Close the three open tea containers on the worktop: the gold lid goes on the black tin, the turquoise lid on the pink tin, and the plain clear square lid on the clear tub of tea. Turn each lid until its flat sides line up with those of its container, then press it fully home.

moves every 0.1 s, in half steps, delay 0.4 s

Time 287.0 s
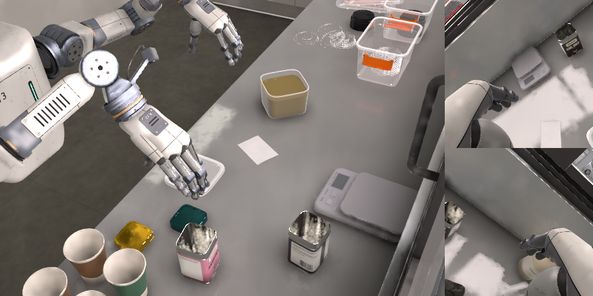C542 R466645403499600500586501449096t515488623i521606624m504606625r487607622l472604602e392619378 L480650511500600500414501550096t515512623i521394624m504394625r487393622l472396602e427648560

hold
L508514496496494499500
L521538490489486498500
L532560480485480497500
L539570473481476497500
L542570470479472496500
L541570467477470495500
L539566463477472495500
L538564460477472495500
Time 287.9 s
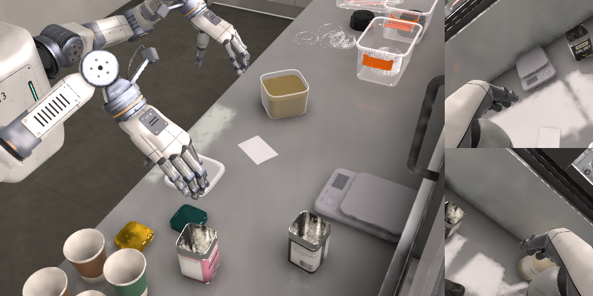C542 R466645403499600500586501449096t515488623i521606624m504606625r487607622l472604602e392619378 L485659507502600491409506540096t515512623i521394624m504394625r487393622l472396602e425653560

L538556458477472495500e501516491
L535554454477470495500
L535552451477470495500
L533550447476470496500
L532544444477472495500
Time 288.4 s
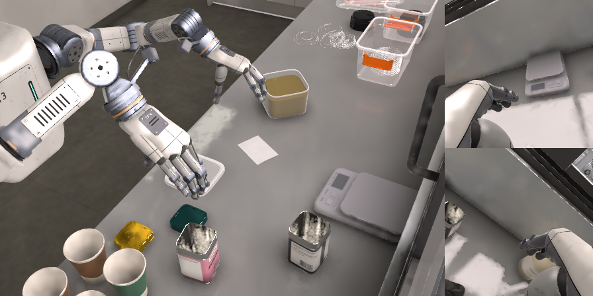C542 R466645403499600500586501449096t515488623i521606624m504606625r487607622l472604602e392619378 L497677497511596473402515513096t515512623i521394624m504394625r487393622l472396602e423662558

L529542438477472495500
L526538436477472495500
L524534434477472495500
L522532431477470495500
L519528428479472496500e499550411
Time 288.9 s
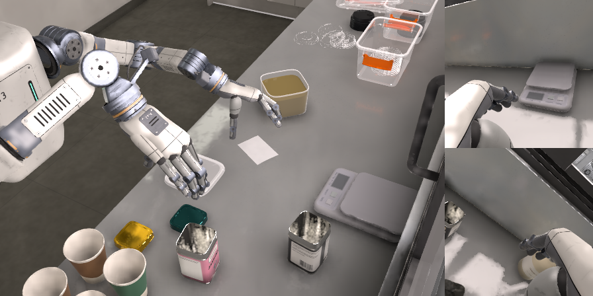C542 R466645403499600500586501449096t515488623i521606624m504606625r487607622l472604602e392619378 L506690483524588458403518483096t515512623i521394624m504394625r487393622l472396602e426671550

L515526423479472496500e497542407
L513524422477472495500e495534403
L511522418477472495500e491526398
L509518417479472496500e491516398
L505516412479472496500e500502406
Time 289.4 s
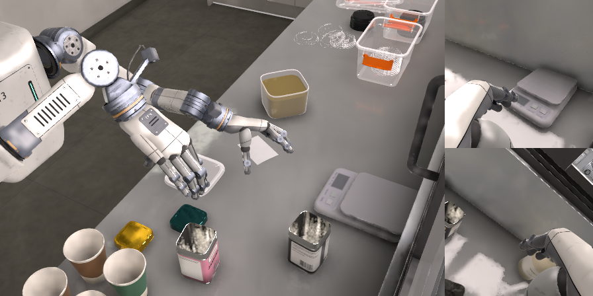C542 R466645403499600500586501449096t515488623i521606624m504606625r487607622l472604602e392619378 L513699462541575449414514452096t515512623i521394624m504394625r487393622l472396602e427690522

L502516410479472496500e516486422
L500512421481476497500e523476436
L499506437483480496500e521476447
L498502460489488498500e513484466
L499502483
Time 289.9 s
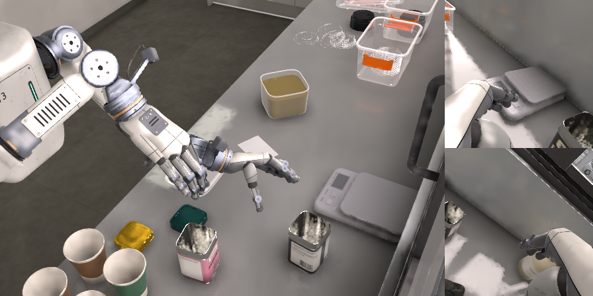C542 R466645403499600500586501449096t515488623i521606624m504606625r487607622l472604602e392619378 L516704442556564447428506431096t515512623i521394624m504394625r487393622l472396602e426694500

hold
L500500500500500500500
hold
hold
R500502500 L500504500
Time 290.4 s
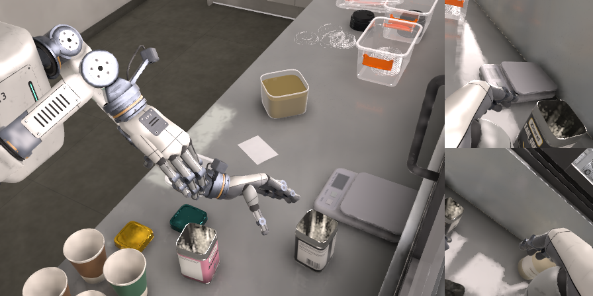C542 R466645403499600500586501449096t515488623i521606624m504606625r487607622l472604602e392619378 L516706430564557449438500422096t515512623i521394624m504394625r487393622l472396602e430689488

R500514500e500512500 L500514500e502512501
R500528500e500528500 L500528500e502528501
R500538500e500538500 L502536501e500540500
R500534500e500536500 L500532500e500536500
R500520500e500522500 L500522500e500522500
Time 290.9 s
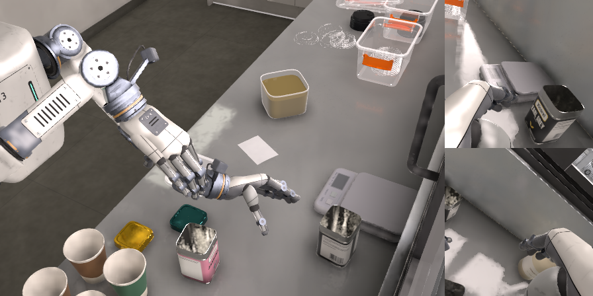C542 R466646403499600500586501449096t515488623i521606624m504606625r487607622l472604602e392619378 L516706430564557449438500422096t515512623i521394624m504394625r487393622l472396602e430689488

L500508500
hold
hold
hold
L517486507500502500500e518490509
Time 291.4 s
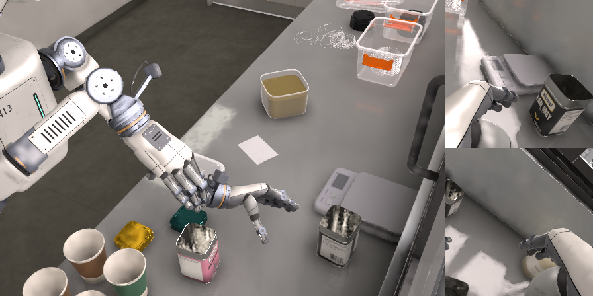C542 R466653403499600500586501449096t515488623i521606624m504606625r487607622l472604602e392627378 L516714430564557449438500422096t515512623i521394624m504394625r487393622l472396602e430697488

L537470513498504499500e537478517
L557458516498506499500e542470516
L565452514498508499500e541466508
L572450507499508497500
L574456496499508497500
L573466481498506499500
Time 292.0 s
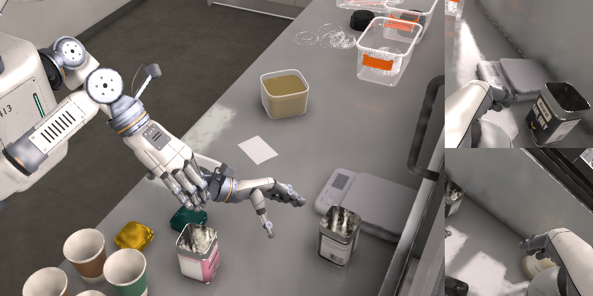C542 R466653403499600500586501449096t515488623i521606624m504606625r487607622l472604602e392627378 L521709431563557447436500423096t515512623i521394624m504394625r487393622l472396602e434695490

L564476468498504499500
L546486466
L532494470
L517498482
hold
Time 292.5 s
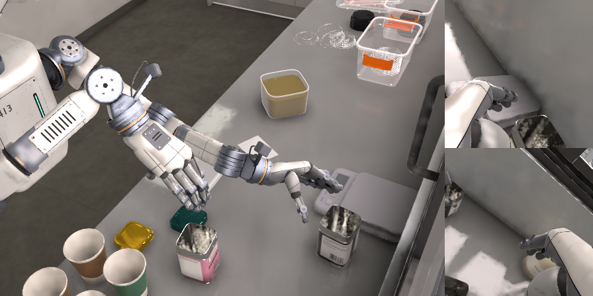C542 R466653403499600500586501449096t515488623i521606624m504606625r487607622l472604602e392627378 L541698430560555442431499428096t515512623i521394624m504394625r487393622l472396602e444683486

hold
hold
hold
hold
R500504500 L500506500
R500518500e500518500 L500518500e502516501
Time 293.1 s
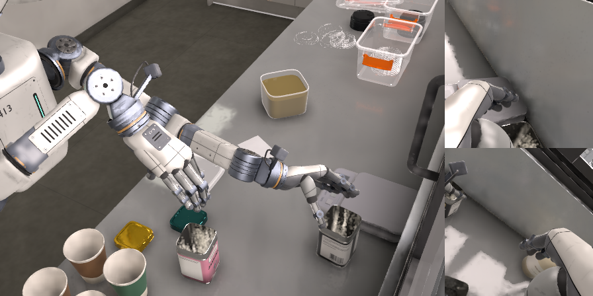C542 R466653403499600500586501449096t515488623i521606624m504606625r487607622l472604602e392627378 L547697425560555442431500428096t515512623i521394624m504394625r487393622l472396602e447672477

R500536500e500536500 L498534499e501534503
R500548500e500544500 L500546500e500542500
R500548500e499544497 L500550500e499542497
R500544500e500542500 L501544498e499540497
R500540500e500540500 L500540500e500542500
R500530500e501536503 L500530500e502540504
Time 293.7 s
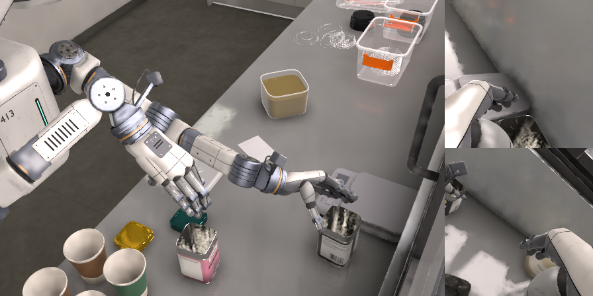C542 R466659403499600500586501449096t515488623i521606624m504606625r487607622l472604602e392631378 L546702425560555442431500428096t515512623i521394624m504394625r487393622l472396602e447675477

R500514500e501522503 L500516500e502526504
Le502508501
hold
R500502500
hold
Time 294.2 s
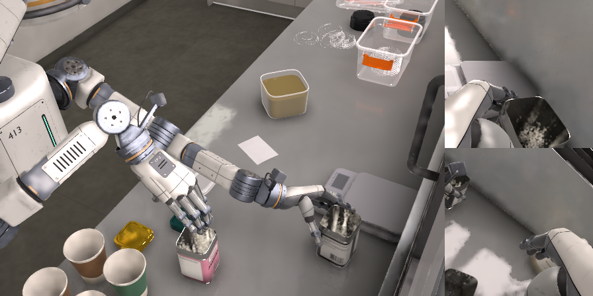C542 R466669402499600500586501449096t515488623i521606624m504606625r487607622l472604602e392642378 L546713425560555442431500428096t515512623i521394624m504394625r487393622l472396602e447687477

Lt500496501i500504501m500505500r500505500l500503502
Lt500489501i500512501m500512500r500512500l500509505
Lt500488501i500514501m500512500r500512500
Lt500487500i500511500m500512500r500512500l501509504
Lt500488500i500511500m500512500r500512500l501510503
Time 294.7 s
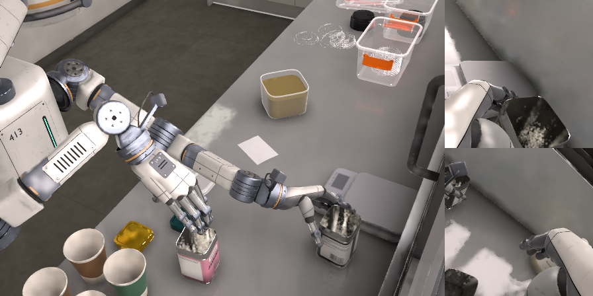C542 R466669403499600500586501449096t515488623i521606624m504606625r487607622l472604602e392643378 L547713425560555442431500428096t515512623i521395624m504394625r487393622l472396602e447687477

Lt500498500i500501500m499500500r500505500l500506502
Lt500486501i500507501m500501500
Lt501469497i499514500m500504499r500499500l500499500
Lt502460494i499521499m501509499
Li499522499m500510499r500506500
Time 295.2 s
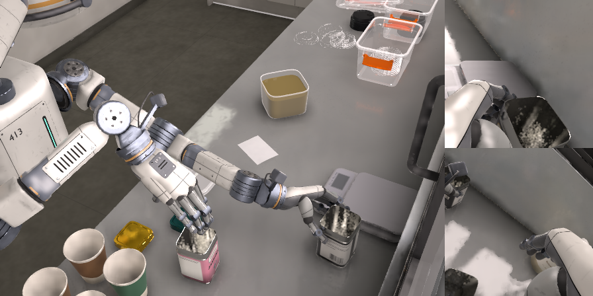C542 R466669403499600500586501449096t515488623i521606624m504606625r487607622l472604602e392643378 L547713425560555442431500428071t515496624i521410625m504411625r488413622l473411609e447688477

Lt503462492i500526497m500514498l500503500
hold
Lt503461492i500526498r501506500
hold
L493494503
L485490504
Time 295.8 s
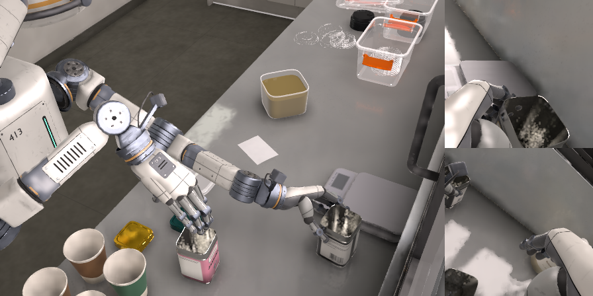C542 R466669403499600500586501449096t515488623i521606624m504606625r487607622l472604602e392643378 L546713425560555442431500428068t515492625i521409626m504410625r487412622l473412609e447688477

L473488508498502499500
L462488511498506499500
L453492517500510500500
L443496520500514500500
L436500525500518500500
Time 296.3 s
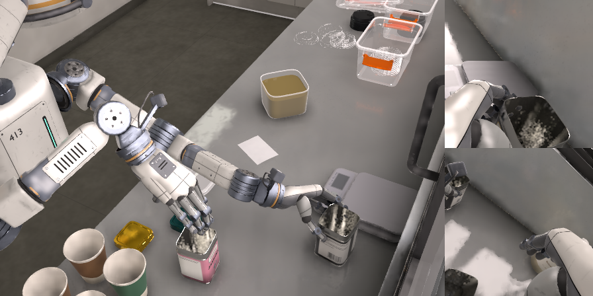C542 R466669403499600500586501449096t515488623i521606624m504606625r487607622l472604602e392643378 L545713425560555442431500428068t515493625i521410625m504411625r488413622l472414609e447690479

L432500527500522500500
L429500527500524500500
L428500529499526502500
L429500527497526501500e478514584
L429500527498526499500
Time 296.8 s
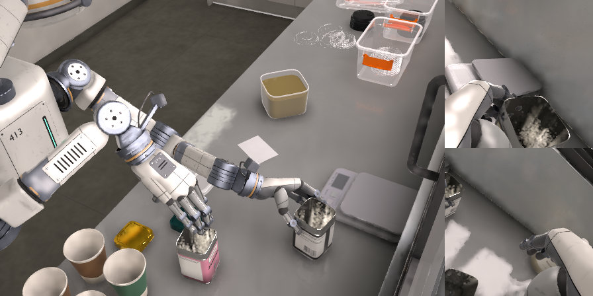C542 R466669403499600500586501449096t515488623i521606624m504606625r487607622l472604602e392643378 L531711430554555436424500435068t515493625i521410625m504411625r488413622l472414609e443703493

L430500526500526500500
L432498527500522500500
L439498524500518500500
L443500520499514502500
L454502515497508501500
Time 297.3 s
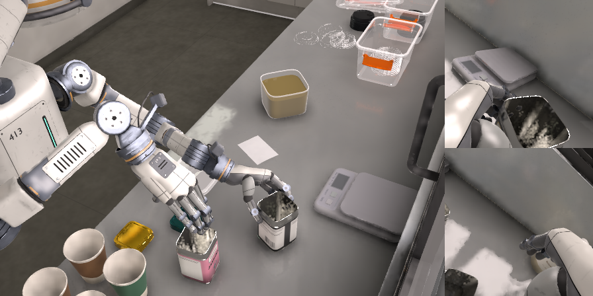C542 R466669403499600500586501449096t515488623i521606624m504606625r487607622l472604602e392643378 L512711437539554426411500454068t515493625i521410625m504411625r488413622l472414609e436709514

L463506512498504499500e483498529
L475510510500502500500
L484510506t502468495i499520499m500510499r500505500
L491508503t501488499i499508500m500504500r500502500
Lt500501500i500499500m500499500r500499500l500499500
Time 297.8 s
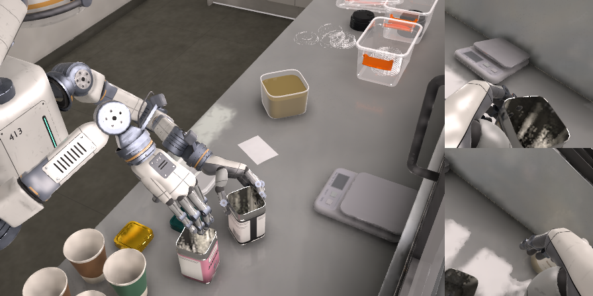C542 R466669403499600500586501449096t515488623i521606624m504606625r487607622l472604602e392643378 L495711442527555421406500467068t515493625i521410625m504411625r488413622l472414609e429710529

Lt500503500i500497500m500497500r500497500l501500501
Lt500504500i500495500m500495500r500495500l501498500
Lt499516499i500489500m500486500r500485500l500487495
Lt500516498m500487500r500488500l499484493
Lt500510498i500494499r500491500
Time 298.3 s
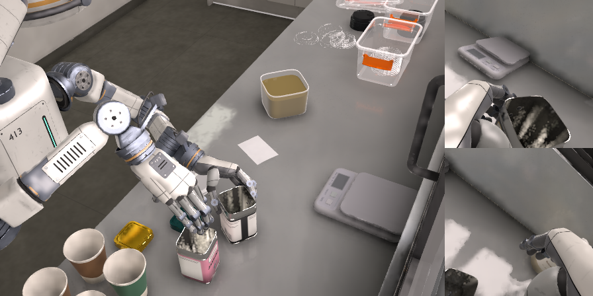C542 R466669403499600500586501449096t515488623i521606624m504606625r487607622l472604602e392643378 L491712444527554420405501468070t516495624i521409625m504410625r488412622l472413609e427710532

Li499498499r500495500
hold
hold
Lt500500501
hold
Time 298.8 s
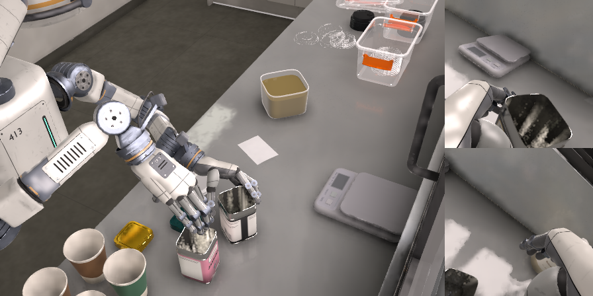C542 R466669403499600500586501449096t515488623i521606624m504606625r487607622l472604602e392643378 L491713444527555421405500468096t515511623i522397625m504395625r488398622l472398603e427710532

hold
hold
hold
hold
hold
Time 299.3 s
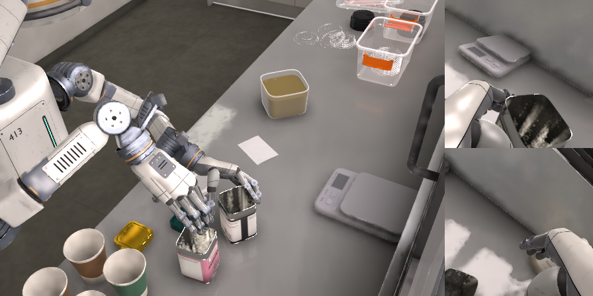C542 R466669403499600500586501449096t515488623i521606624m504606625r487607622l472604602e392643378 L491713444527555421405500468096t515512623i520400626m504395625r488394622l472396602e427710532

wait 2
Rt500503501i500498501m500499500r500497500l500498501 L499474504
Rt500514503i500493502m500496500 L499448509501502498500
Rt500506502i500497501m500498500 L501428513505510496500
R498502503t500498499i500501500m500498500 L502420516512518493500
R483518515 L504422519517524492500
R467536528497500501500i500501500 L506430521520528492500
R454550541496500502500t500498500 L509442523521530490500
R447558547495500504500 L514448526521532490500
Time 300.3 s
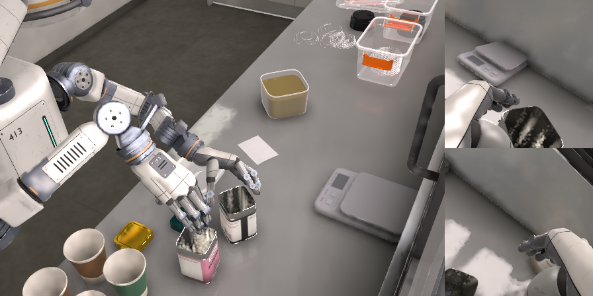C542 R466669403499600500586501449090t515497625i521601626m504604625r488604622l472602603e392643378 L491704445525555421404501471096t515511623i520400626m504395625r488394622l472396602e431706534

R442564551494500506500 L516456530522532493500
R441564552494500506500e507510504 L517460533522530495500
R443566553494500506500e511498512 L520464535522528495500
R444564552494500506500e514484519 L523470537523528494500
R442566551494500506500e518480524 L528476538525530495500
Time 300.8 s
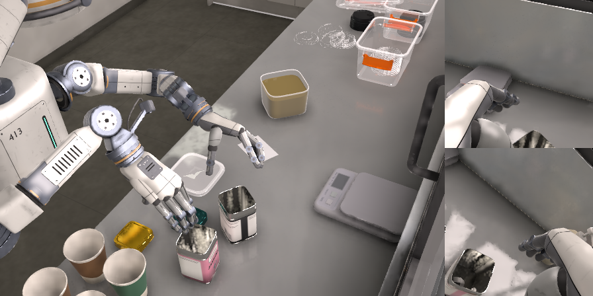C542 R457679411498600497586500449096t515490624i521603625m504603625r488604622l472602603e391647376 L492686451510568428401513498096t515511623i520400626m504394625r488394622l472396602e439689542

R445566550494500506500e525486531 L528482538526528498500
R449572548494500506500 L530484539526528498500
R452576543495500504500 L531486540527528496500
R459580537495500504500 L535486545528528497500
R467578528 L537488546527526499500
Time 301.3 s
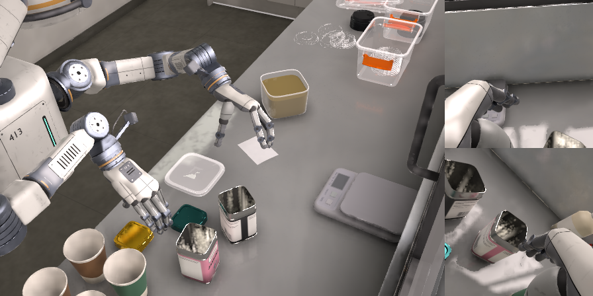C542 R441697424494599490586500449096t515490624i521603625m504603625r488604622l472602603e394646379 L497678461496582443405514528096t515511623i520400626m504394625r488394622l472396602e443677544

R477564521499500502500 L535490545524522499500
R486550514 L533492541520518499500
R494528506 L519496525513510499500
hold
L502500501501500498500
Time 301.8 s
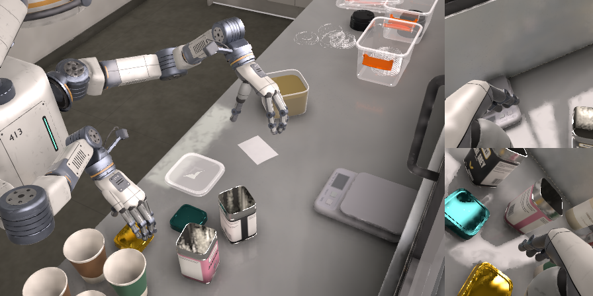C542 R429717435491599485586500449096t515490624i521603625m504603625r488604622l472602603e403653389 L506674474485593467416505553096t515511623i520400626m504394625r488394622l472396602e450671536

hold
hold
R500500500
R501504498
R503510499
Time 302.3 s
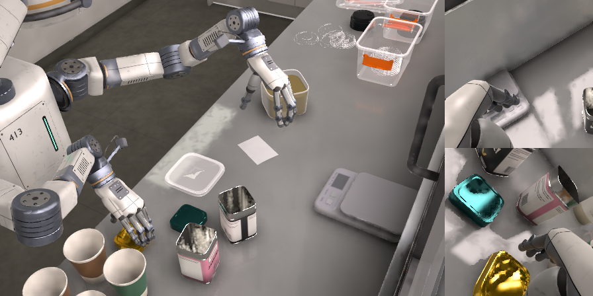C542 R427724437491599485586500449096t515490624i521603625m504603625r488604622l472602603e404657391 L510673480483596478421500561096t515511623i520400626m504394625r488394622l472396602e453668532

R503512499499498502500
R501512498
R500512500500500500500
R500512500
R500512500
R500510500
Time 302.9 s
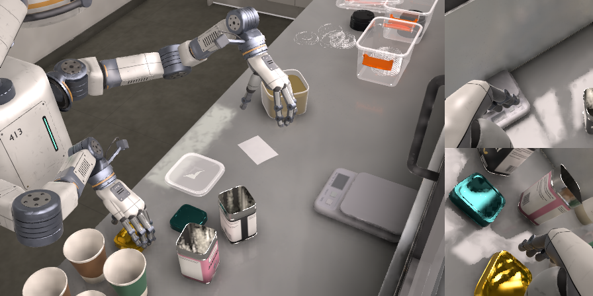C542 R427726436491598485586500450096t515490624i521603625m504603625r488604622l472602603e404658391 L510674480483596478421500561096t515511623i520400626m504394625r488394622l472396602e453668532

R500510500
R500512500
R500512500
R500510500
R500512500
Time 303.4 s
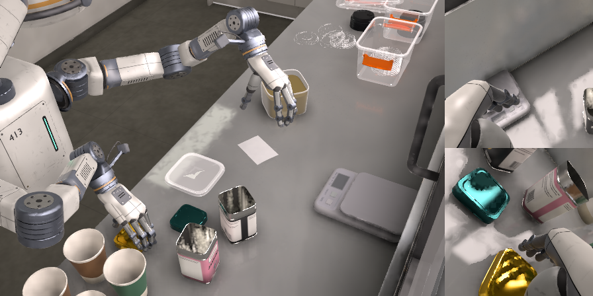C542 R427729436491598485586500450096t515490624i521603625m504603625r488604622l472602603e404660392 L510674480483596478420500561096t515511623i520400626m504394625r488394622l472396602e453668532

R500500500
hold
hold
hold
hold
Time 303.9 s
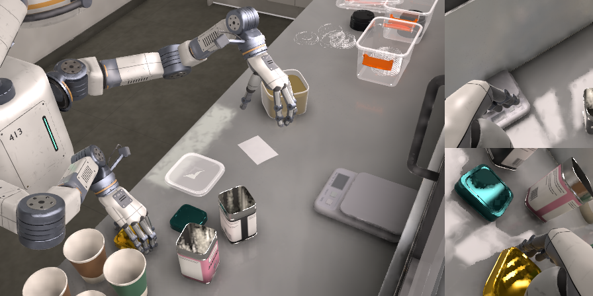C542 R427731436491598485586500450096t515490624i521603625m504603625r488604622l472602603e405661392 L510673480483596478421500561096t515511623i520400626m504394625r488394622l472396602e453668532

hold
Ri500499500
hold
R500498500t500508501i500493501m500494500r500494500l500498501
Rt500514501i500486501m500488500r500488500l500493503
Ri500487500m500488500r500488500l500494503
Rt500509500i500489500m500488500r500488500l500494503
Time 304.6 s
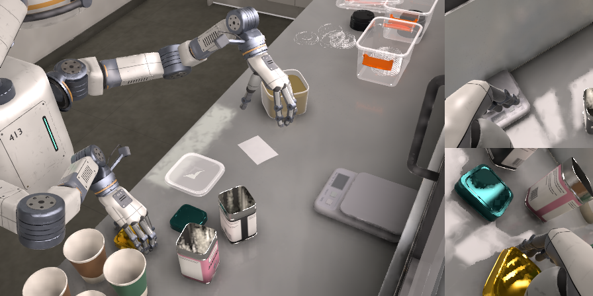C542 R427731436491598485586500450096t515490624i521603625m504603625r488604622l472602603e405661392 L510673480483596478421500561096t515511623i520400626m504394625r488394622l472396602e453668532

R499502502500500500500t500506501i500499501m500499500r500497500l500495503
Rt500524501i500493502m500497500r500498500
Rt501540497i500485501m500494500r500497500
Rt501542495i500480500m500489499
Ri500479500r501494500
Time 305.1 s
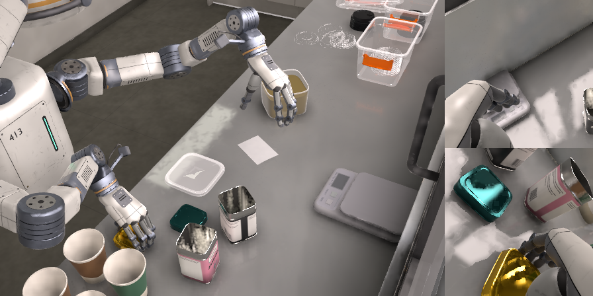C542 R428731436491598485586500449078t516499624i521592625m504591625r487590622l472595607e405660392 L510673480483596478421500561096t515511623i520400626m504394625r488394622l472396602e453668532

Rm501487499l500501500
Rm501488499
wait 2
R513476509500498500500
R527448520500494500500
R543430533500484500500
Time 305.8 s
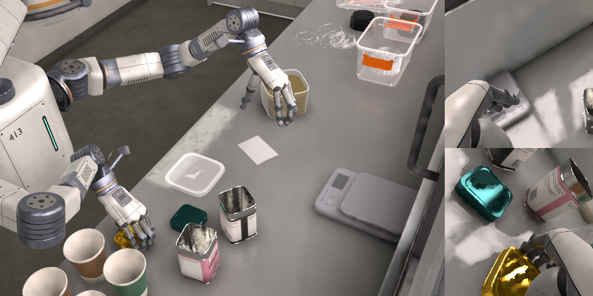C542 R427731436491598485586500450076t516503625i520593626m504593625r487592621l472591609e405661392 L510673480483596478421500561096t515511623i520400626m504394625r488394622l472396602e453668532

R553428540500472500500t499540495
R557436538500466500500
R559444530500464500500
R562452519500462500500
R564458509501462498500
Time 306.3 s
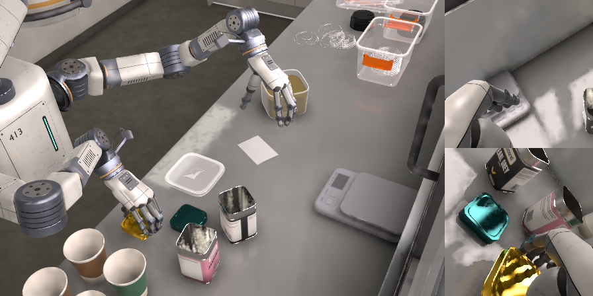C542 R434719442493598484590500457076t516503625i521593626m504593625r488592621l472591609e406655394 L510673480483596478420500561096t515511623i520400626m504394625r488394622l472396602e453668532

R565464500501464498500
R565468495501462498500
R567472489501462498500
R570474484501462498500
R574476482500462500500
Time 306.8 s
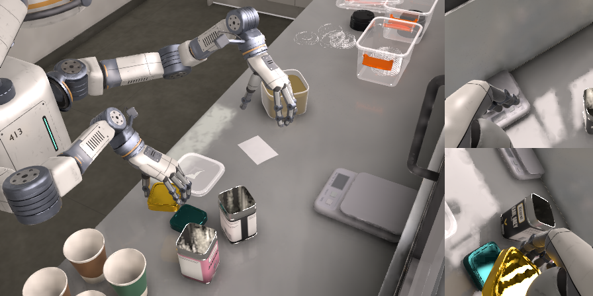C542 R451706448498598483600500490075t515503625i521593626m504593625r488592621l472591609e405646395 L510673480483596478421500561096t515511623i520400626m504394625r488394622l472396602e453668532

R580476481498462499500
R586478483499466497500
R590484483501472498500
R580496488501482498500
R558508495
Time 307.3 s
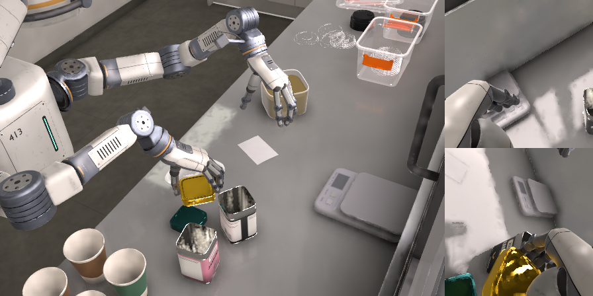C542 R471698444504599483597501525075t515503625i521593626m504593625r488592621l472591609e403646392 L510673480483596478420500561096t515511623i520400626m504394625r488394622l472396602e453668532

R531508501498498499500
R509504501
hold
hold
hold
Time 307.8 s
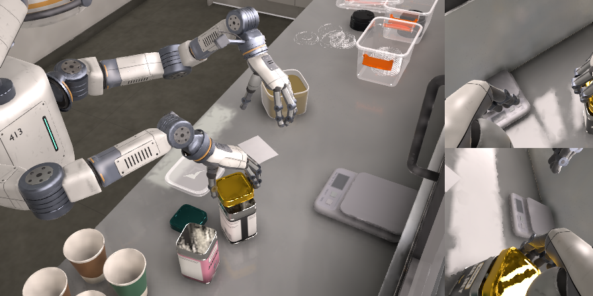C542 R490697441507599485591500542075t515503625i521593626m504593625r488592621l472591609e408651401 L510674480483596478420500561096t515511623i520400626m504394625r488394622l472396602e453668532

R500502500
R497506501499500494500
R496510499498500492500
R494510498497500491500
R493510500497500491500
R494510501497500491500
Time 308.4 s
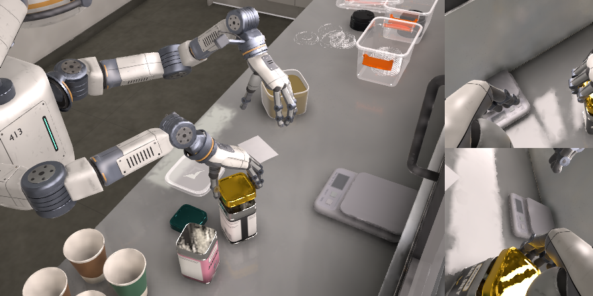C542 R491697441507598484591500542075t515503625i521593626m504593625r488592621l472591609e409651402 L510673480483596478421500561096t515511623i520400626m504394625r488394622l472396602e453668532

R496512499497500491500
R497512501497500491500
R499512502
R501510503
R504508501
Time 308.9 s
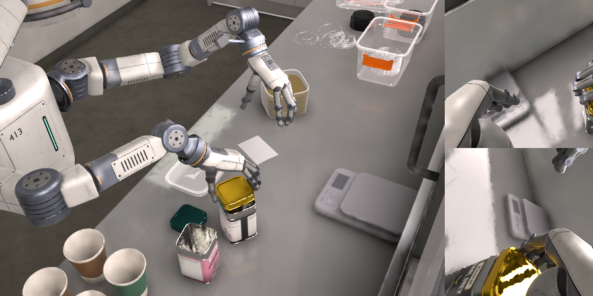C542 R490700441516597482590493542075t515503625i521593626m504593625r488592621l472591609e407652398 L510673480483596478421500561096t515511623i520400626m504394625r488394622l472396602e453668532

R509504501
R508502498
R506500494t501539495m500488499
R504502493
R503504495501500503500
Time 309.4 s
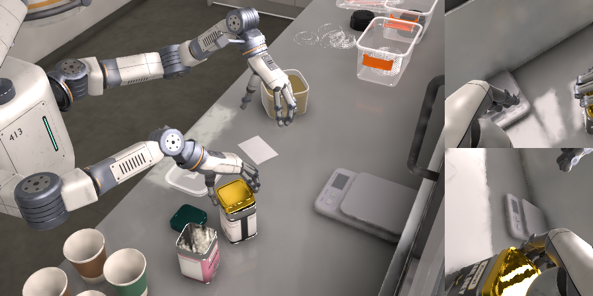C542 R490702441520596480590490542075t515503625i521593626m504593625r488592621l472591609e407653397 L510674480483596478421500561096t515511623i520400626m504394625r488394622l472396602e453668532

R501506498503500509500
R503508499504500515500
R503510499504500515500
R500508500505500511500
R499508502504500508500
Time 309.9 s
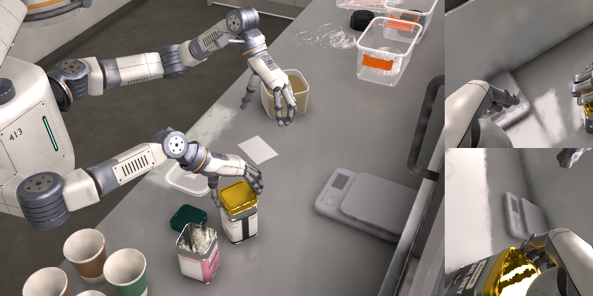C542 R491703440519596480590491542076t515503625i521593626m504593625r488592621l472591609e407653398 L510673480483596478421500561096t515511623i520400626m504394625r488394622l472396602e453668532

R500508500
R500506500
hold
hold
hold
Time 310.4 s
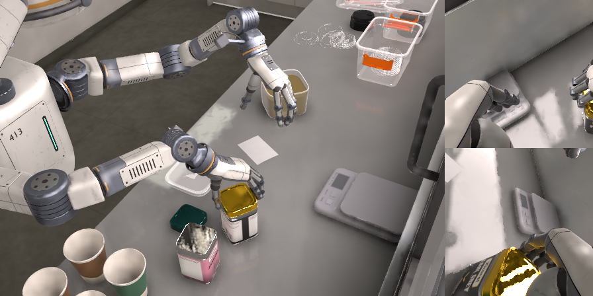C542 R491705441508598485591499542075t515503625i521593626m504593625r488592621l472591609e409655401 L510673480483596478421500561096t515511623i520400626m504394625r488394622l472396602e453668532

R500504500
R500508500
R500510500
R500514500
R500518500
R500520500
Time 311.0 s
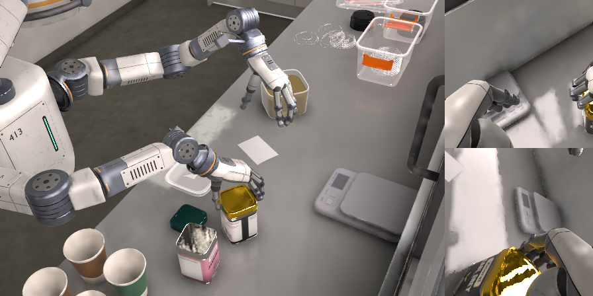C542 R491706441508599485591500542076t515503625i521593626m504593625r488592621l472591609e409656401 L510673480483596478421500561096t515511623i520400626m504394625r488394622l472396602e453668532

R500524500
R498526499t503540495i500480500r500493501
R501502498500500500500
hold
Ri500479500r501495500
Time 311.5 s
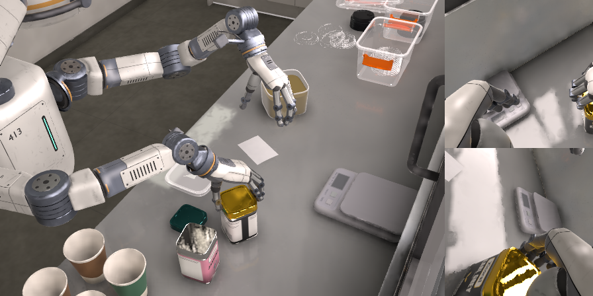C542 R491707441508598485591499542076t514503625i521593626m504593625r487592621l472591609e409656401 L510673480483596478421500561096t515511623i520400626m504394625r488394622l472396602e453668532

hold
R500504500
hold
R500502500500498500500
R498496499
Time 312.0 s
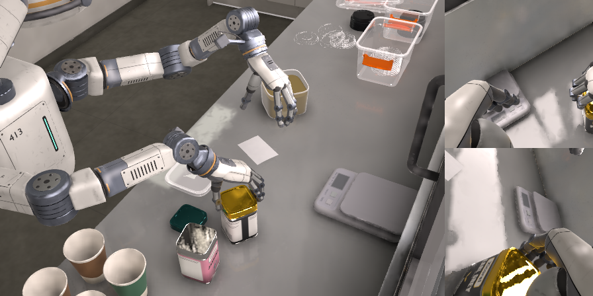C542 R491707441508598484591499542076t515502625i521593626m504593625r487592622l472591609e409656401 L510674480483596478420500561096t515511623i520400626m504394625r488394622l472396602e453668532

R500490500t501531498i500484501m500491500r500496500
R500488500t500510500i500495500m500497500r500499500
Rt499499500i500501500m500501500r500501500l500501500
Rt499497500i500503500m500503500r500503500l500503499
Rt499495501i500504501m500505500r500505500l500505498
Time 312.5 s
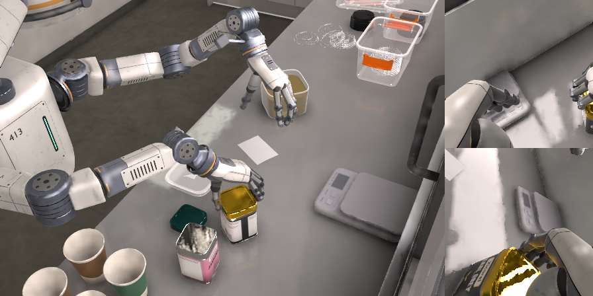C542 R491706440508598484591500543076t515503625i521593626m504593625r488592622l472591609e409656401 L510674480483596478421500561096t515511623i520400626m504394625r488394622l472396602e453668532

Rt500491499i500505500m500510500r500509500l500508496
Ri500505499m500507500r500508500l500508496
Rr500506500l499507497
Ri500504499
hold
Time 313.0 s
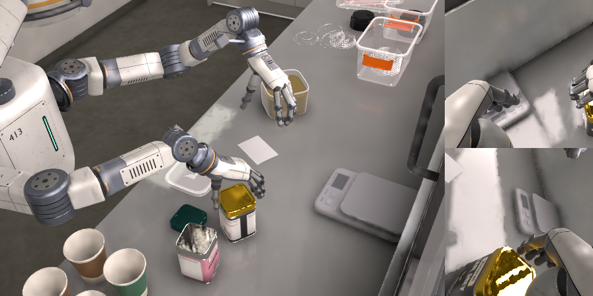C542 R491705441508598484590499543087t514496625i521598626m504598626r487596622l472595607e409655401 L510673480483596478421500561096t515511623i520400626m504394625r488394622l472396602e453668532

hold
R500472500
R497442501502502501500i500501500
R496418502503508502500
R493406500504516501500
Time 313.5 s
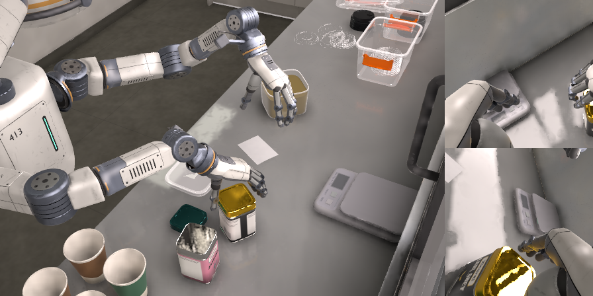C542 R491705441508598484591499543096t515491624i521602625m504604626r487604622l472603603e409655401 L510673480483596478421500561096t515511623i520400626m504394625r488394622l472396602e453668532

R485402504507522500500
R474406507510526499500
R456420512510530499500
R440440515512532501500
R426472518512532501500
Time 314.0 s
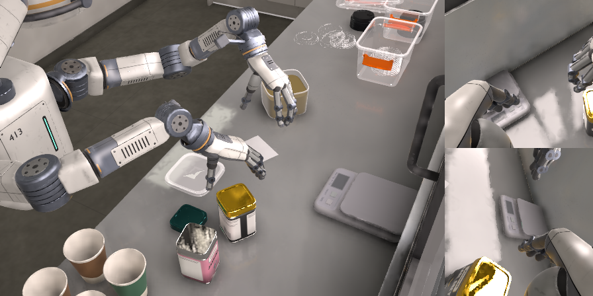C542 R490686441507599487594498535096t515491624i521602625m504604626r487604622l472603603e408647402 L510674480483596478421500561096t515511623i520400626m504394625r488394622l472396602e453668532

R423500519511534502500
R431532517511534502500
R442554515512532501500
R457572510512532501500
R472582506512534503500
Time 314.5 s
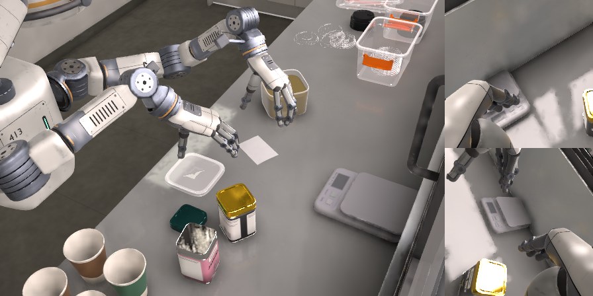C542 R475671445505600495600495506096t515491624i521602626m504604626r487604622l472603603e402634397 L510673480483596477421500561096t515511623i520400626m504394625r488394622l472396602e453668532

R483590503512532503500
R489596502512532501500
R492600502510532499500
R493600503509528501500
R494596501509522501500
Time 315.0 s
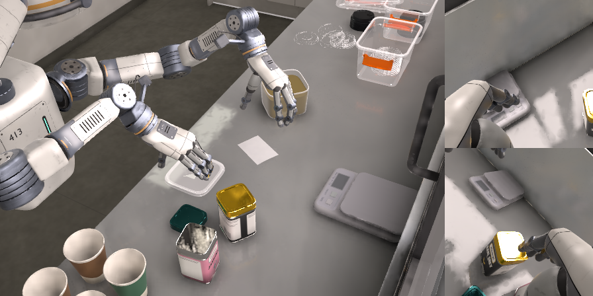C542 R463687448504600504597497475096t515491624i521602626m504604626r487604622l472603603e400635393 L510673480483596478421500561096t515511623i520400626m504394625r488394622l472396602e453668532

R494590501507516500500e514564504
R496574499503510499500e508568498
R497556501e504550501
R499530502e502524501
hold
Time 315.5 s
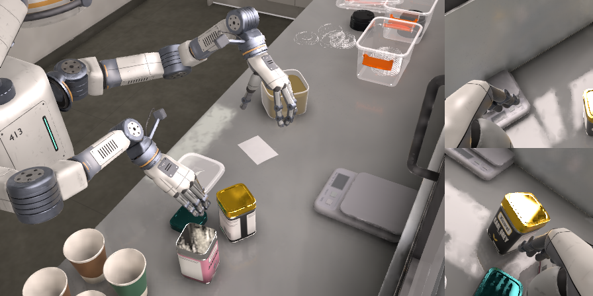C542 R461714449506599512587500452096t515491624i521602626m504604626r487604622l472603603e405647395 L510673480483596478420500561096t515511623i520400626m504394625r488394622l472396602e453668532

R500498500
hold
R500500500
R501504498
R502508497500498500500
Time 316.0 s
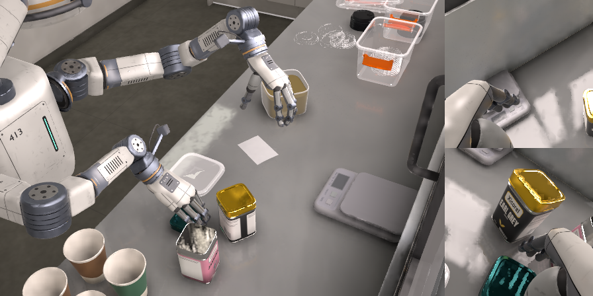C542 R460724449507599512586500449096t515491624i521602626m504604626r487604622l472603603e407658396 L510673480483596478421500561096t515511623i520400626m504394625r488394622l472396602e453668532

R502512497
R501512498
R500512500
R500512500
R500512500
R500510500
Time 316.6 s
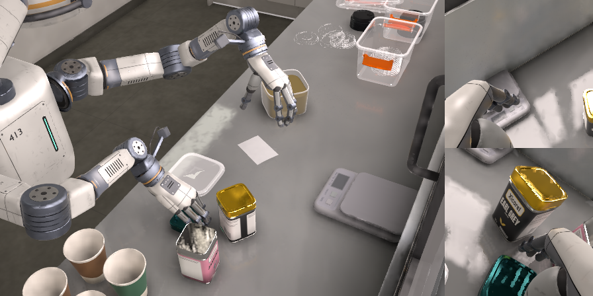C542 R461725448507599512587500450096t515491624i521602626m504604626r487604622l472603603e406659396 L510674480483596478421500561096t515511623i520400626m504394625r488394622l472396602e453668532

R500512500e498518496
R500512500e498526499
R500510500e496522495
R500510500e498514499
R500512500
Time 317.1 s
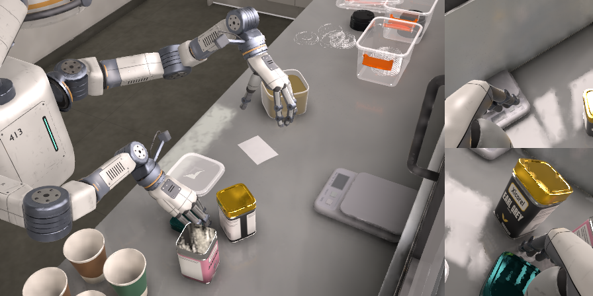C542 R461728448507599512587500450096t515491624i521602626m504604626r487604622l472603603e407660396 L510673480483596478420500561096t515511623i520400626m504394625r488394622l472396602e453668532

R500500500
hold
hold
hold
hold
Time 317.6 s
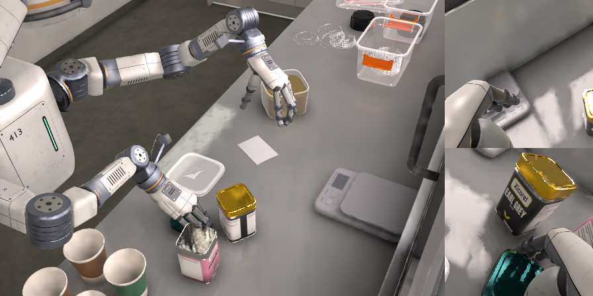C542 R461731448507599512586500450096t515491624i521602626m504603625r487604622l472603603e406665396 L510673480483596478420500561096t515511623i520400626m504394625r488394622l472396602e453668532

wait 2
R500498500t500507501i500497500m500494500r500495500l501498501
Rt500513501i500490500m500488500r500489500l501493504
Rt500512500m500488500r500489500
Rt500509499i500494498m500488500r500489500l500493503
Rt500504501i500503500m500499500r500498500l500497501
Rt500521501i500495502m500497500r500498500
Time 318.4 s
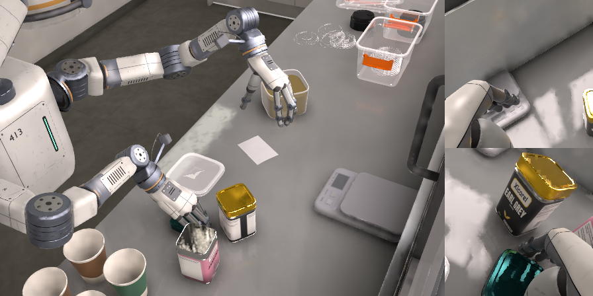C542 R461730448507599512586500450089t515495625i521598627m504600625r487601622l472602604e406665395 L510673480483596478421500561096t515511623i520400626m504394625r488394622l472396602e453668532

Rt501538498i499486502m500493499
Rt501540495i499482501m500489499r501495500
Rt501539495i499480501m500486499r501493500l500499501
hold
Rt500538495l500498501
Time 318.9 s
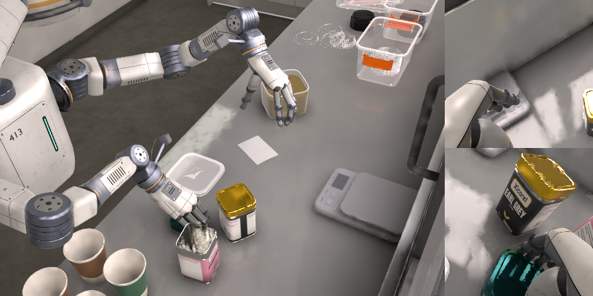C542 R461730448507599512586500450077t516503625i521595626m504594625r487593622l473594607e406665395 L510673480483596478421500561096t515511623i520400626m504394625r488394622l472396602e453668532

Rm501486499
hold
R500496500
R500472500t499538494
R499444497500498500500
R501422496500496500500
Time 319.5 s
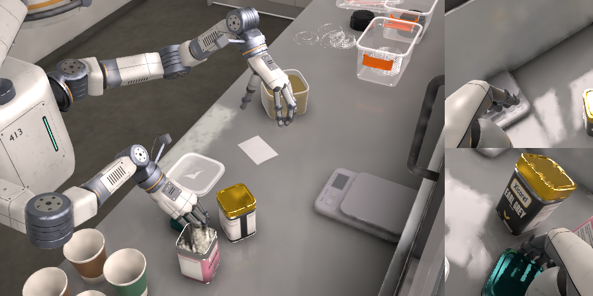C542 R461730448507599512586500450076t516504625i521594626m503594625r487593621l473592608e406665395 L510673480483596478421500561096t515511623i520400626m504394625r488394622l472396602e453668532

R502412494500494500500
R503404488500494500500
R505406477500492500500
R509416458500490500500
R514430439500490500500t498538495i500481501
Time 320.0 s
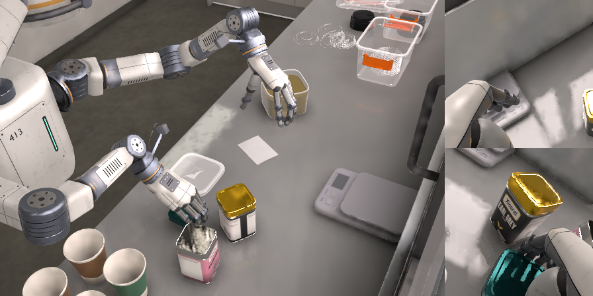C542 R461720448507599512587500451076t516504625i521594626m504594625r487593621l473592608e405659394 L510673480483596478421500561096t515511623i520400626m504394625r488394622l472396602e453668532

R520458422500492500500
R522482412500492500500
R522496409500492500500
R521502418
R516508432500498500500
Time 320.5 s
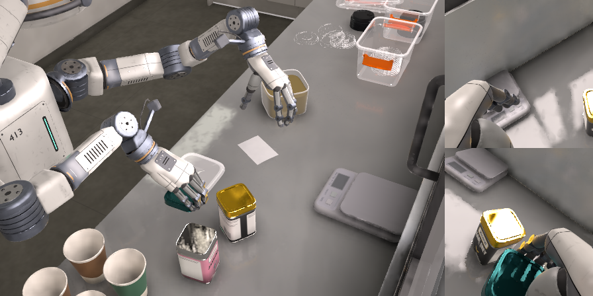C542 R463697439506599513591500458076t515504625i521594626m504594625r487593621l473592608e399647385 L510673480483596477421500561096t515511623i520400626m504394625r488394622l472396602e453668532

R511512450
R506508473
R503504492
hold
hold
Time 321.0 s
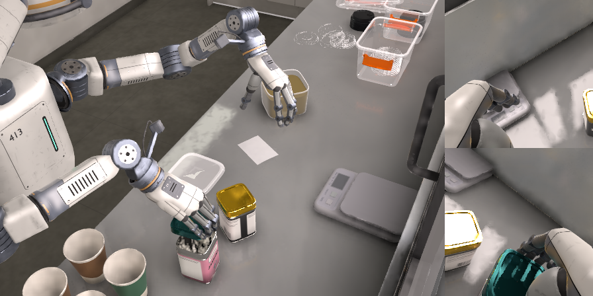C542 R468695417505599513593501463076t514504625i521594626m504594625r487593621l473592608e390649375 L510673480483596478420500561096t515511623i520400626m504394625r488394622l472396602e453668532

R500500500498500499500
R499502504497500498500
R497506508495500497500t501539495
R499510509494500498500
R499510509494500498500
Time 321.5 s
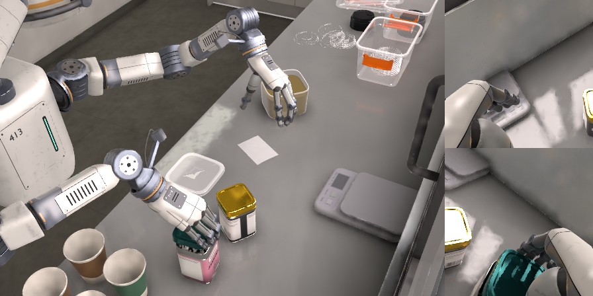C542 R469696413505599513593500463076t514504625i521594626m504594625r487593621l473592608e389650374 L510674480483596478421500561096t515511623i520400626m504394625r488394622l472396602e453668532

R499508509493500496500
R498510506492502497500
R498512503492502497500
R499512502491500496500
R499512502
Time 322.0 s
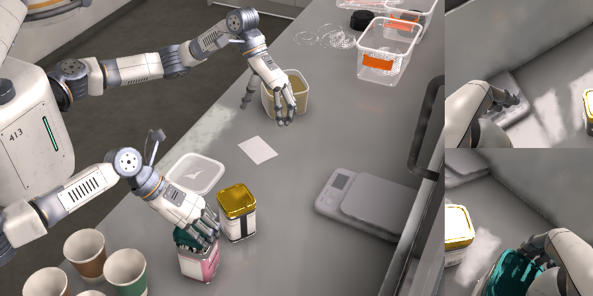C542 R469698415507599509593497463076t514504625i521594626m504594625r487593621l473592608e390650375 L510673480483596478421500561096t515511623i520400626m504394625r488394622l472396602e453668532

R502510501
R504506498
R508502496
R506502492
R499502490
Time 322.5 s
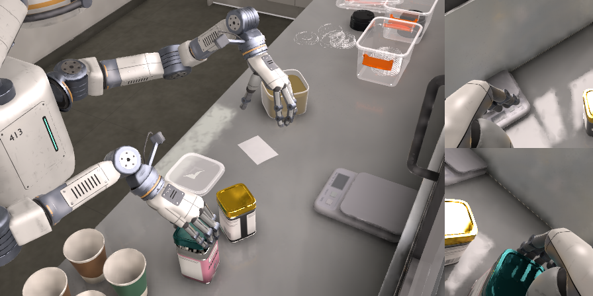C542 R469701416510599502592491463076t514504625i521594626m504594625r487593621l473592608e391650376 L510673480483596478421500561096t515511623i520400626m504394625r488394622l472396602e453668532

R498502492
R501504496503500502500
R501506496509500504500
R501508496516500505500
R501510498516500505500
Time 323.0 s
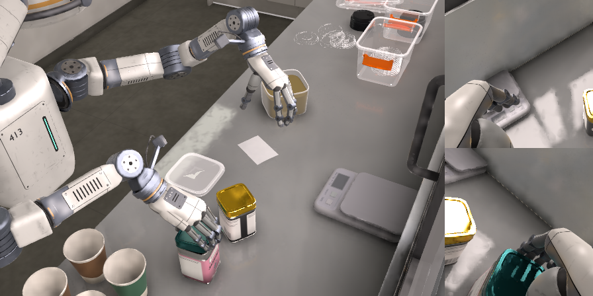C542 R469702414510599502593491463076t514504625i521594627m504594625r487593621l473592608e391651375 L510673480483596478421500561096t515511623i520400626m504394625r488394622l472396602e453668532

R500510500513500506500
R502508501
R500508500
hold
Rt502539494r500492501
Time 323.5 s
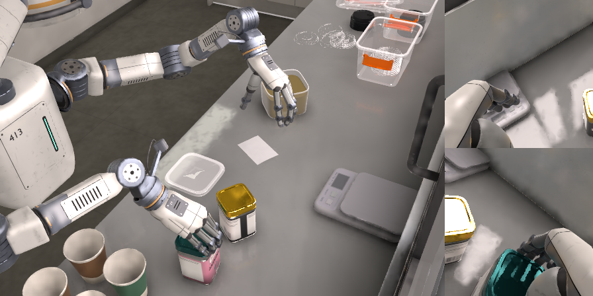C542 R469704414506599511593498463076t515504625i521594627m504594625r487593621l473592608e390653374 L510673480483596478421500561096t515511623i520400626m504394625r488394622l472396602e453668532

hold
hold
R500502500
R500506500
R500508500r501494500
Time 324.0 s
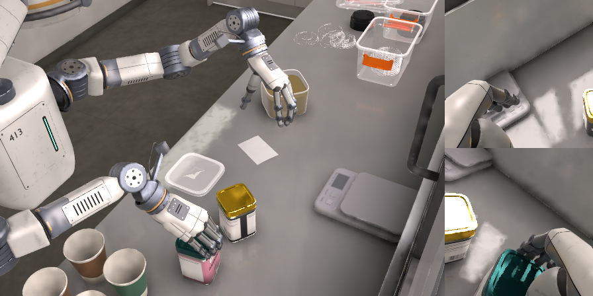C542 R469705414505599514593501463076t515504625i521594626m504594625r487593622l473592608e390654374 L510673480483596478421500561096t515511623i520400626m504394625r488394622l472396602e453668532

R500508500
R500512500
R500516500
R500518500502500501500
R500522500
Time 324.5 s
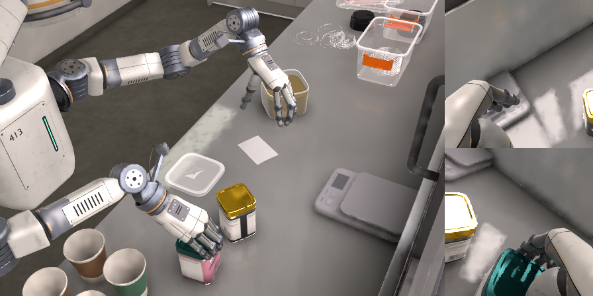C542 R469706414505599514593501463076t516504625i521594626m504594625r487593622l473592608e390654374 L510673480483596478421500561096t515511623i520400626m504394625r488394622l472396602e453668532

R499524502
R499528502t500539495i500482501r501493501
R500502500
Rt502540495i499481501m500488500r500494500
R502504501500500500500m500487499r500495500
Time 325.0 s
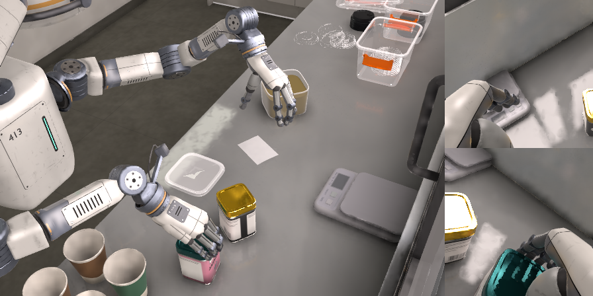C542 R470706414506599514593500463076t516503625i521594627m504594625r487593621l473592608e390655373 L510673480483596478421500561096t515511623i520400626m504394625r488394622l472396602e453668532

hold
hold
hold
R499496502
R499488502t501530498i500486501m501490500
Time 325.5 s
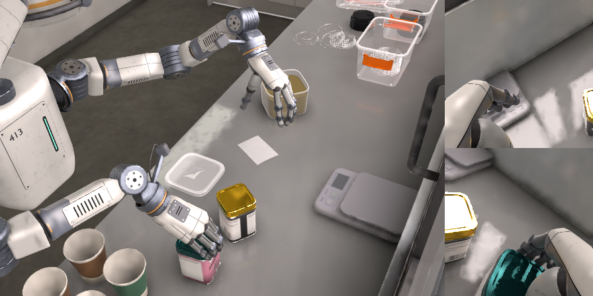C542 R469706414505599514593501463076t516503625i521594627m504594625r487593622l473592608e390655373 L510674480483596478420500561096t515511623i520400626m504394625r488394622l472396602e453668532

R502488501500500500500t500510500i500495500m500497500r500498500
Rt500499500i500501500m500501500r500501500l500501500
Rt500497500i500501501m500503500r500503500l500503499
Rt500496500i500504500m500505500r500505500l500505498
Rt499491499i500508498m500509500r500509500l499510495
Rt499490499i500505499m500506500r500508500
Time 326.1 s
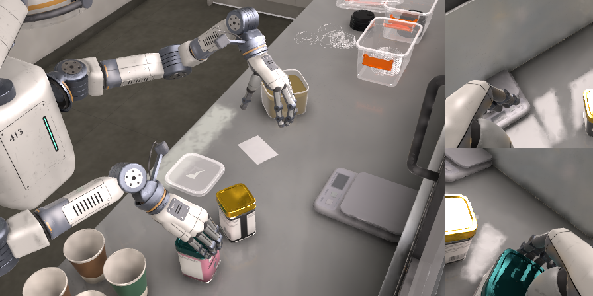C542 R469705414505599514593501463077t516503625i521594626m504594625r487593622l473592608e390654374 L510674480483596478421500561096t515511623i520400626m504394625r488394622l472396602e453668532

Rt499494499r501505500
Ri500502499
Ri500501500
Ri500501500
hold
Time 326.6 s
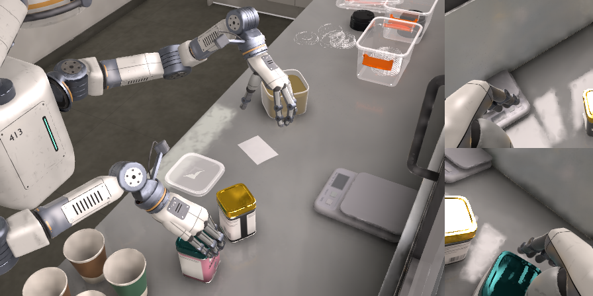C542 R470705414505599514593501463096t515491624i521601626m503603625r487603622l473599605e390654374 L510673480483596478421500561096t515511623i520400626m504394625r488394622l472396602e453668532

hold
hold
R500494500e500494500 L500494500e500494500
R500482500e500482500 L500484500e500482500
R500470500e500470500 L500470500e500470500
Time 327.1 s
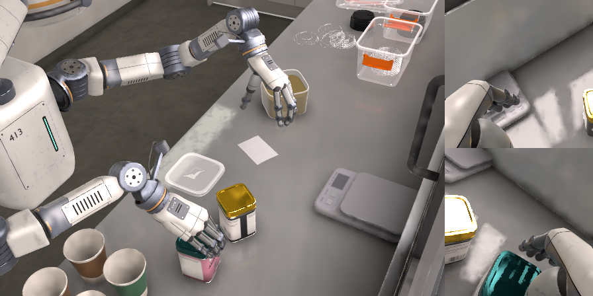C542 R469705414505599514593501463096t515491624i521603625m503603625r488604622l473599605e390654374 L510673480483596478421500561096t515511623i520400626m504394625r488394622l472396602e453668532

R498462499e500462500 L500460500e500462500
R498452499e500456500 L500452500e502456497
R500448500e500454500 L500450500e502454497
R500454500e500454500 L500454500e501454498
R500458500e500456500 L500456500e500456500
R500454500e500454500 L501454498e501454498
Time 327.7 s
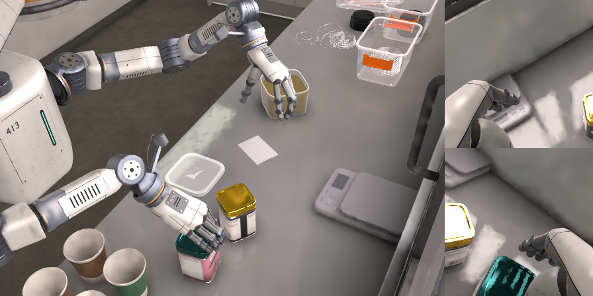C542 R469699414505599514593501463096t515491624i521603625m503603625r488604622l473599605e390648374 L510667480483596478420500561096t515511623i520400626m504394625r488394622l472396602e453662531

R500454500e500456500 L499454497e500454500
R500456500e500456500 L498456499e500456500
R500456500e500456500 L500456500e500456500
R500456500e500456500 L500458500e500456500
R500456500e500456500 L500456500e499456502
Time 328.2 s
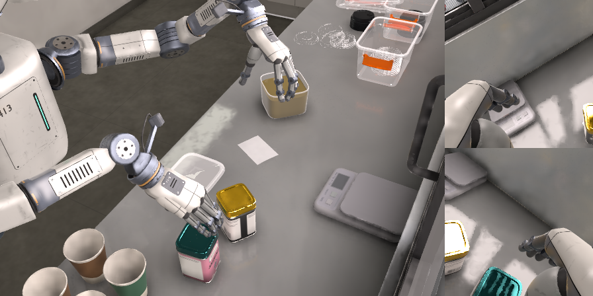C542 R469685414505599514593501463096t515491624i521603625m503603625r488604622l473599605e390636374 L510654480483596478420500561096t515511623i520400626m504394625r488394622l472396602e454649531

R500458500e500458500 L500458500e500458500
R500458500e500458500 L500456500e500458500
R500460500e500458500 L500458500e500458500
R500462500e500460500 L500462500e499460502
R500468500e502464501 L500468500e498464503
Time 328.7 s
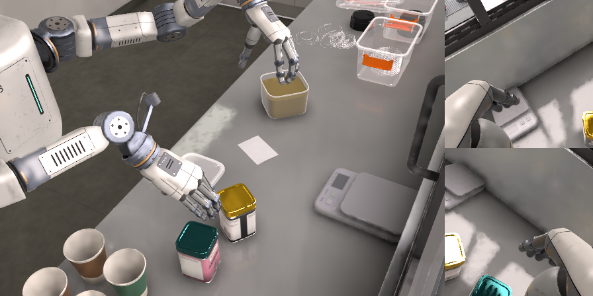C542 R469673414505599514593501463096t515491624i521603625m503603625r488604622l473599605e390624374 L510642480483596478421500561096t515511623i520400626m504394625r488394622l472396602e454637531

R500478500e502472501 L500478500e497472505
R500490500
hold
hold
hold
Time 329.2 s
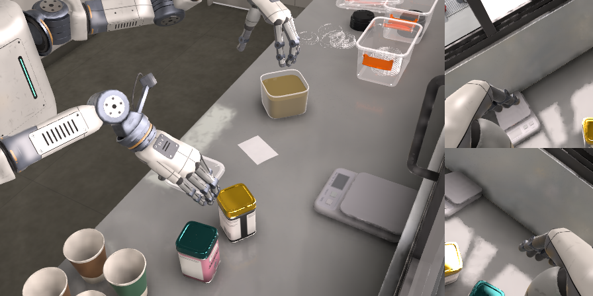C542 R469662414505599514593501463096t515491624i521603625m503603625r488604622l473599605e390611374 L510631480483596478421500561096t515511623i520400626m504394625r488394622l472396602e453625531

hold
L497528498498510499500t500493501i501500499m500505500r500504500l500503502
L492558494498522499500t500485501i501508499m500513500r500511500l501509505
L487576494498530496500m500513500r500511500
L484578495498534496500t499496500i500507499m500506500r500511500l501509504
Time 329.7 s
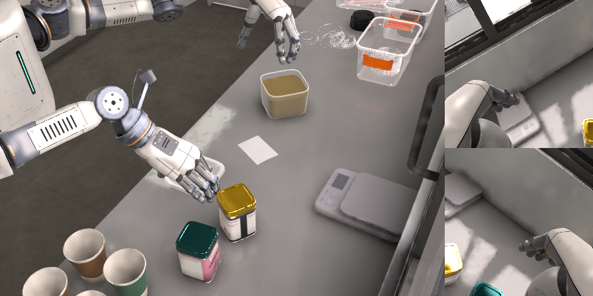C542 R469662414505599514593501463096t515491624i521603625m503603625r488604622l473599605e390611373 L510631480483596478421500561096t515511623i520400626m504394625r488394622l472396602e453625532

L482576495498538496500t499498500m500505501r500504500l500502501
L482572495497538493500t500495500m500502500r500504500l500503501
L481570497497536493500t501486500i500504500m500503500
L479566498499536494500t500495500i500502500
L478566500499536494500t500504500i500500499
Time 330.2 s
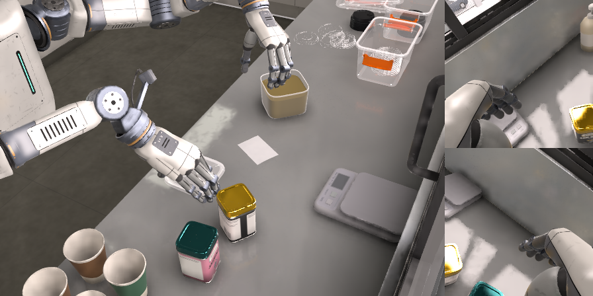C542 R469662414505599514593501463096t515491624i521603625m503603625r488604622l473599605e390611373 L507647479481596481437503578075t515498625i521409625m504407625r488408622l473407608e451632534

L478566500500538493500i500499500
L478564500501538491500i500499500
L478562500503536492500
L477564502503536492500
L477564502501536491500
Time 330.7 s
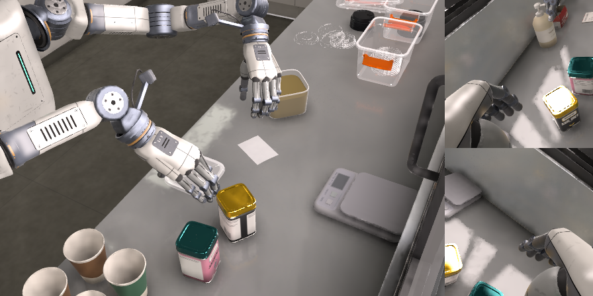C542 R469662414505599514593501463096t515491624i521603625m503603625r488604622l473599605e390611373 L501666478481597486468507594067t515493625i521412625m504411625r488410622l473409608e448639534

L476568501501536491500
L473572501502536489500
L470574502502536487500
L470578502502536487500
L468586501503534488500
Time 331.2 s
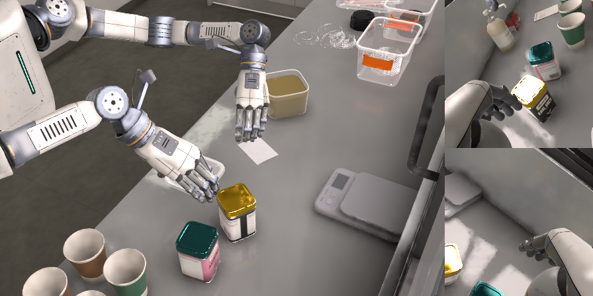C542 R469662414505599514593501463096t515491624i521603625m503603625r488604622l473599605e390611373 L496683479485599493502507600070t515496625i521411625m504411625r488410622l473409608e447645532

L466592501503532488500
L464596500502526489500
L467590500500516493500
L472578498501508496500e486520493
L479558498
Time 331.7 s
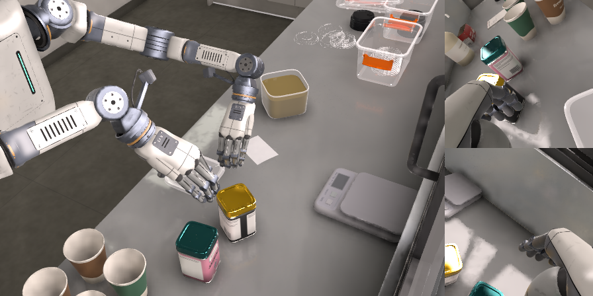C542 R469662414505599514593501463096t515491624i521603625m503603625r488604622l473599605e390611373 L488706479495600499535503594070t515496625i521411625m504411625r488410622l473409608e444652529

L490530501500500500500
hold
hold
hold
hold
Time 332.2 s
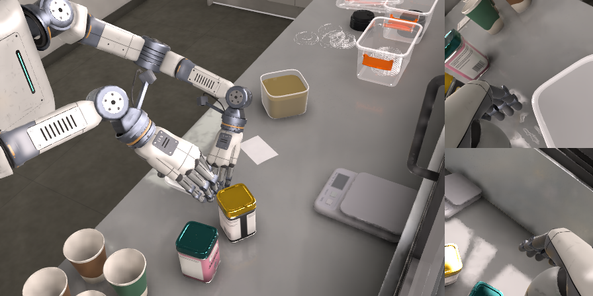C542 R469662414505599514593501463096t515491624i521603625m503603625r488604622l473599605e390611373 L481726479500600500545500589070t515496625i521411625m504411625r488410622l473409608e440658527

L500500500
L504504498
L507508497
L507510497
L503510499
L500510500
L500510500
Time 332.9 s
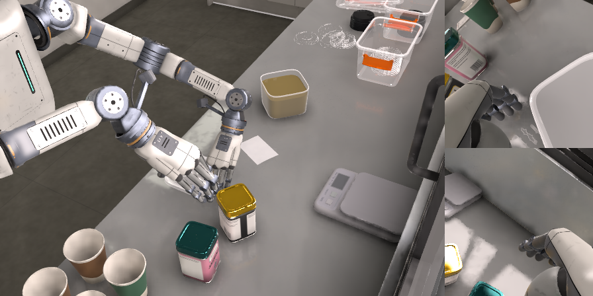C542 R469662414505599514593501463096t515491624i521603625m503603625r488604622l473599605e390611373 L481727479500600500545500590070t515496625i521411625m504411625r488410622l473409608e440659526

L500510500
L500510500
L500508500
L500500500
hold
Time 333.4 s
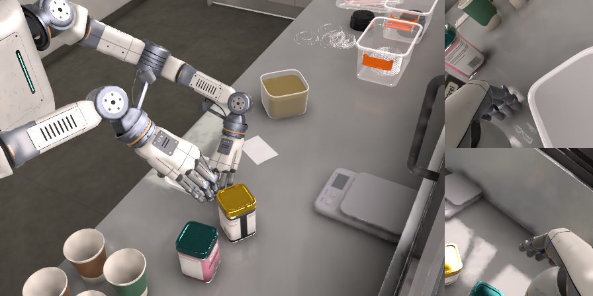C542 R469662414505599514593501463096t515491624i521603625m503603625r488604622l473599605e390611373 L482730479500600500545500590070t515496625i521411625m504411625r488410622l473409608e440660524

hold
L499500502
hold
hold
hold
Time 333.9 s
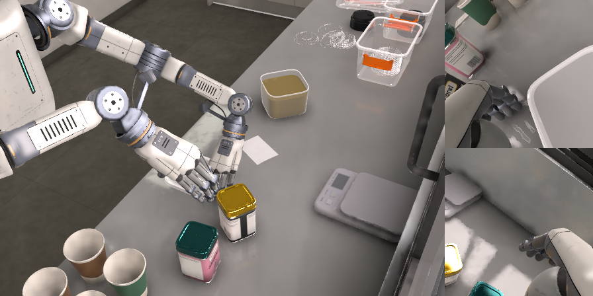C542 R469662414505599514593501463096t515491624i521603625m503603625r488604622l473599605e390611373 L482730478500600500545500589070t515496625i521411625m504411625r488410622l473409608e440660523

L500498500
L495498504
L487498508
L477500513
L469500518
L460500524
L452500528
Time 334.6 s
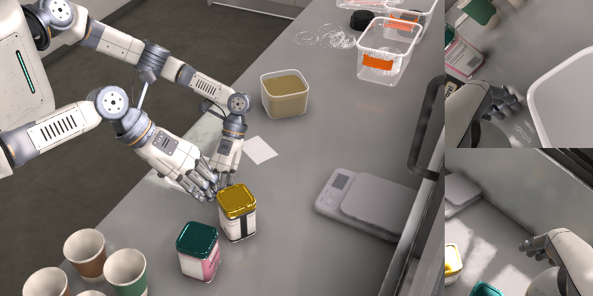C542 R469662414505599514593501463096t515491624i521603625m503603625r488604622l473599605e390611373 L481730479500600500545500589070t515496625i521411625m504411625r488410622l473409608e440660524

L449502531
L450500529
L452500528
L457500525
L464502522
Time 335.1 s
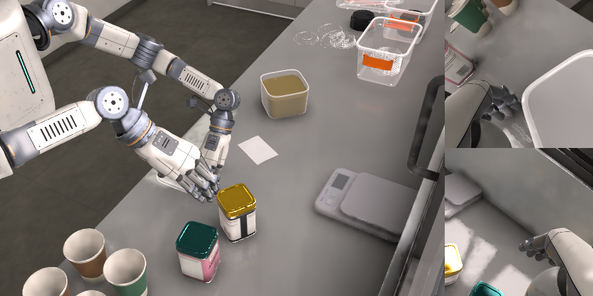C542 R469662414505599514593501463096t515491624i521603625m503603625r488604622l473599605e390611373 L472730484500600500545500589070t515496625i521411625m504411625r488410622l473409608e433660536

L472500517
L481500511
L488500507
hold
hold
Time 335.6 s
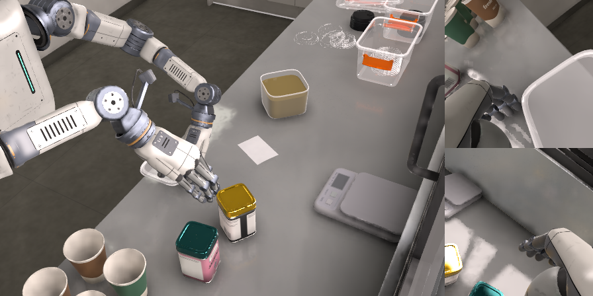C542 R469662414505599514593501463096t515491624i521603625m503603625r488604622l473599605e390611373 L460730491500600500545499589070t515496625i521411625m504411625r488410622l473409608e426656547

hold
L503480492508502496500
L505458489516506487500
L495454504522510481500
L480464520524514478500t500495500i500505500m500506500r500505500l500507501
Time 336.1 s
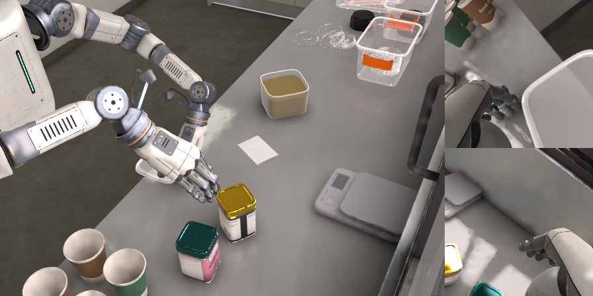C542 R469662414505599514593501463096t515491624i521603625m503603625r488604622l473599605e390611373 L457729493500600500545500589070t515496625i521411625m504411625r488410622l473409608e424654550

L469474532524516478500t500489500i500512500m500512500r500511500l500515501
L466480537523516477500t500489500i500511500m500512500r500511500
L470486535521516476500t500490500i500512500m500512500r500512500l500509500
L471490533522518474500t500491500i500505500m500505500r500505500
L471494533521518476500t500497500i500505500m500504500r500505500
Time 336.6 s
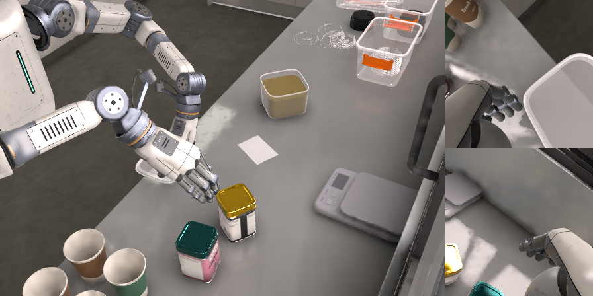C542 R469662414505599514593501463096t515491624i521603625m503603625r488604622l473599605e390611373 L456720495516597517551477583064t515493625i521414626m504414625r488413622l473414609e426646554

L471496533518520476500t500497500
L473496533517522475500t500497499i500503499
L472498532517522475500t500489498i500506499m500504499
L473500530515522474500t500499500i500499500m500501500
L473500530515524474500i500498500
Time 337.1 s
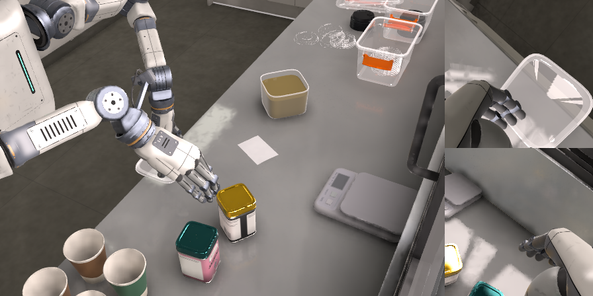C542 R469662414505599514593501463096t515491624i521603625m503603625r488604622l473599605e390611373 L448717505542585531554449567038t515480625i521428626m504427625r488427622l473426609e426633560

L473502530512526474500
L472504527510526473500i500499500m500499500
L472504525510526473500
L472504525509526475500
L470506523509528475500
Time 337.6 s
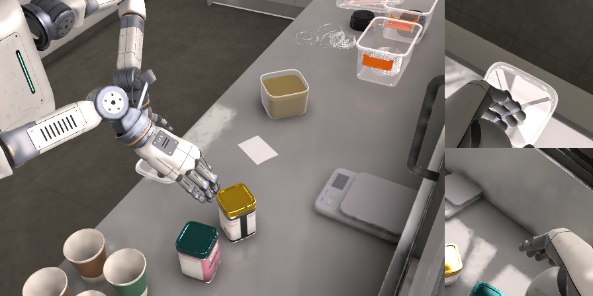C542 R469662414505599514593501463096t515491624i521603625m503603625r488604622l473599605e390611373 L442716513567568530552428546032t515477624i521429625m504430625r488428622l473426609e426628561

L470508523509530475500
L471510519507530476500
L471510519505530477500
L467512517505530477500
L467516514505530477500
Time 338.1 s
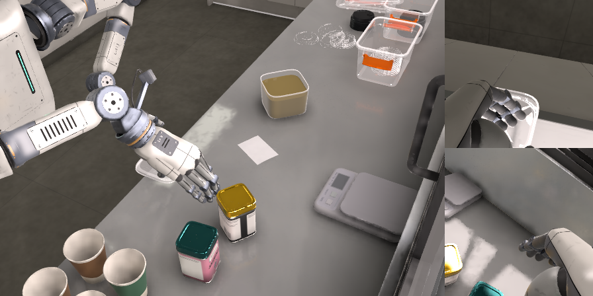C542 R469662414505599514593501463096t515491624i521603625m503603625r488604622l473599605e390611373 L434717520587547516542413527034t515478624i521428625m504429625r488428622l473426609e421630563

L469518511505530477500
L470520506504532479500
L470524502503532481500
L471528497503532481500
L473530490503532478500
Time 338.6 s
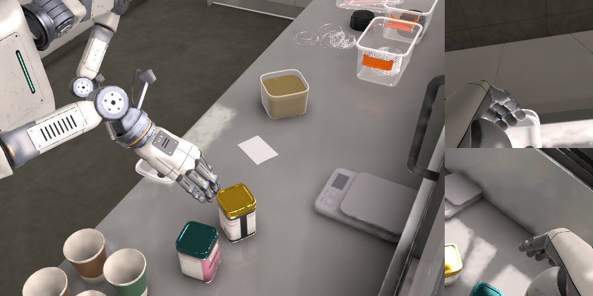C542 R469662414505599514593501463096t515491624i521603625m503603625r488604622l473599605e390611373 L426720524596527493527405512034t515478624i521428625m504429625r488428622l473426609e412635566

L478532483503532478500
L486532478502530482500
L492530476503528485500
L496518485503516492500
L499506494
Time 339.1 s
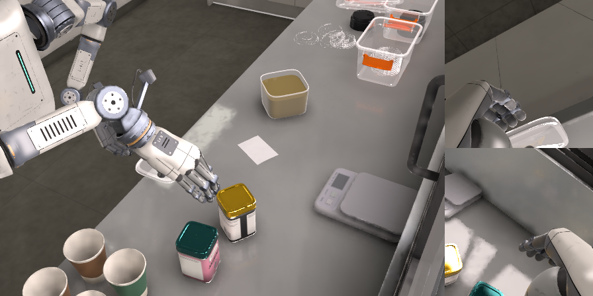C542 R469662414505599514593501463096t515491624i521603625m503603625r488604622l473599605e390611373 L418726522593508465510400503034t515478624i521428625m504429625r488428622l473426609e401643565

L500502500500500500500
L500500500
hold
L503500499
L513500499
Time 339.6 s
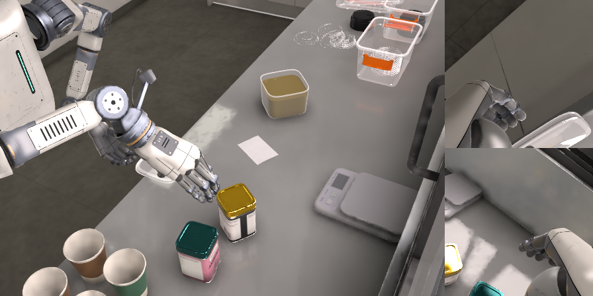C542 R469662414505599514593501463096t515491624i521603625m503603625r488604622l473599605e390611373 L417731517587501451501400500034t515478624i521428625m504429625r488428622l473426609e396649563

L522500495501500498500
L530502491
L533502486
L533502483
L530500484
L525500488
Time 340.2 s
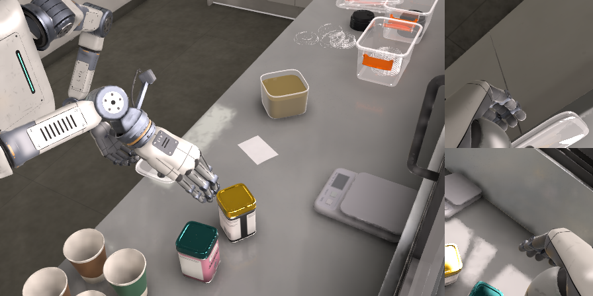C542 R469662414505599514593501463096t515491624i521603625m503603625r488604622l473599605e390611373 L419731517587500451500400500034t515478624i521428625m504429625r488428622l473426609e397649563

L520500487t500496500i500504500m500504500r500504500l500504500
L516500491
L512500493t500499500i500499500m500500501
Lt500492498i500503499m500502499
Lt499500500i500499500m500501500
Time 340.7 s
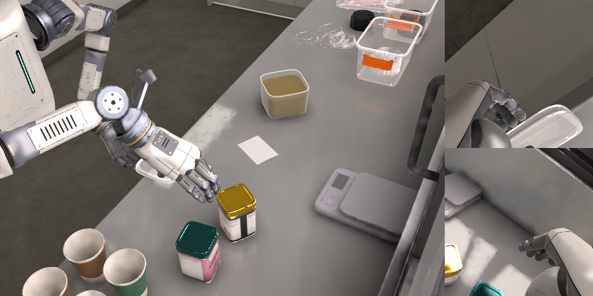C542 R469662414505599514593501463096t515491624i521603625m503603625r488604622l473599605e390611373 L427731513587500451500400500034t515478624i521428625m504429625r488428622l473426609e401650562

Lt500493499i500504500m500503499
Lt500499501i500502501m500504501r500506500l500505500
Lt500497500i500503500m500505500
Lt500498500i500504500m500505500r500506499l500506500
Lt500497500i500505500m500506500r500506499l500506500
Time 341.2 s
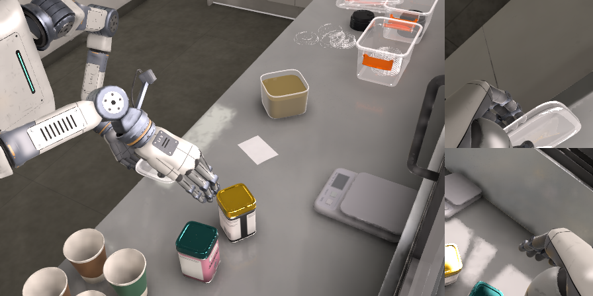C542 R469662414505599514593501463096t515491624i521603625m503603625r488604622l473599605e390611373 L430731512587500451500400500024t515471624i521432625m504433625r488432622l472430609e401650562

Lm500505500r500505500l500506500
Lt500497500i500504500m500505500r500504500l500506500
Lt500497500i500505500m500505500r500505500l500506500
Lt500496500i500505500m500505500r500505500l500506500
Lt500496500i500505500m500505500r500505500l501505500
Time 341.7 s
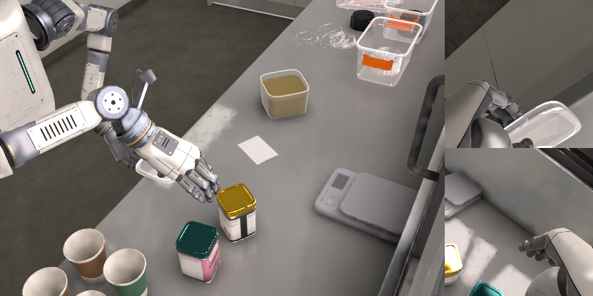C542 R469662414505599514593501463096t515491624i521603625m503603625r488604622l473599605e390611373 L430731512587500451500400500014t515468624i521437625m504439625r488440621l472437610e401650562

Lt500496500i500505500l501501499
Lt500501500i500505500
Lt500492497i500504498m500503498r500504500l500502499
Lt502477491i499510495m501506497l500501500
Lt504465482i499516492m501509495
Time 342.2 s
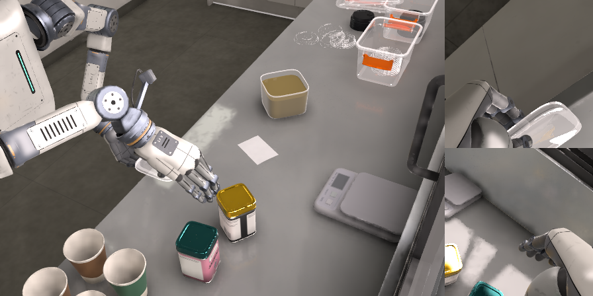C542 R469662414505599514593501463096t515491624i521603625m503603625r488604622l473599605e390611373 L430731512587500451500400500003t515463624i521444625m504447626r488447622l472445610e401650562

Lt505464480i499517491m501510494r501506497l501502500
Lt505465481i501518491m500511494r501507496l501503499
hold
L500502500
Lm503509495r501505498l500502500
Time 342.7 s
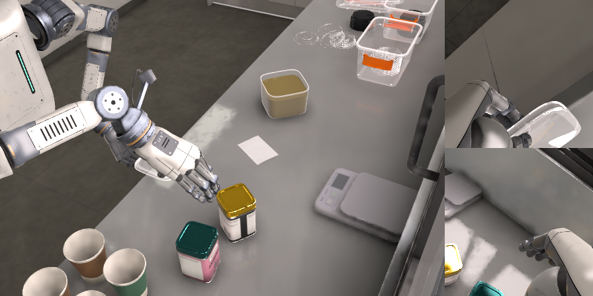C542 R469662414505599514593501463096t515491624i521603625m503603625r488604622l473599605e390611373 L430731512587500451500400500000t515461624i519448624m505449625r487450622l472445609e401650562

L509492508
L525474524
L540458541500498500500
L547448548503492499500t503466481m501510495r501504498l501502499
L552444549504486498500
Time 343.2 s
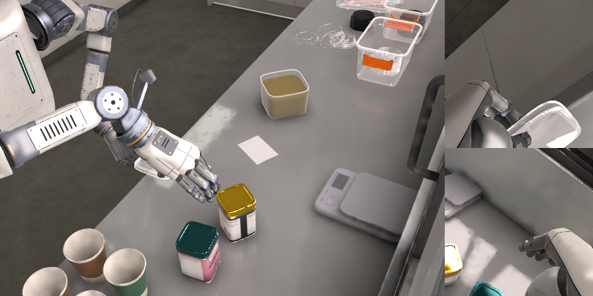C542 R469662414505599514593501463096t515491624i521603625m503603625r488604622l473599605e390611373 L430731512587500451499400500000t515461624i519449624m502450625r487451621l472447609e401650562

L557448548503482495500
L562452548505478496500
L566456546505476496500
L570462546505474496500
L572468543506474494500
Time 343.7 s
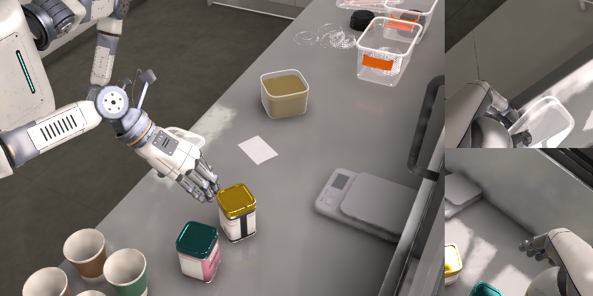C542 R469662414505599514593501463096t515491624i521603625m503603625r488604622l473599605e390611373 L440720522590501455500400498000t517460623i519447625m506450625r488454621l473450608e412637565

L576472541506472494500
L579476540506472494500
L582480540508472496500
L581482537507472497500t501467481m498511494
L582484535505472496500
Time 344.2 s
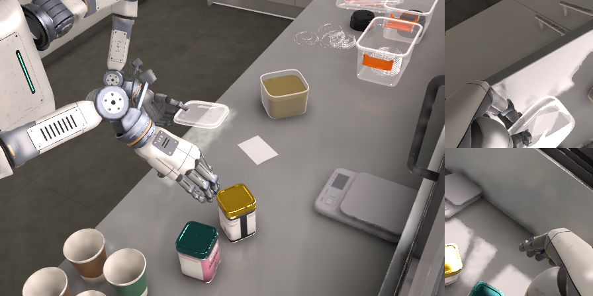C542 R469662414505599514593501463096t515491624i521603625m503603625r488604622l473599605e390611373 L458709535597499476497400493000t517460623i519447625m507450625r488454621l473450608e424624563

L581486537505474496500
L583490538505476496500i500521490m503507496
L583494538505478496500
L581498537504482498500
L579502536503486499500t500467482i498520490m501509495
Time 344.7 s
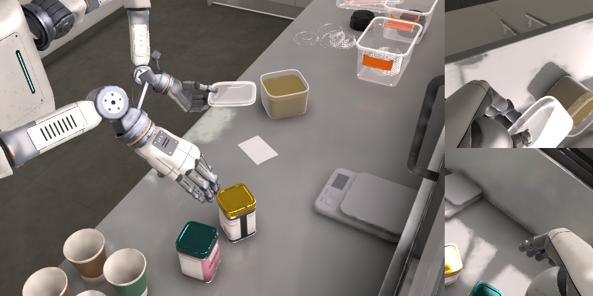C542 R469662414505599514593501463096t515491624i521603625m503603625r488604622l473599605e390611373 L480703546600496502496401486000t516459623i519447625m502451624r488455620l473450608e429619561

L572506533503492499500
L556510528
L537508517i497518491
L516504505
hold
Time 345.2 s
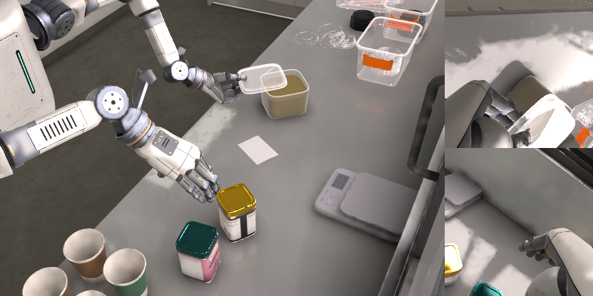C542 R469662414505599514593501463096t515491624i521603625m503603625r488604622l473599605e390611373 L502701558598492520496402482000t517460623i522447625m504450625r488454621l473450608e426626561

hold
hold
L500502500502498501500
L497506498502496501500
L496508495502494501500
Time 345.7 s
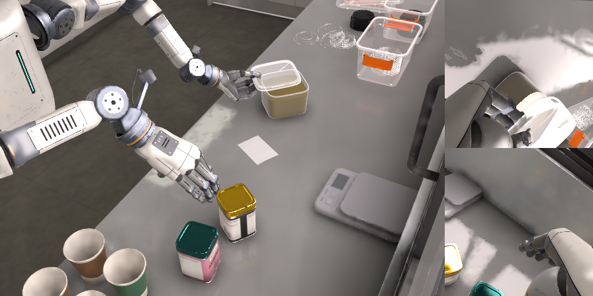C542 R469662414505599514593501463096t515491624i521603625m503603625r488604622l473599605e390611373 L511703562597492522496402481000t517460624i522447625m504450625r488454621l473450608e425632561

L496508492503492502500
L497510493503494502500t499467482
L498510496502498501500
L498512499
L500512500
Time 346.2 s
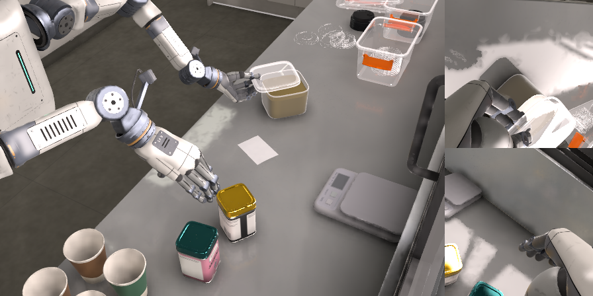C542 R469662414505599514593501463096t515491624i521603625m503603625r488604622l473599605e390611373 L510704561597493524498402480000t517460624i522447625m504450625r488454621l473450608e425634560

L500510500
L500510500
L500510500
L500510500
L500510500t498467482
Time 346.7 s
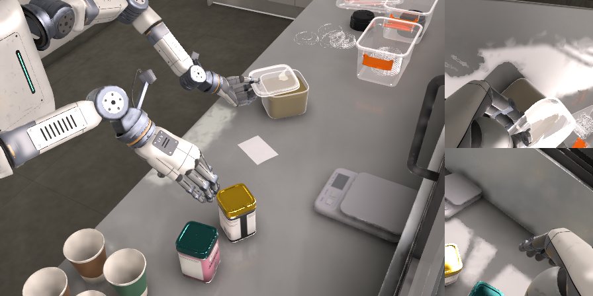C542 R469662414505599514593501463096t515491624i521603625m503603625r488604622l473599605e390611373 L510707561596493527499402478000t517460624i522447625m504450625r488454621l473450608e424638559

L501510498
L501508498
L500498500
L499494502
hold
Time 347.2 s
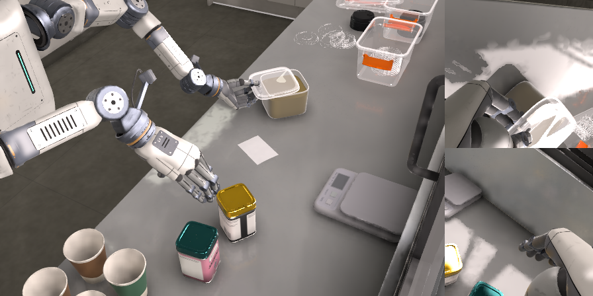C542 R469662414505599514593501463096t515491624i521603625m503603625r488604622l473599605e390611373 L510709561596493527499402478000t517460624i522447625m504450625r488454621l473450608e423641558

hold
hold
hold
hold
Lt498474488i498515493m501507496
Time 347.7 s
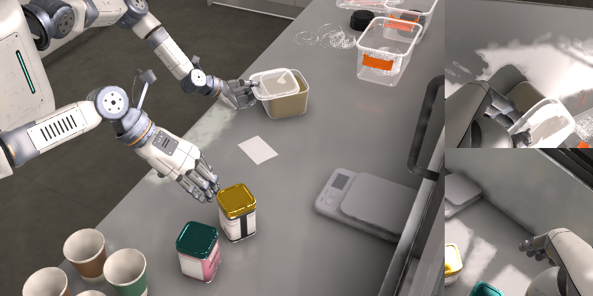C542 R469662414505599514593501463096t515491624i521603625m503603625r488604622l473599605e390611373 L510710561596494527499402478000t517460624i522447625m504450625r488454621l473450608e423641558

Lt498491497i499505498m500502499r500501500
Lt500501500i499499500m500499500r500499500l500499500
Lt500502499i499496500m499497500r500496500l500497500
Lt500504499i500495500m500495500r500494501l499494500
Lt499515500i500485500m500483500r499476502l499483501
Lt498513501i499485500m500487500r500479501l499486501
Li499490500m500488500r500487499l499490501
Lt499502500i499498500l500493500
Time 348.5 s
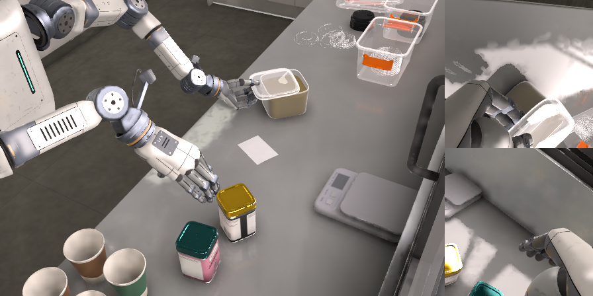C542 R469662414505599514593501463096t515491624i521603625m503603625r488604622l473599605e390611373 L510710561596493527499402478001t517463624i522445625m504449625r488452621l473449608e423641558

hold
L497500498r500499500
L483500496
L468500493
L455500492
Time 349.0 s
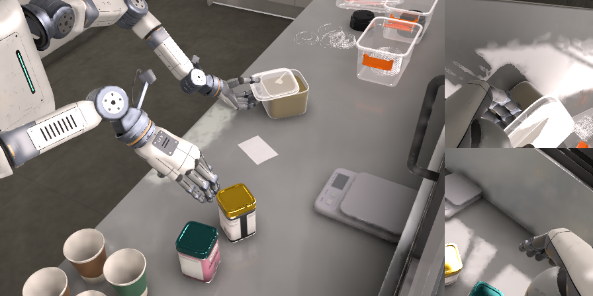C542 R469662414505599514593501463096t515491624i521603625m503603625r488604622l473599605e390611373 L510709561596493527499402478030t515476624i521430625m504432625r487431621l472432609e423641558

L452500490
L467500492
hold
hold
hold
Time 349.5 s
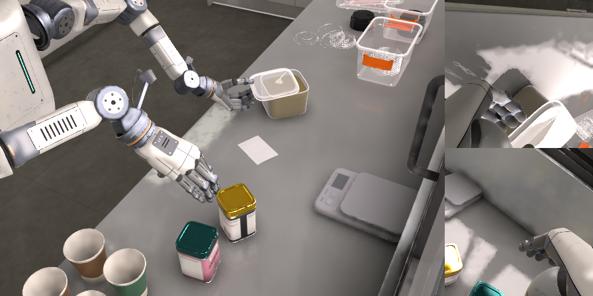C542 R469662414505599514593501463096t515491624i521603625m503603625r488604622l473599605e390611373 L504710559596494527499402478030t515476624i521431625m504431625r487430621l472428609e423638560

hold
hold
L501496503493500500500
L501490503486502500500
L501486503483504501500
L501488503483504503500
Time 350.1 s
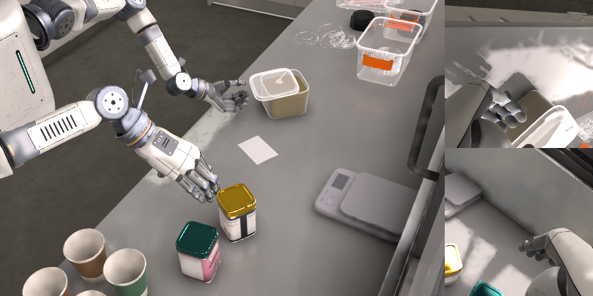C542 R469662414505599514593501463096t515491624i521603625m503603625r488604622l473599605e390611373 L500710558596493527499402478030t515476624i521431625m504431625r487430621l472428609e422637561

L502488504483504503500
L503488502483504501500
L503490502486504500500
L506494502492502502500
L509498501497500501500
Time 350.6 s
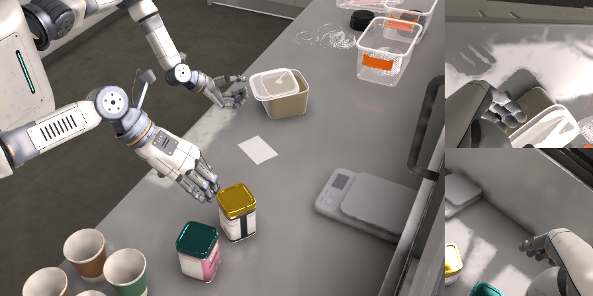C542 R469662414505599514593501463096t515491624i521603625m503603625r488604622l473599605e390611373 L500707559597498525500400491030t515476624i521431625m504431625r487430621l472428609e425629562

L512500501
L512500501
L512500501
L512500501
L512500501
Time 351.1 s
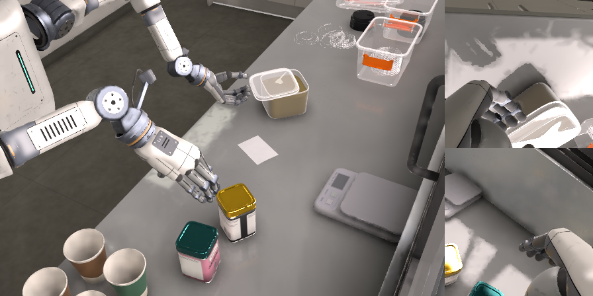C542 R469662414505599514593501463096t515491624i521603625m503603625r488604622l473599605e390611373 L502705559597500523500400500030t515476624i521431625m504431625r487430621l472428609e427623561

L512500501
L512502501
L512500501
L512500501
L512500501
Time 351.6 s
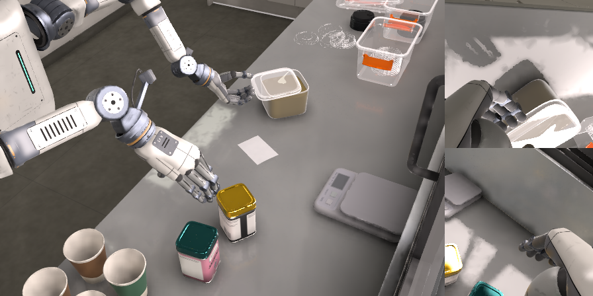C542 R469662414505599514593501463096t515491624i521603625m503603625r488604622l473599605e390611373 L505705559597500523500400500030t515476624i521431625m504431625r487430621l472428609e427625561

L512502501
L512500501
L512500501
L512500501
L512500501
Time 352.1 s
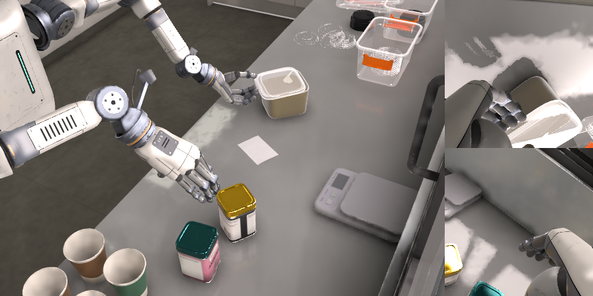C542 R469662414505599514593501463096t515491624i521603625m503603625r488604622l473599605e390611373 L508706559597500523500400500030t515476624i521431625m504431625r487430621l472428609e426627561

L512500501
L512500501
L511500502
L500498500
Li500498501m500499501
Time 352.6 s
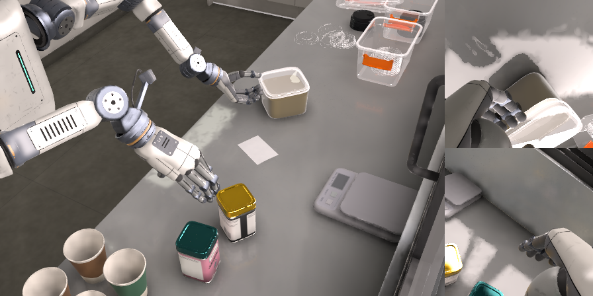C542 R469662414505599514593501463096t515491624i521603625m503603625r488604622l473599605e390611373 L511705560597500523500400500030t515476624i521431625m504431625r487430621l472428609e426630561

hold
hold
Li500501500
hold
L497492501
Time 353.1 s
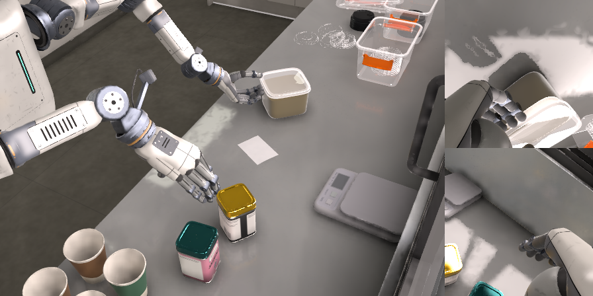C542 R469662414505599514593501463096t515491624i521603625m503603625r488604622l473599605e390611373 L512706560597500523500400500030t515476624i521430626m504431625r487430621l472428609e426630561

L492470502
L499450502
L518434505499496502500
L534442510498492506500
L541468515498492506500
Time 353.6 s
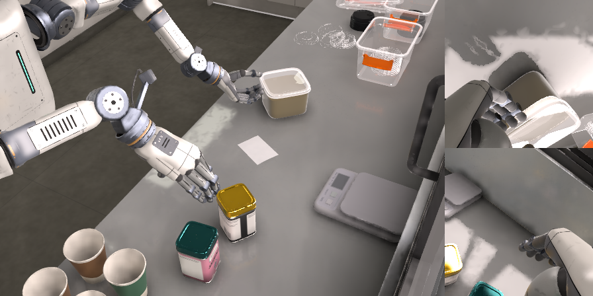C542 R469662414505599514593501463096t515491624i521603625m503603625r488604622l473599605e390611373 L511703560597500523500400500030t515476624i521431626m504430626r487430621l472428609e427626561

L542490516498492506500
L539498517498490506500
L542496516497490508500
L548498515499492509500e489586491
L553502514499492509500e504590472
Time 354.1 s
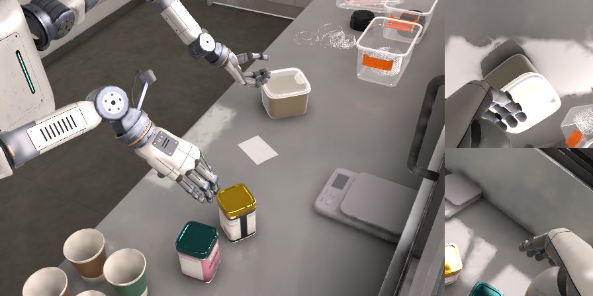C542 R469662414505599514593501463096t515491624i521603625m503603625r488604622l473599605e390611373 L518692562596504527504400501030t515476624i521431626m504430626r487430621l472428609e431615559

L556504513498492511500e524582453
L555504515499494509500e538558446
L551502514499496504500
L532500509
L512498503502500501500
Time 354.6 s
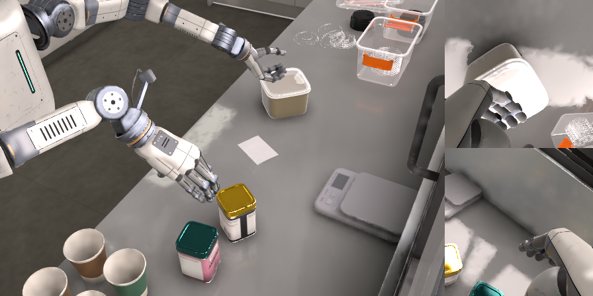C542 R469661414505599514593501463096t515491624i521603625m503603625r488604622l473599605e390611373 L530692568592512536511401505030t515476624i521431626m504430626r487430621l472428609e428635558

hold
L499500502
hold
L499504502
L499508502
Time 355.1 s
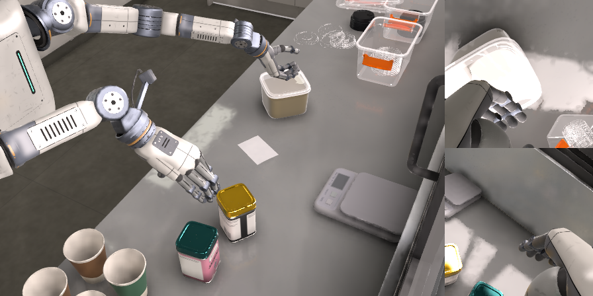C542 R469661414505599514593501463096t515491624i521603625m503603625r488604622l473599605e390611373 L539692570591516539515401506030t515476624i521431626m504430626r487430621l472428609e436644547

L499512502
L500512500
L501512498
L500510500
L500510500
L498512499500502500500
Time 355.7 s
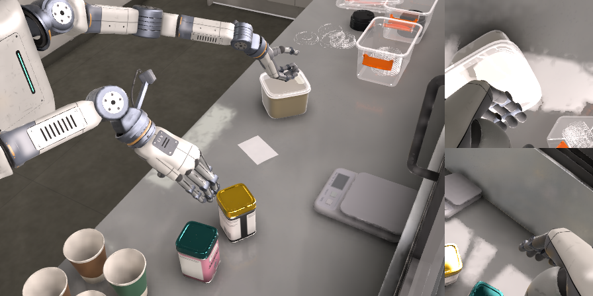C542 R469662414505599514593501463096t515491624i521603625m503603625r488604622l473599605e390611373 L538694571591516539515401506030t515476624i521431626m504430626r487430621l472428609e436645546

L501512498
L500516500500500500500
L500518500
L500522500m499495500
L502526501m499493501
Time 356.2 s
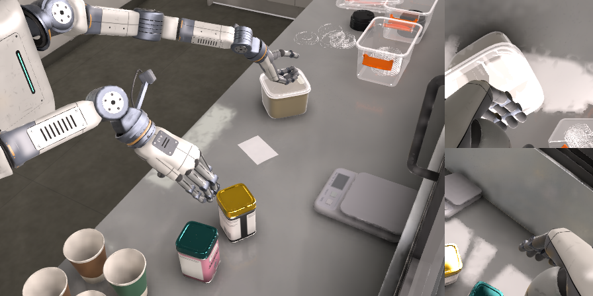C542 R469661414505599514593501463096t515491624i521603625m503603625r488604622l473599605e390611373 L538697570591516538514401506029t515476624i521431626m504432625r487430621l472428609e437646545

L503528499m499490501
L503532499m499488501
L503536499m499486502
L504506501500500500500m499484502
Lm499482502
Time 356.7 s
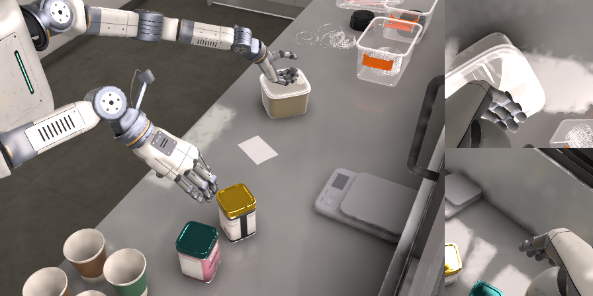C542 R469661414505599514593501463096t515491624i521603625m503603625r488604622l473599605e390611373 L538698570591516538515401506026t515476624i521431626m504438624r487430621l472428609e437647544

L503510502502498497500m499484501
hold
Lm500489501
hold
L498514499
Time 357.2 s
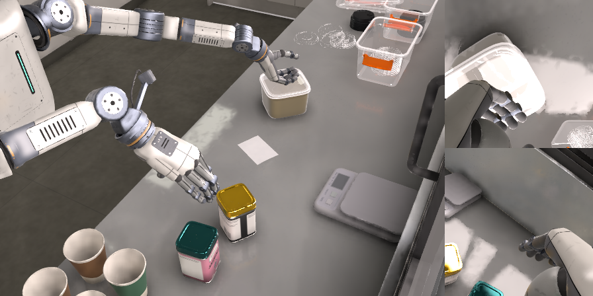C542 R469662414505599514593501463096t515491624i521603625m503603625r488604622l473599605e390611373 L539697570591518537517402507029t515476624i521431626m504432625r487430621l472428609e438646544

L498502499m500491501
L497486501
L497472501m500495500
L499464502502500497500m500503500
L500478500m500508499
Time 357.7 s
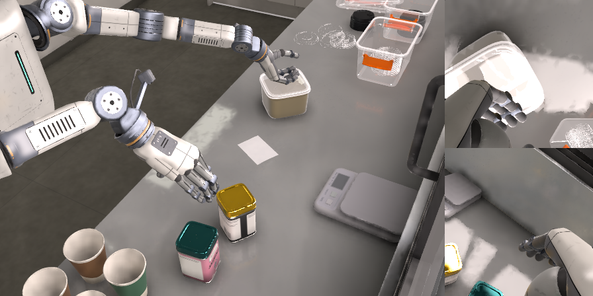C542 R469661414505599514593501463096t515491624i521603625m503603625r488604622l473599605e390611373 L539697570591517538515401507031t515476624i521431626m504429625r487430621l472428609e438646544

Lm500508499
Lm500506499
hold
L498496499t500509500i500491499m500492500r500491500l500491500
L494480498t500510500i500490499m500490500r500490500
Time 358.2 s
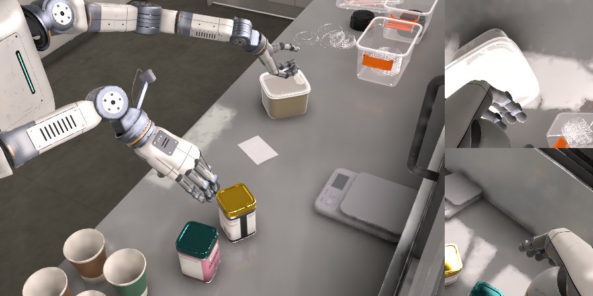C542 R469661414505599514593501463096t515491624i521603625m503603625r488604622l473599605e390611373 L538690570591515538514401506033t515476624i521431626m504425626r487430621l472428609e436643548

L486466500500498500500i500492500m500492500l500492500
L469458499
L455458496
L449462493
L451468487e502354518
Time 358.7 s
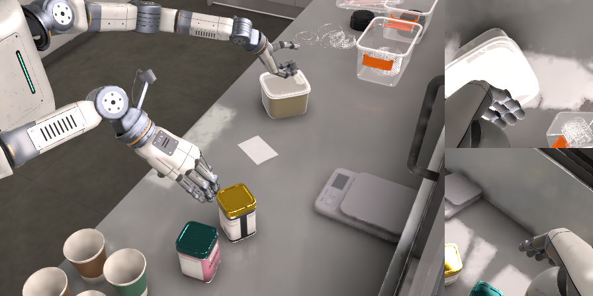C542 R469661414505599514593501463096t515491624i521603625m503603625r488604622l473599605e390611373 L538689570591515538514401506043t515482624i521424625m504423625r487423621l472421609e435642550

L452472485e514354493
L448474492
L453478495
L462484496
L478490497
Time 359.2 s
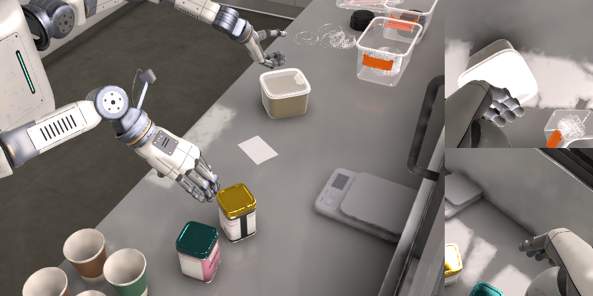C542 R469661414505599514593501463096t515491624i521603625m503603625r488604622l473599605e390611373 L527678567591515538514401505050t515485624i521421626m504421625r487420621l472418609e430618560

L491494499
hold
hold
hold
hold
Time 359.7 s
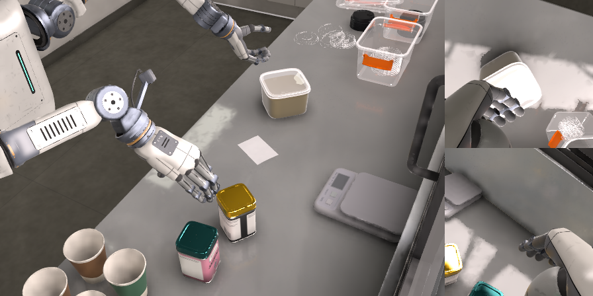C542 R469661414505599514593501463096t515491624i521603625m503603625r488604622l473599605e390611373 L517673565591515538514401506050t515485624i521421626m504421625r487420621l472418609e429598557

hold
hold
hold
hold
hold
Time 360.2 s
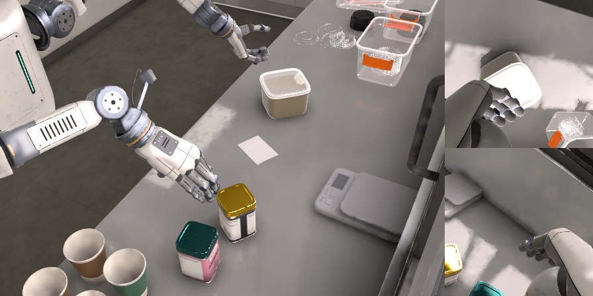C542 R469662414505599514593501463096t515491624i521603625m503603625r488604622l473599605e390611373 L516673565591515538514401506050t515485624i521421626m504421625r487420621l472418609e429598557

hold
hold
hold
hold
hold
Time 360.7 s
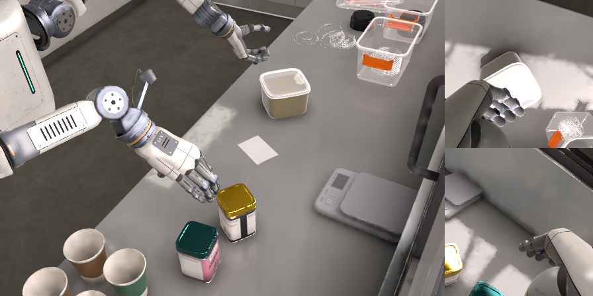C542 R469662414505599514593501463096t515491624i521603625m503603625r488604622l473599605e390611373 L516673565591515538514401506050t515485624i521421626m504421625r487420621l472418609e429598557

done
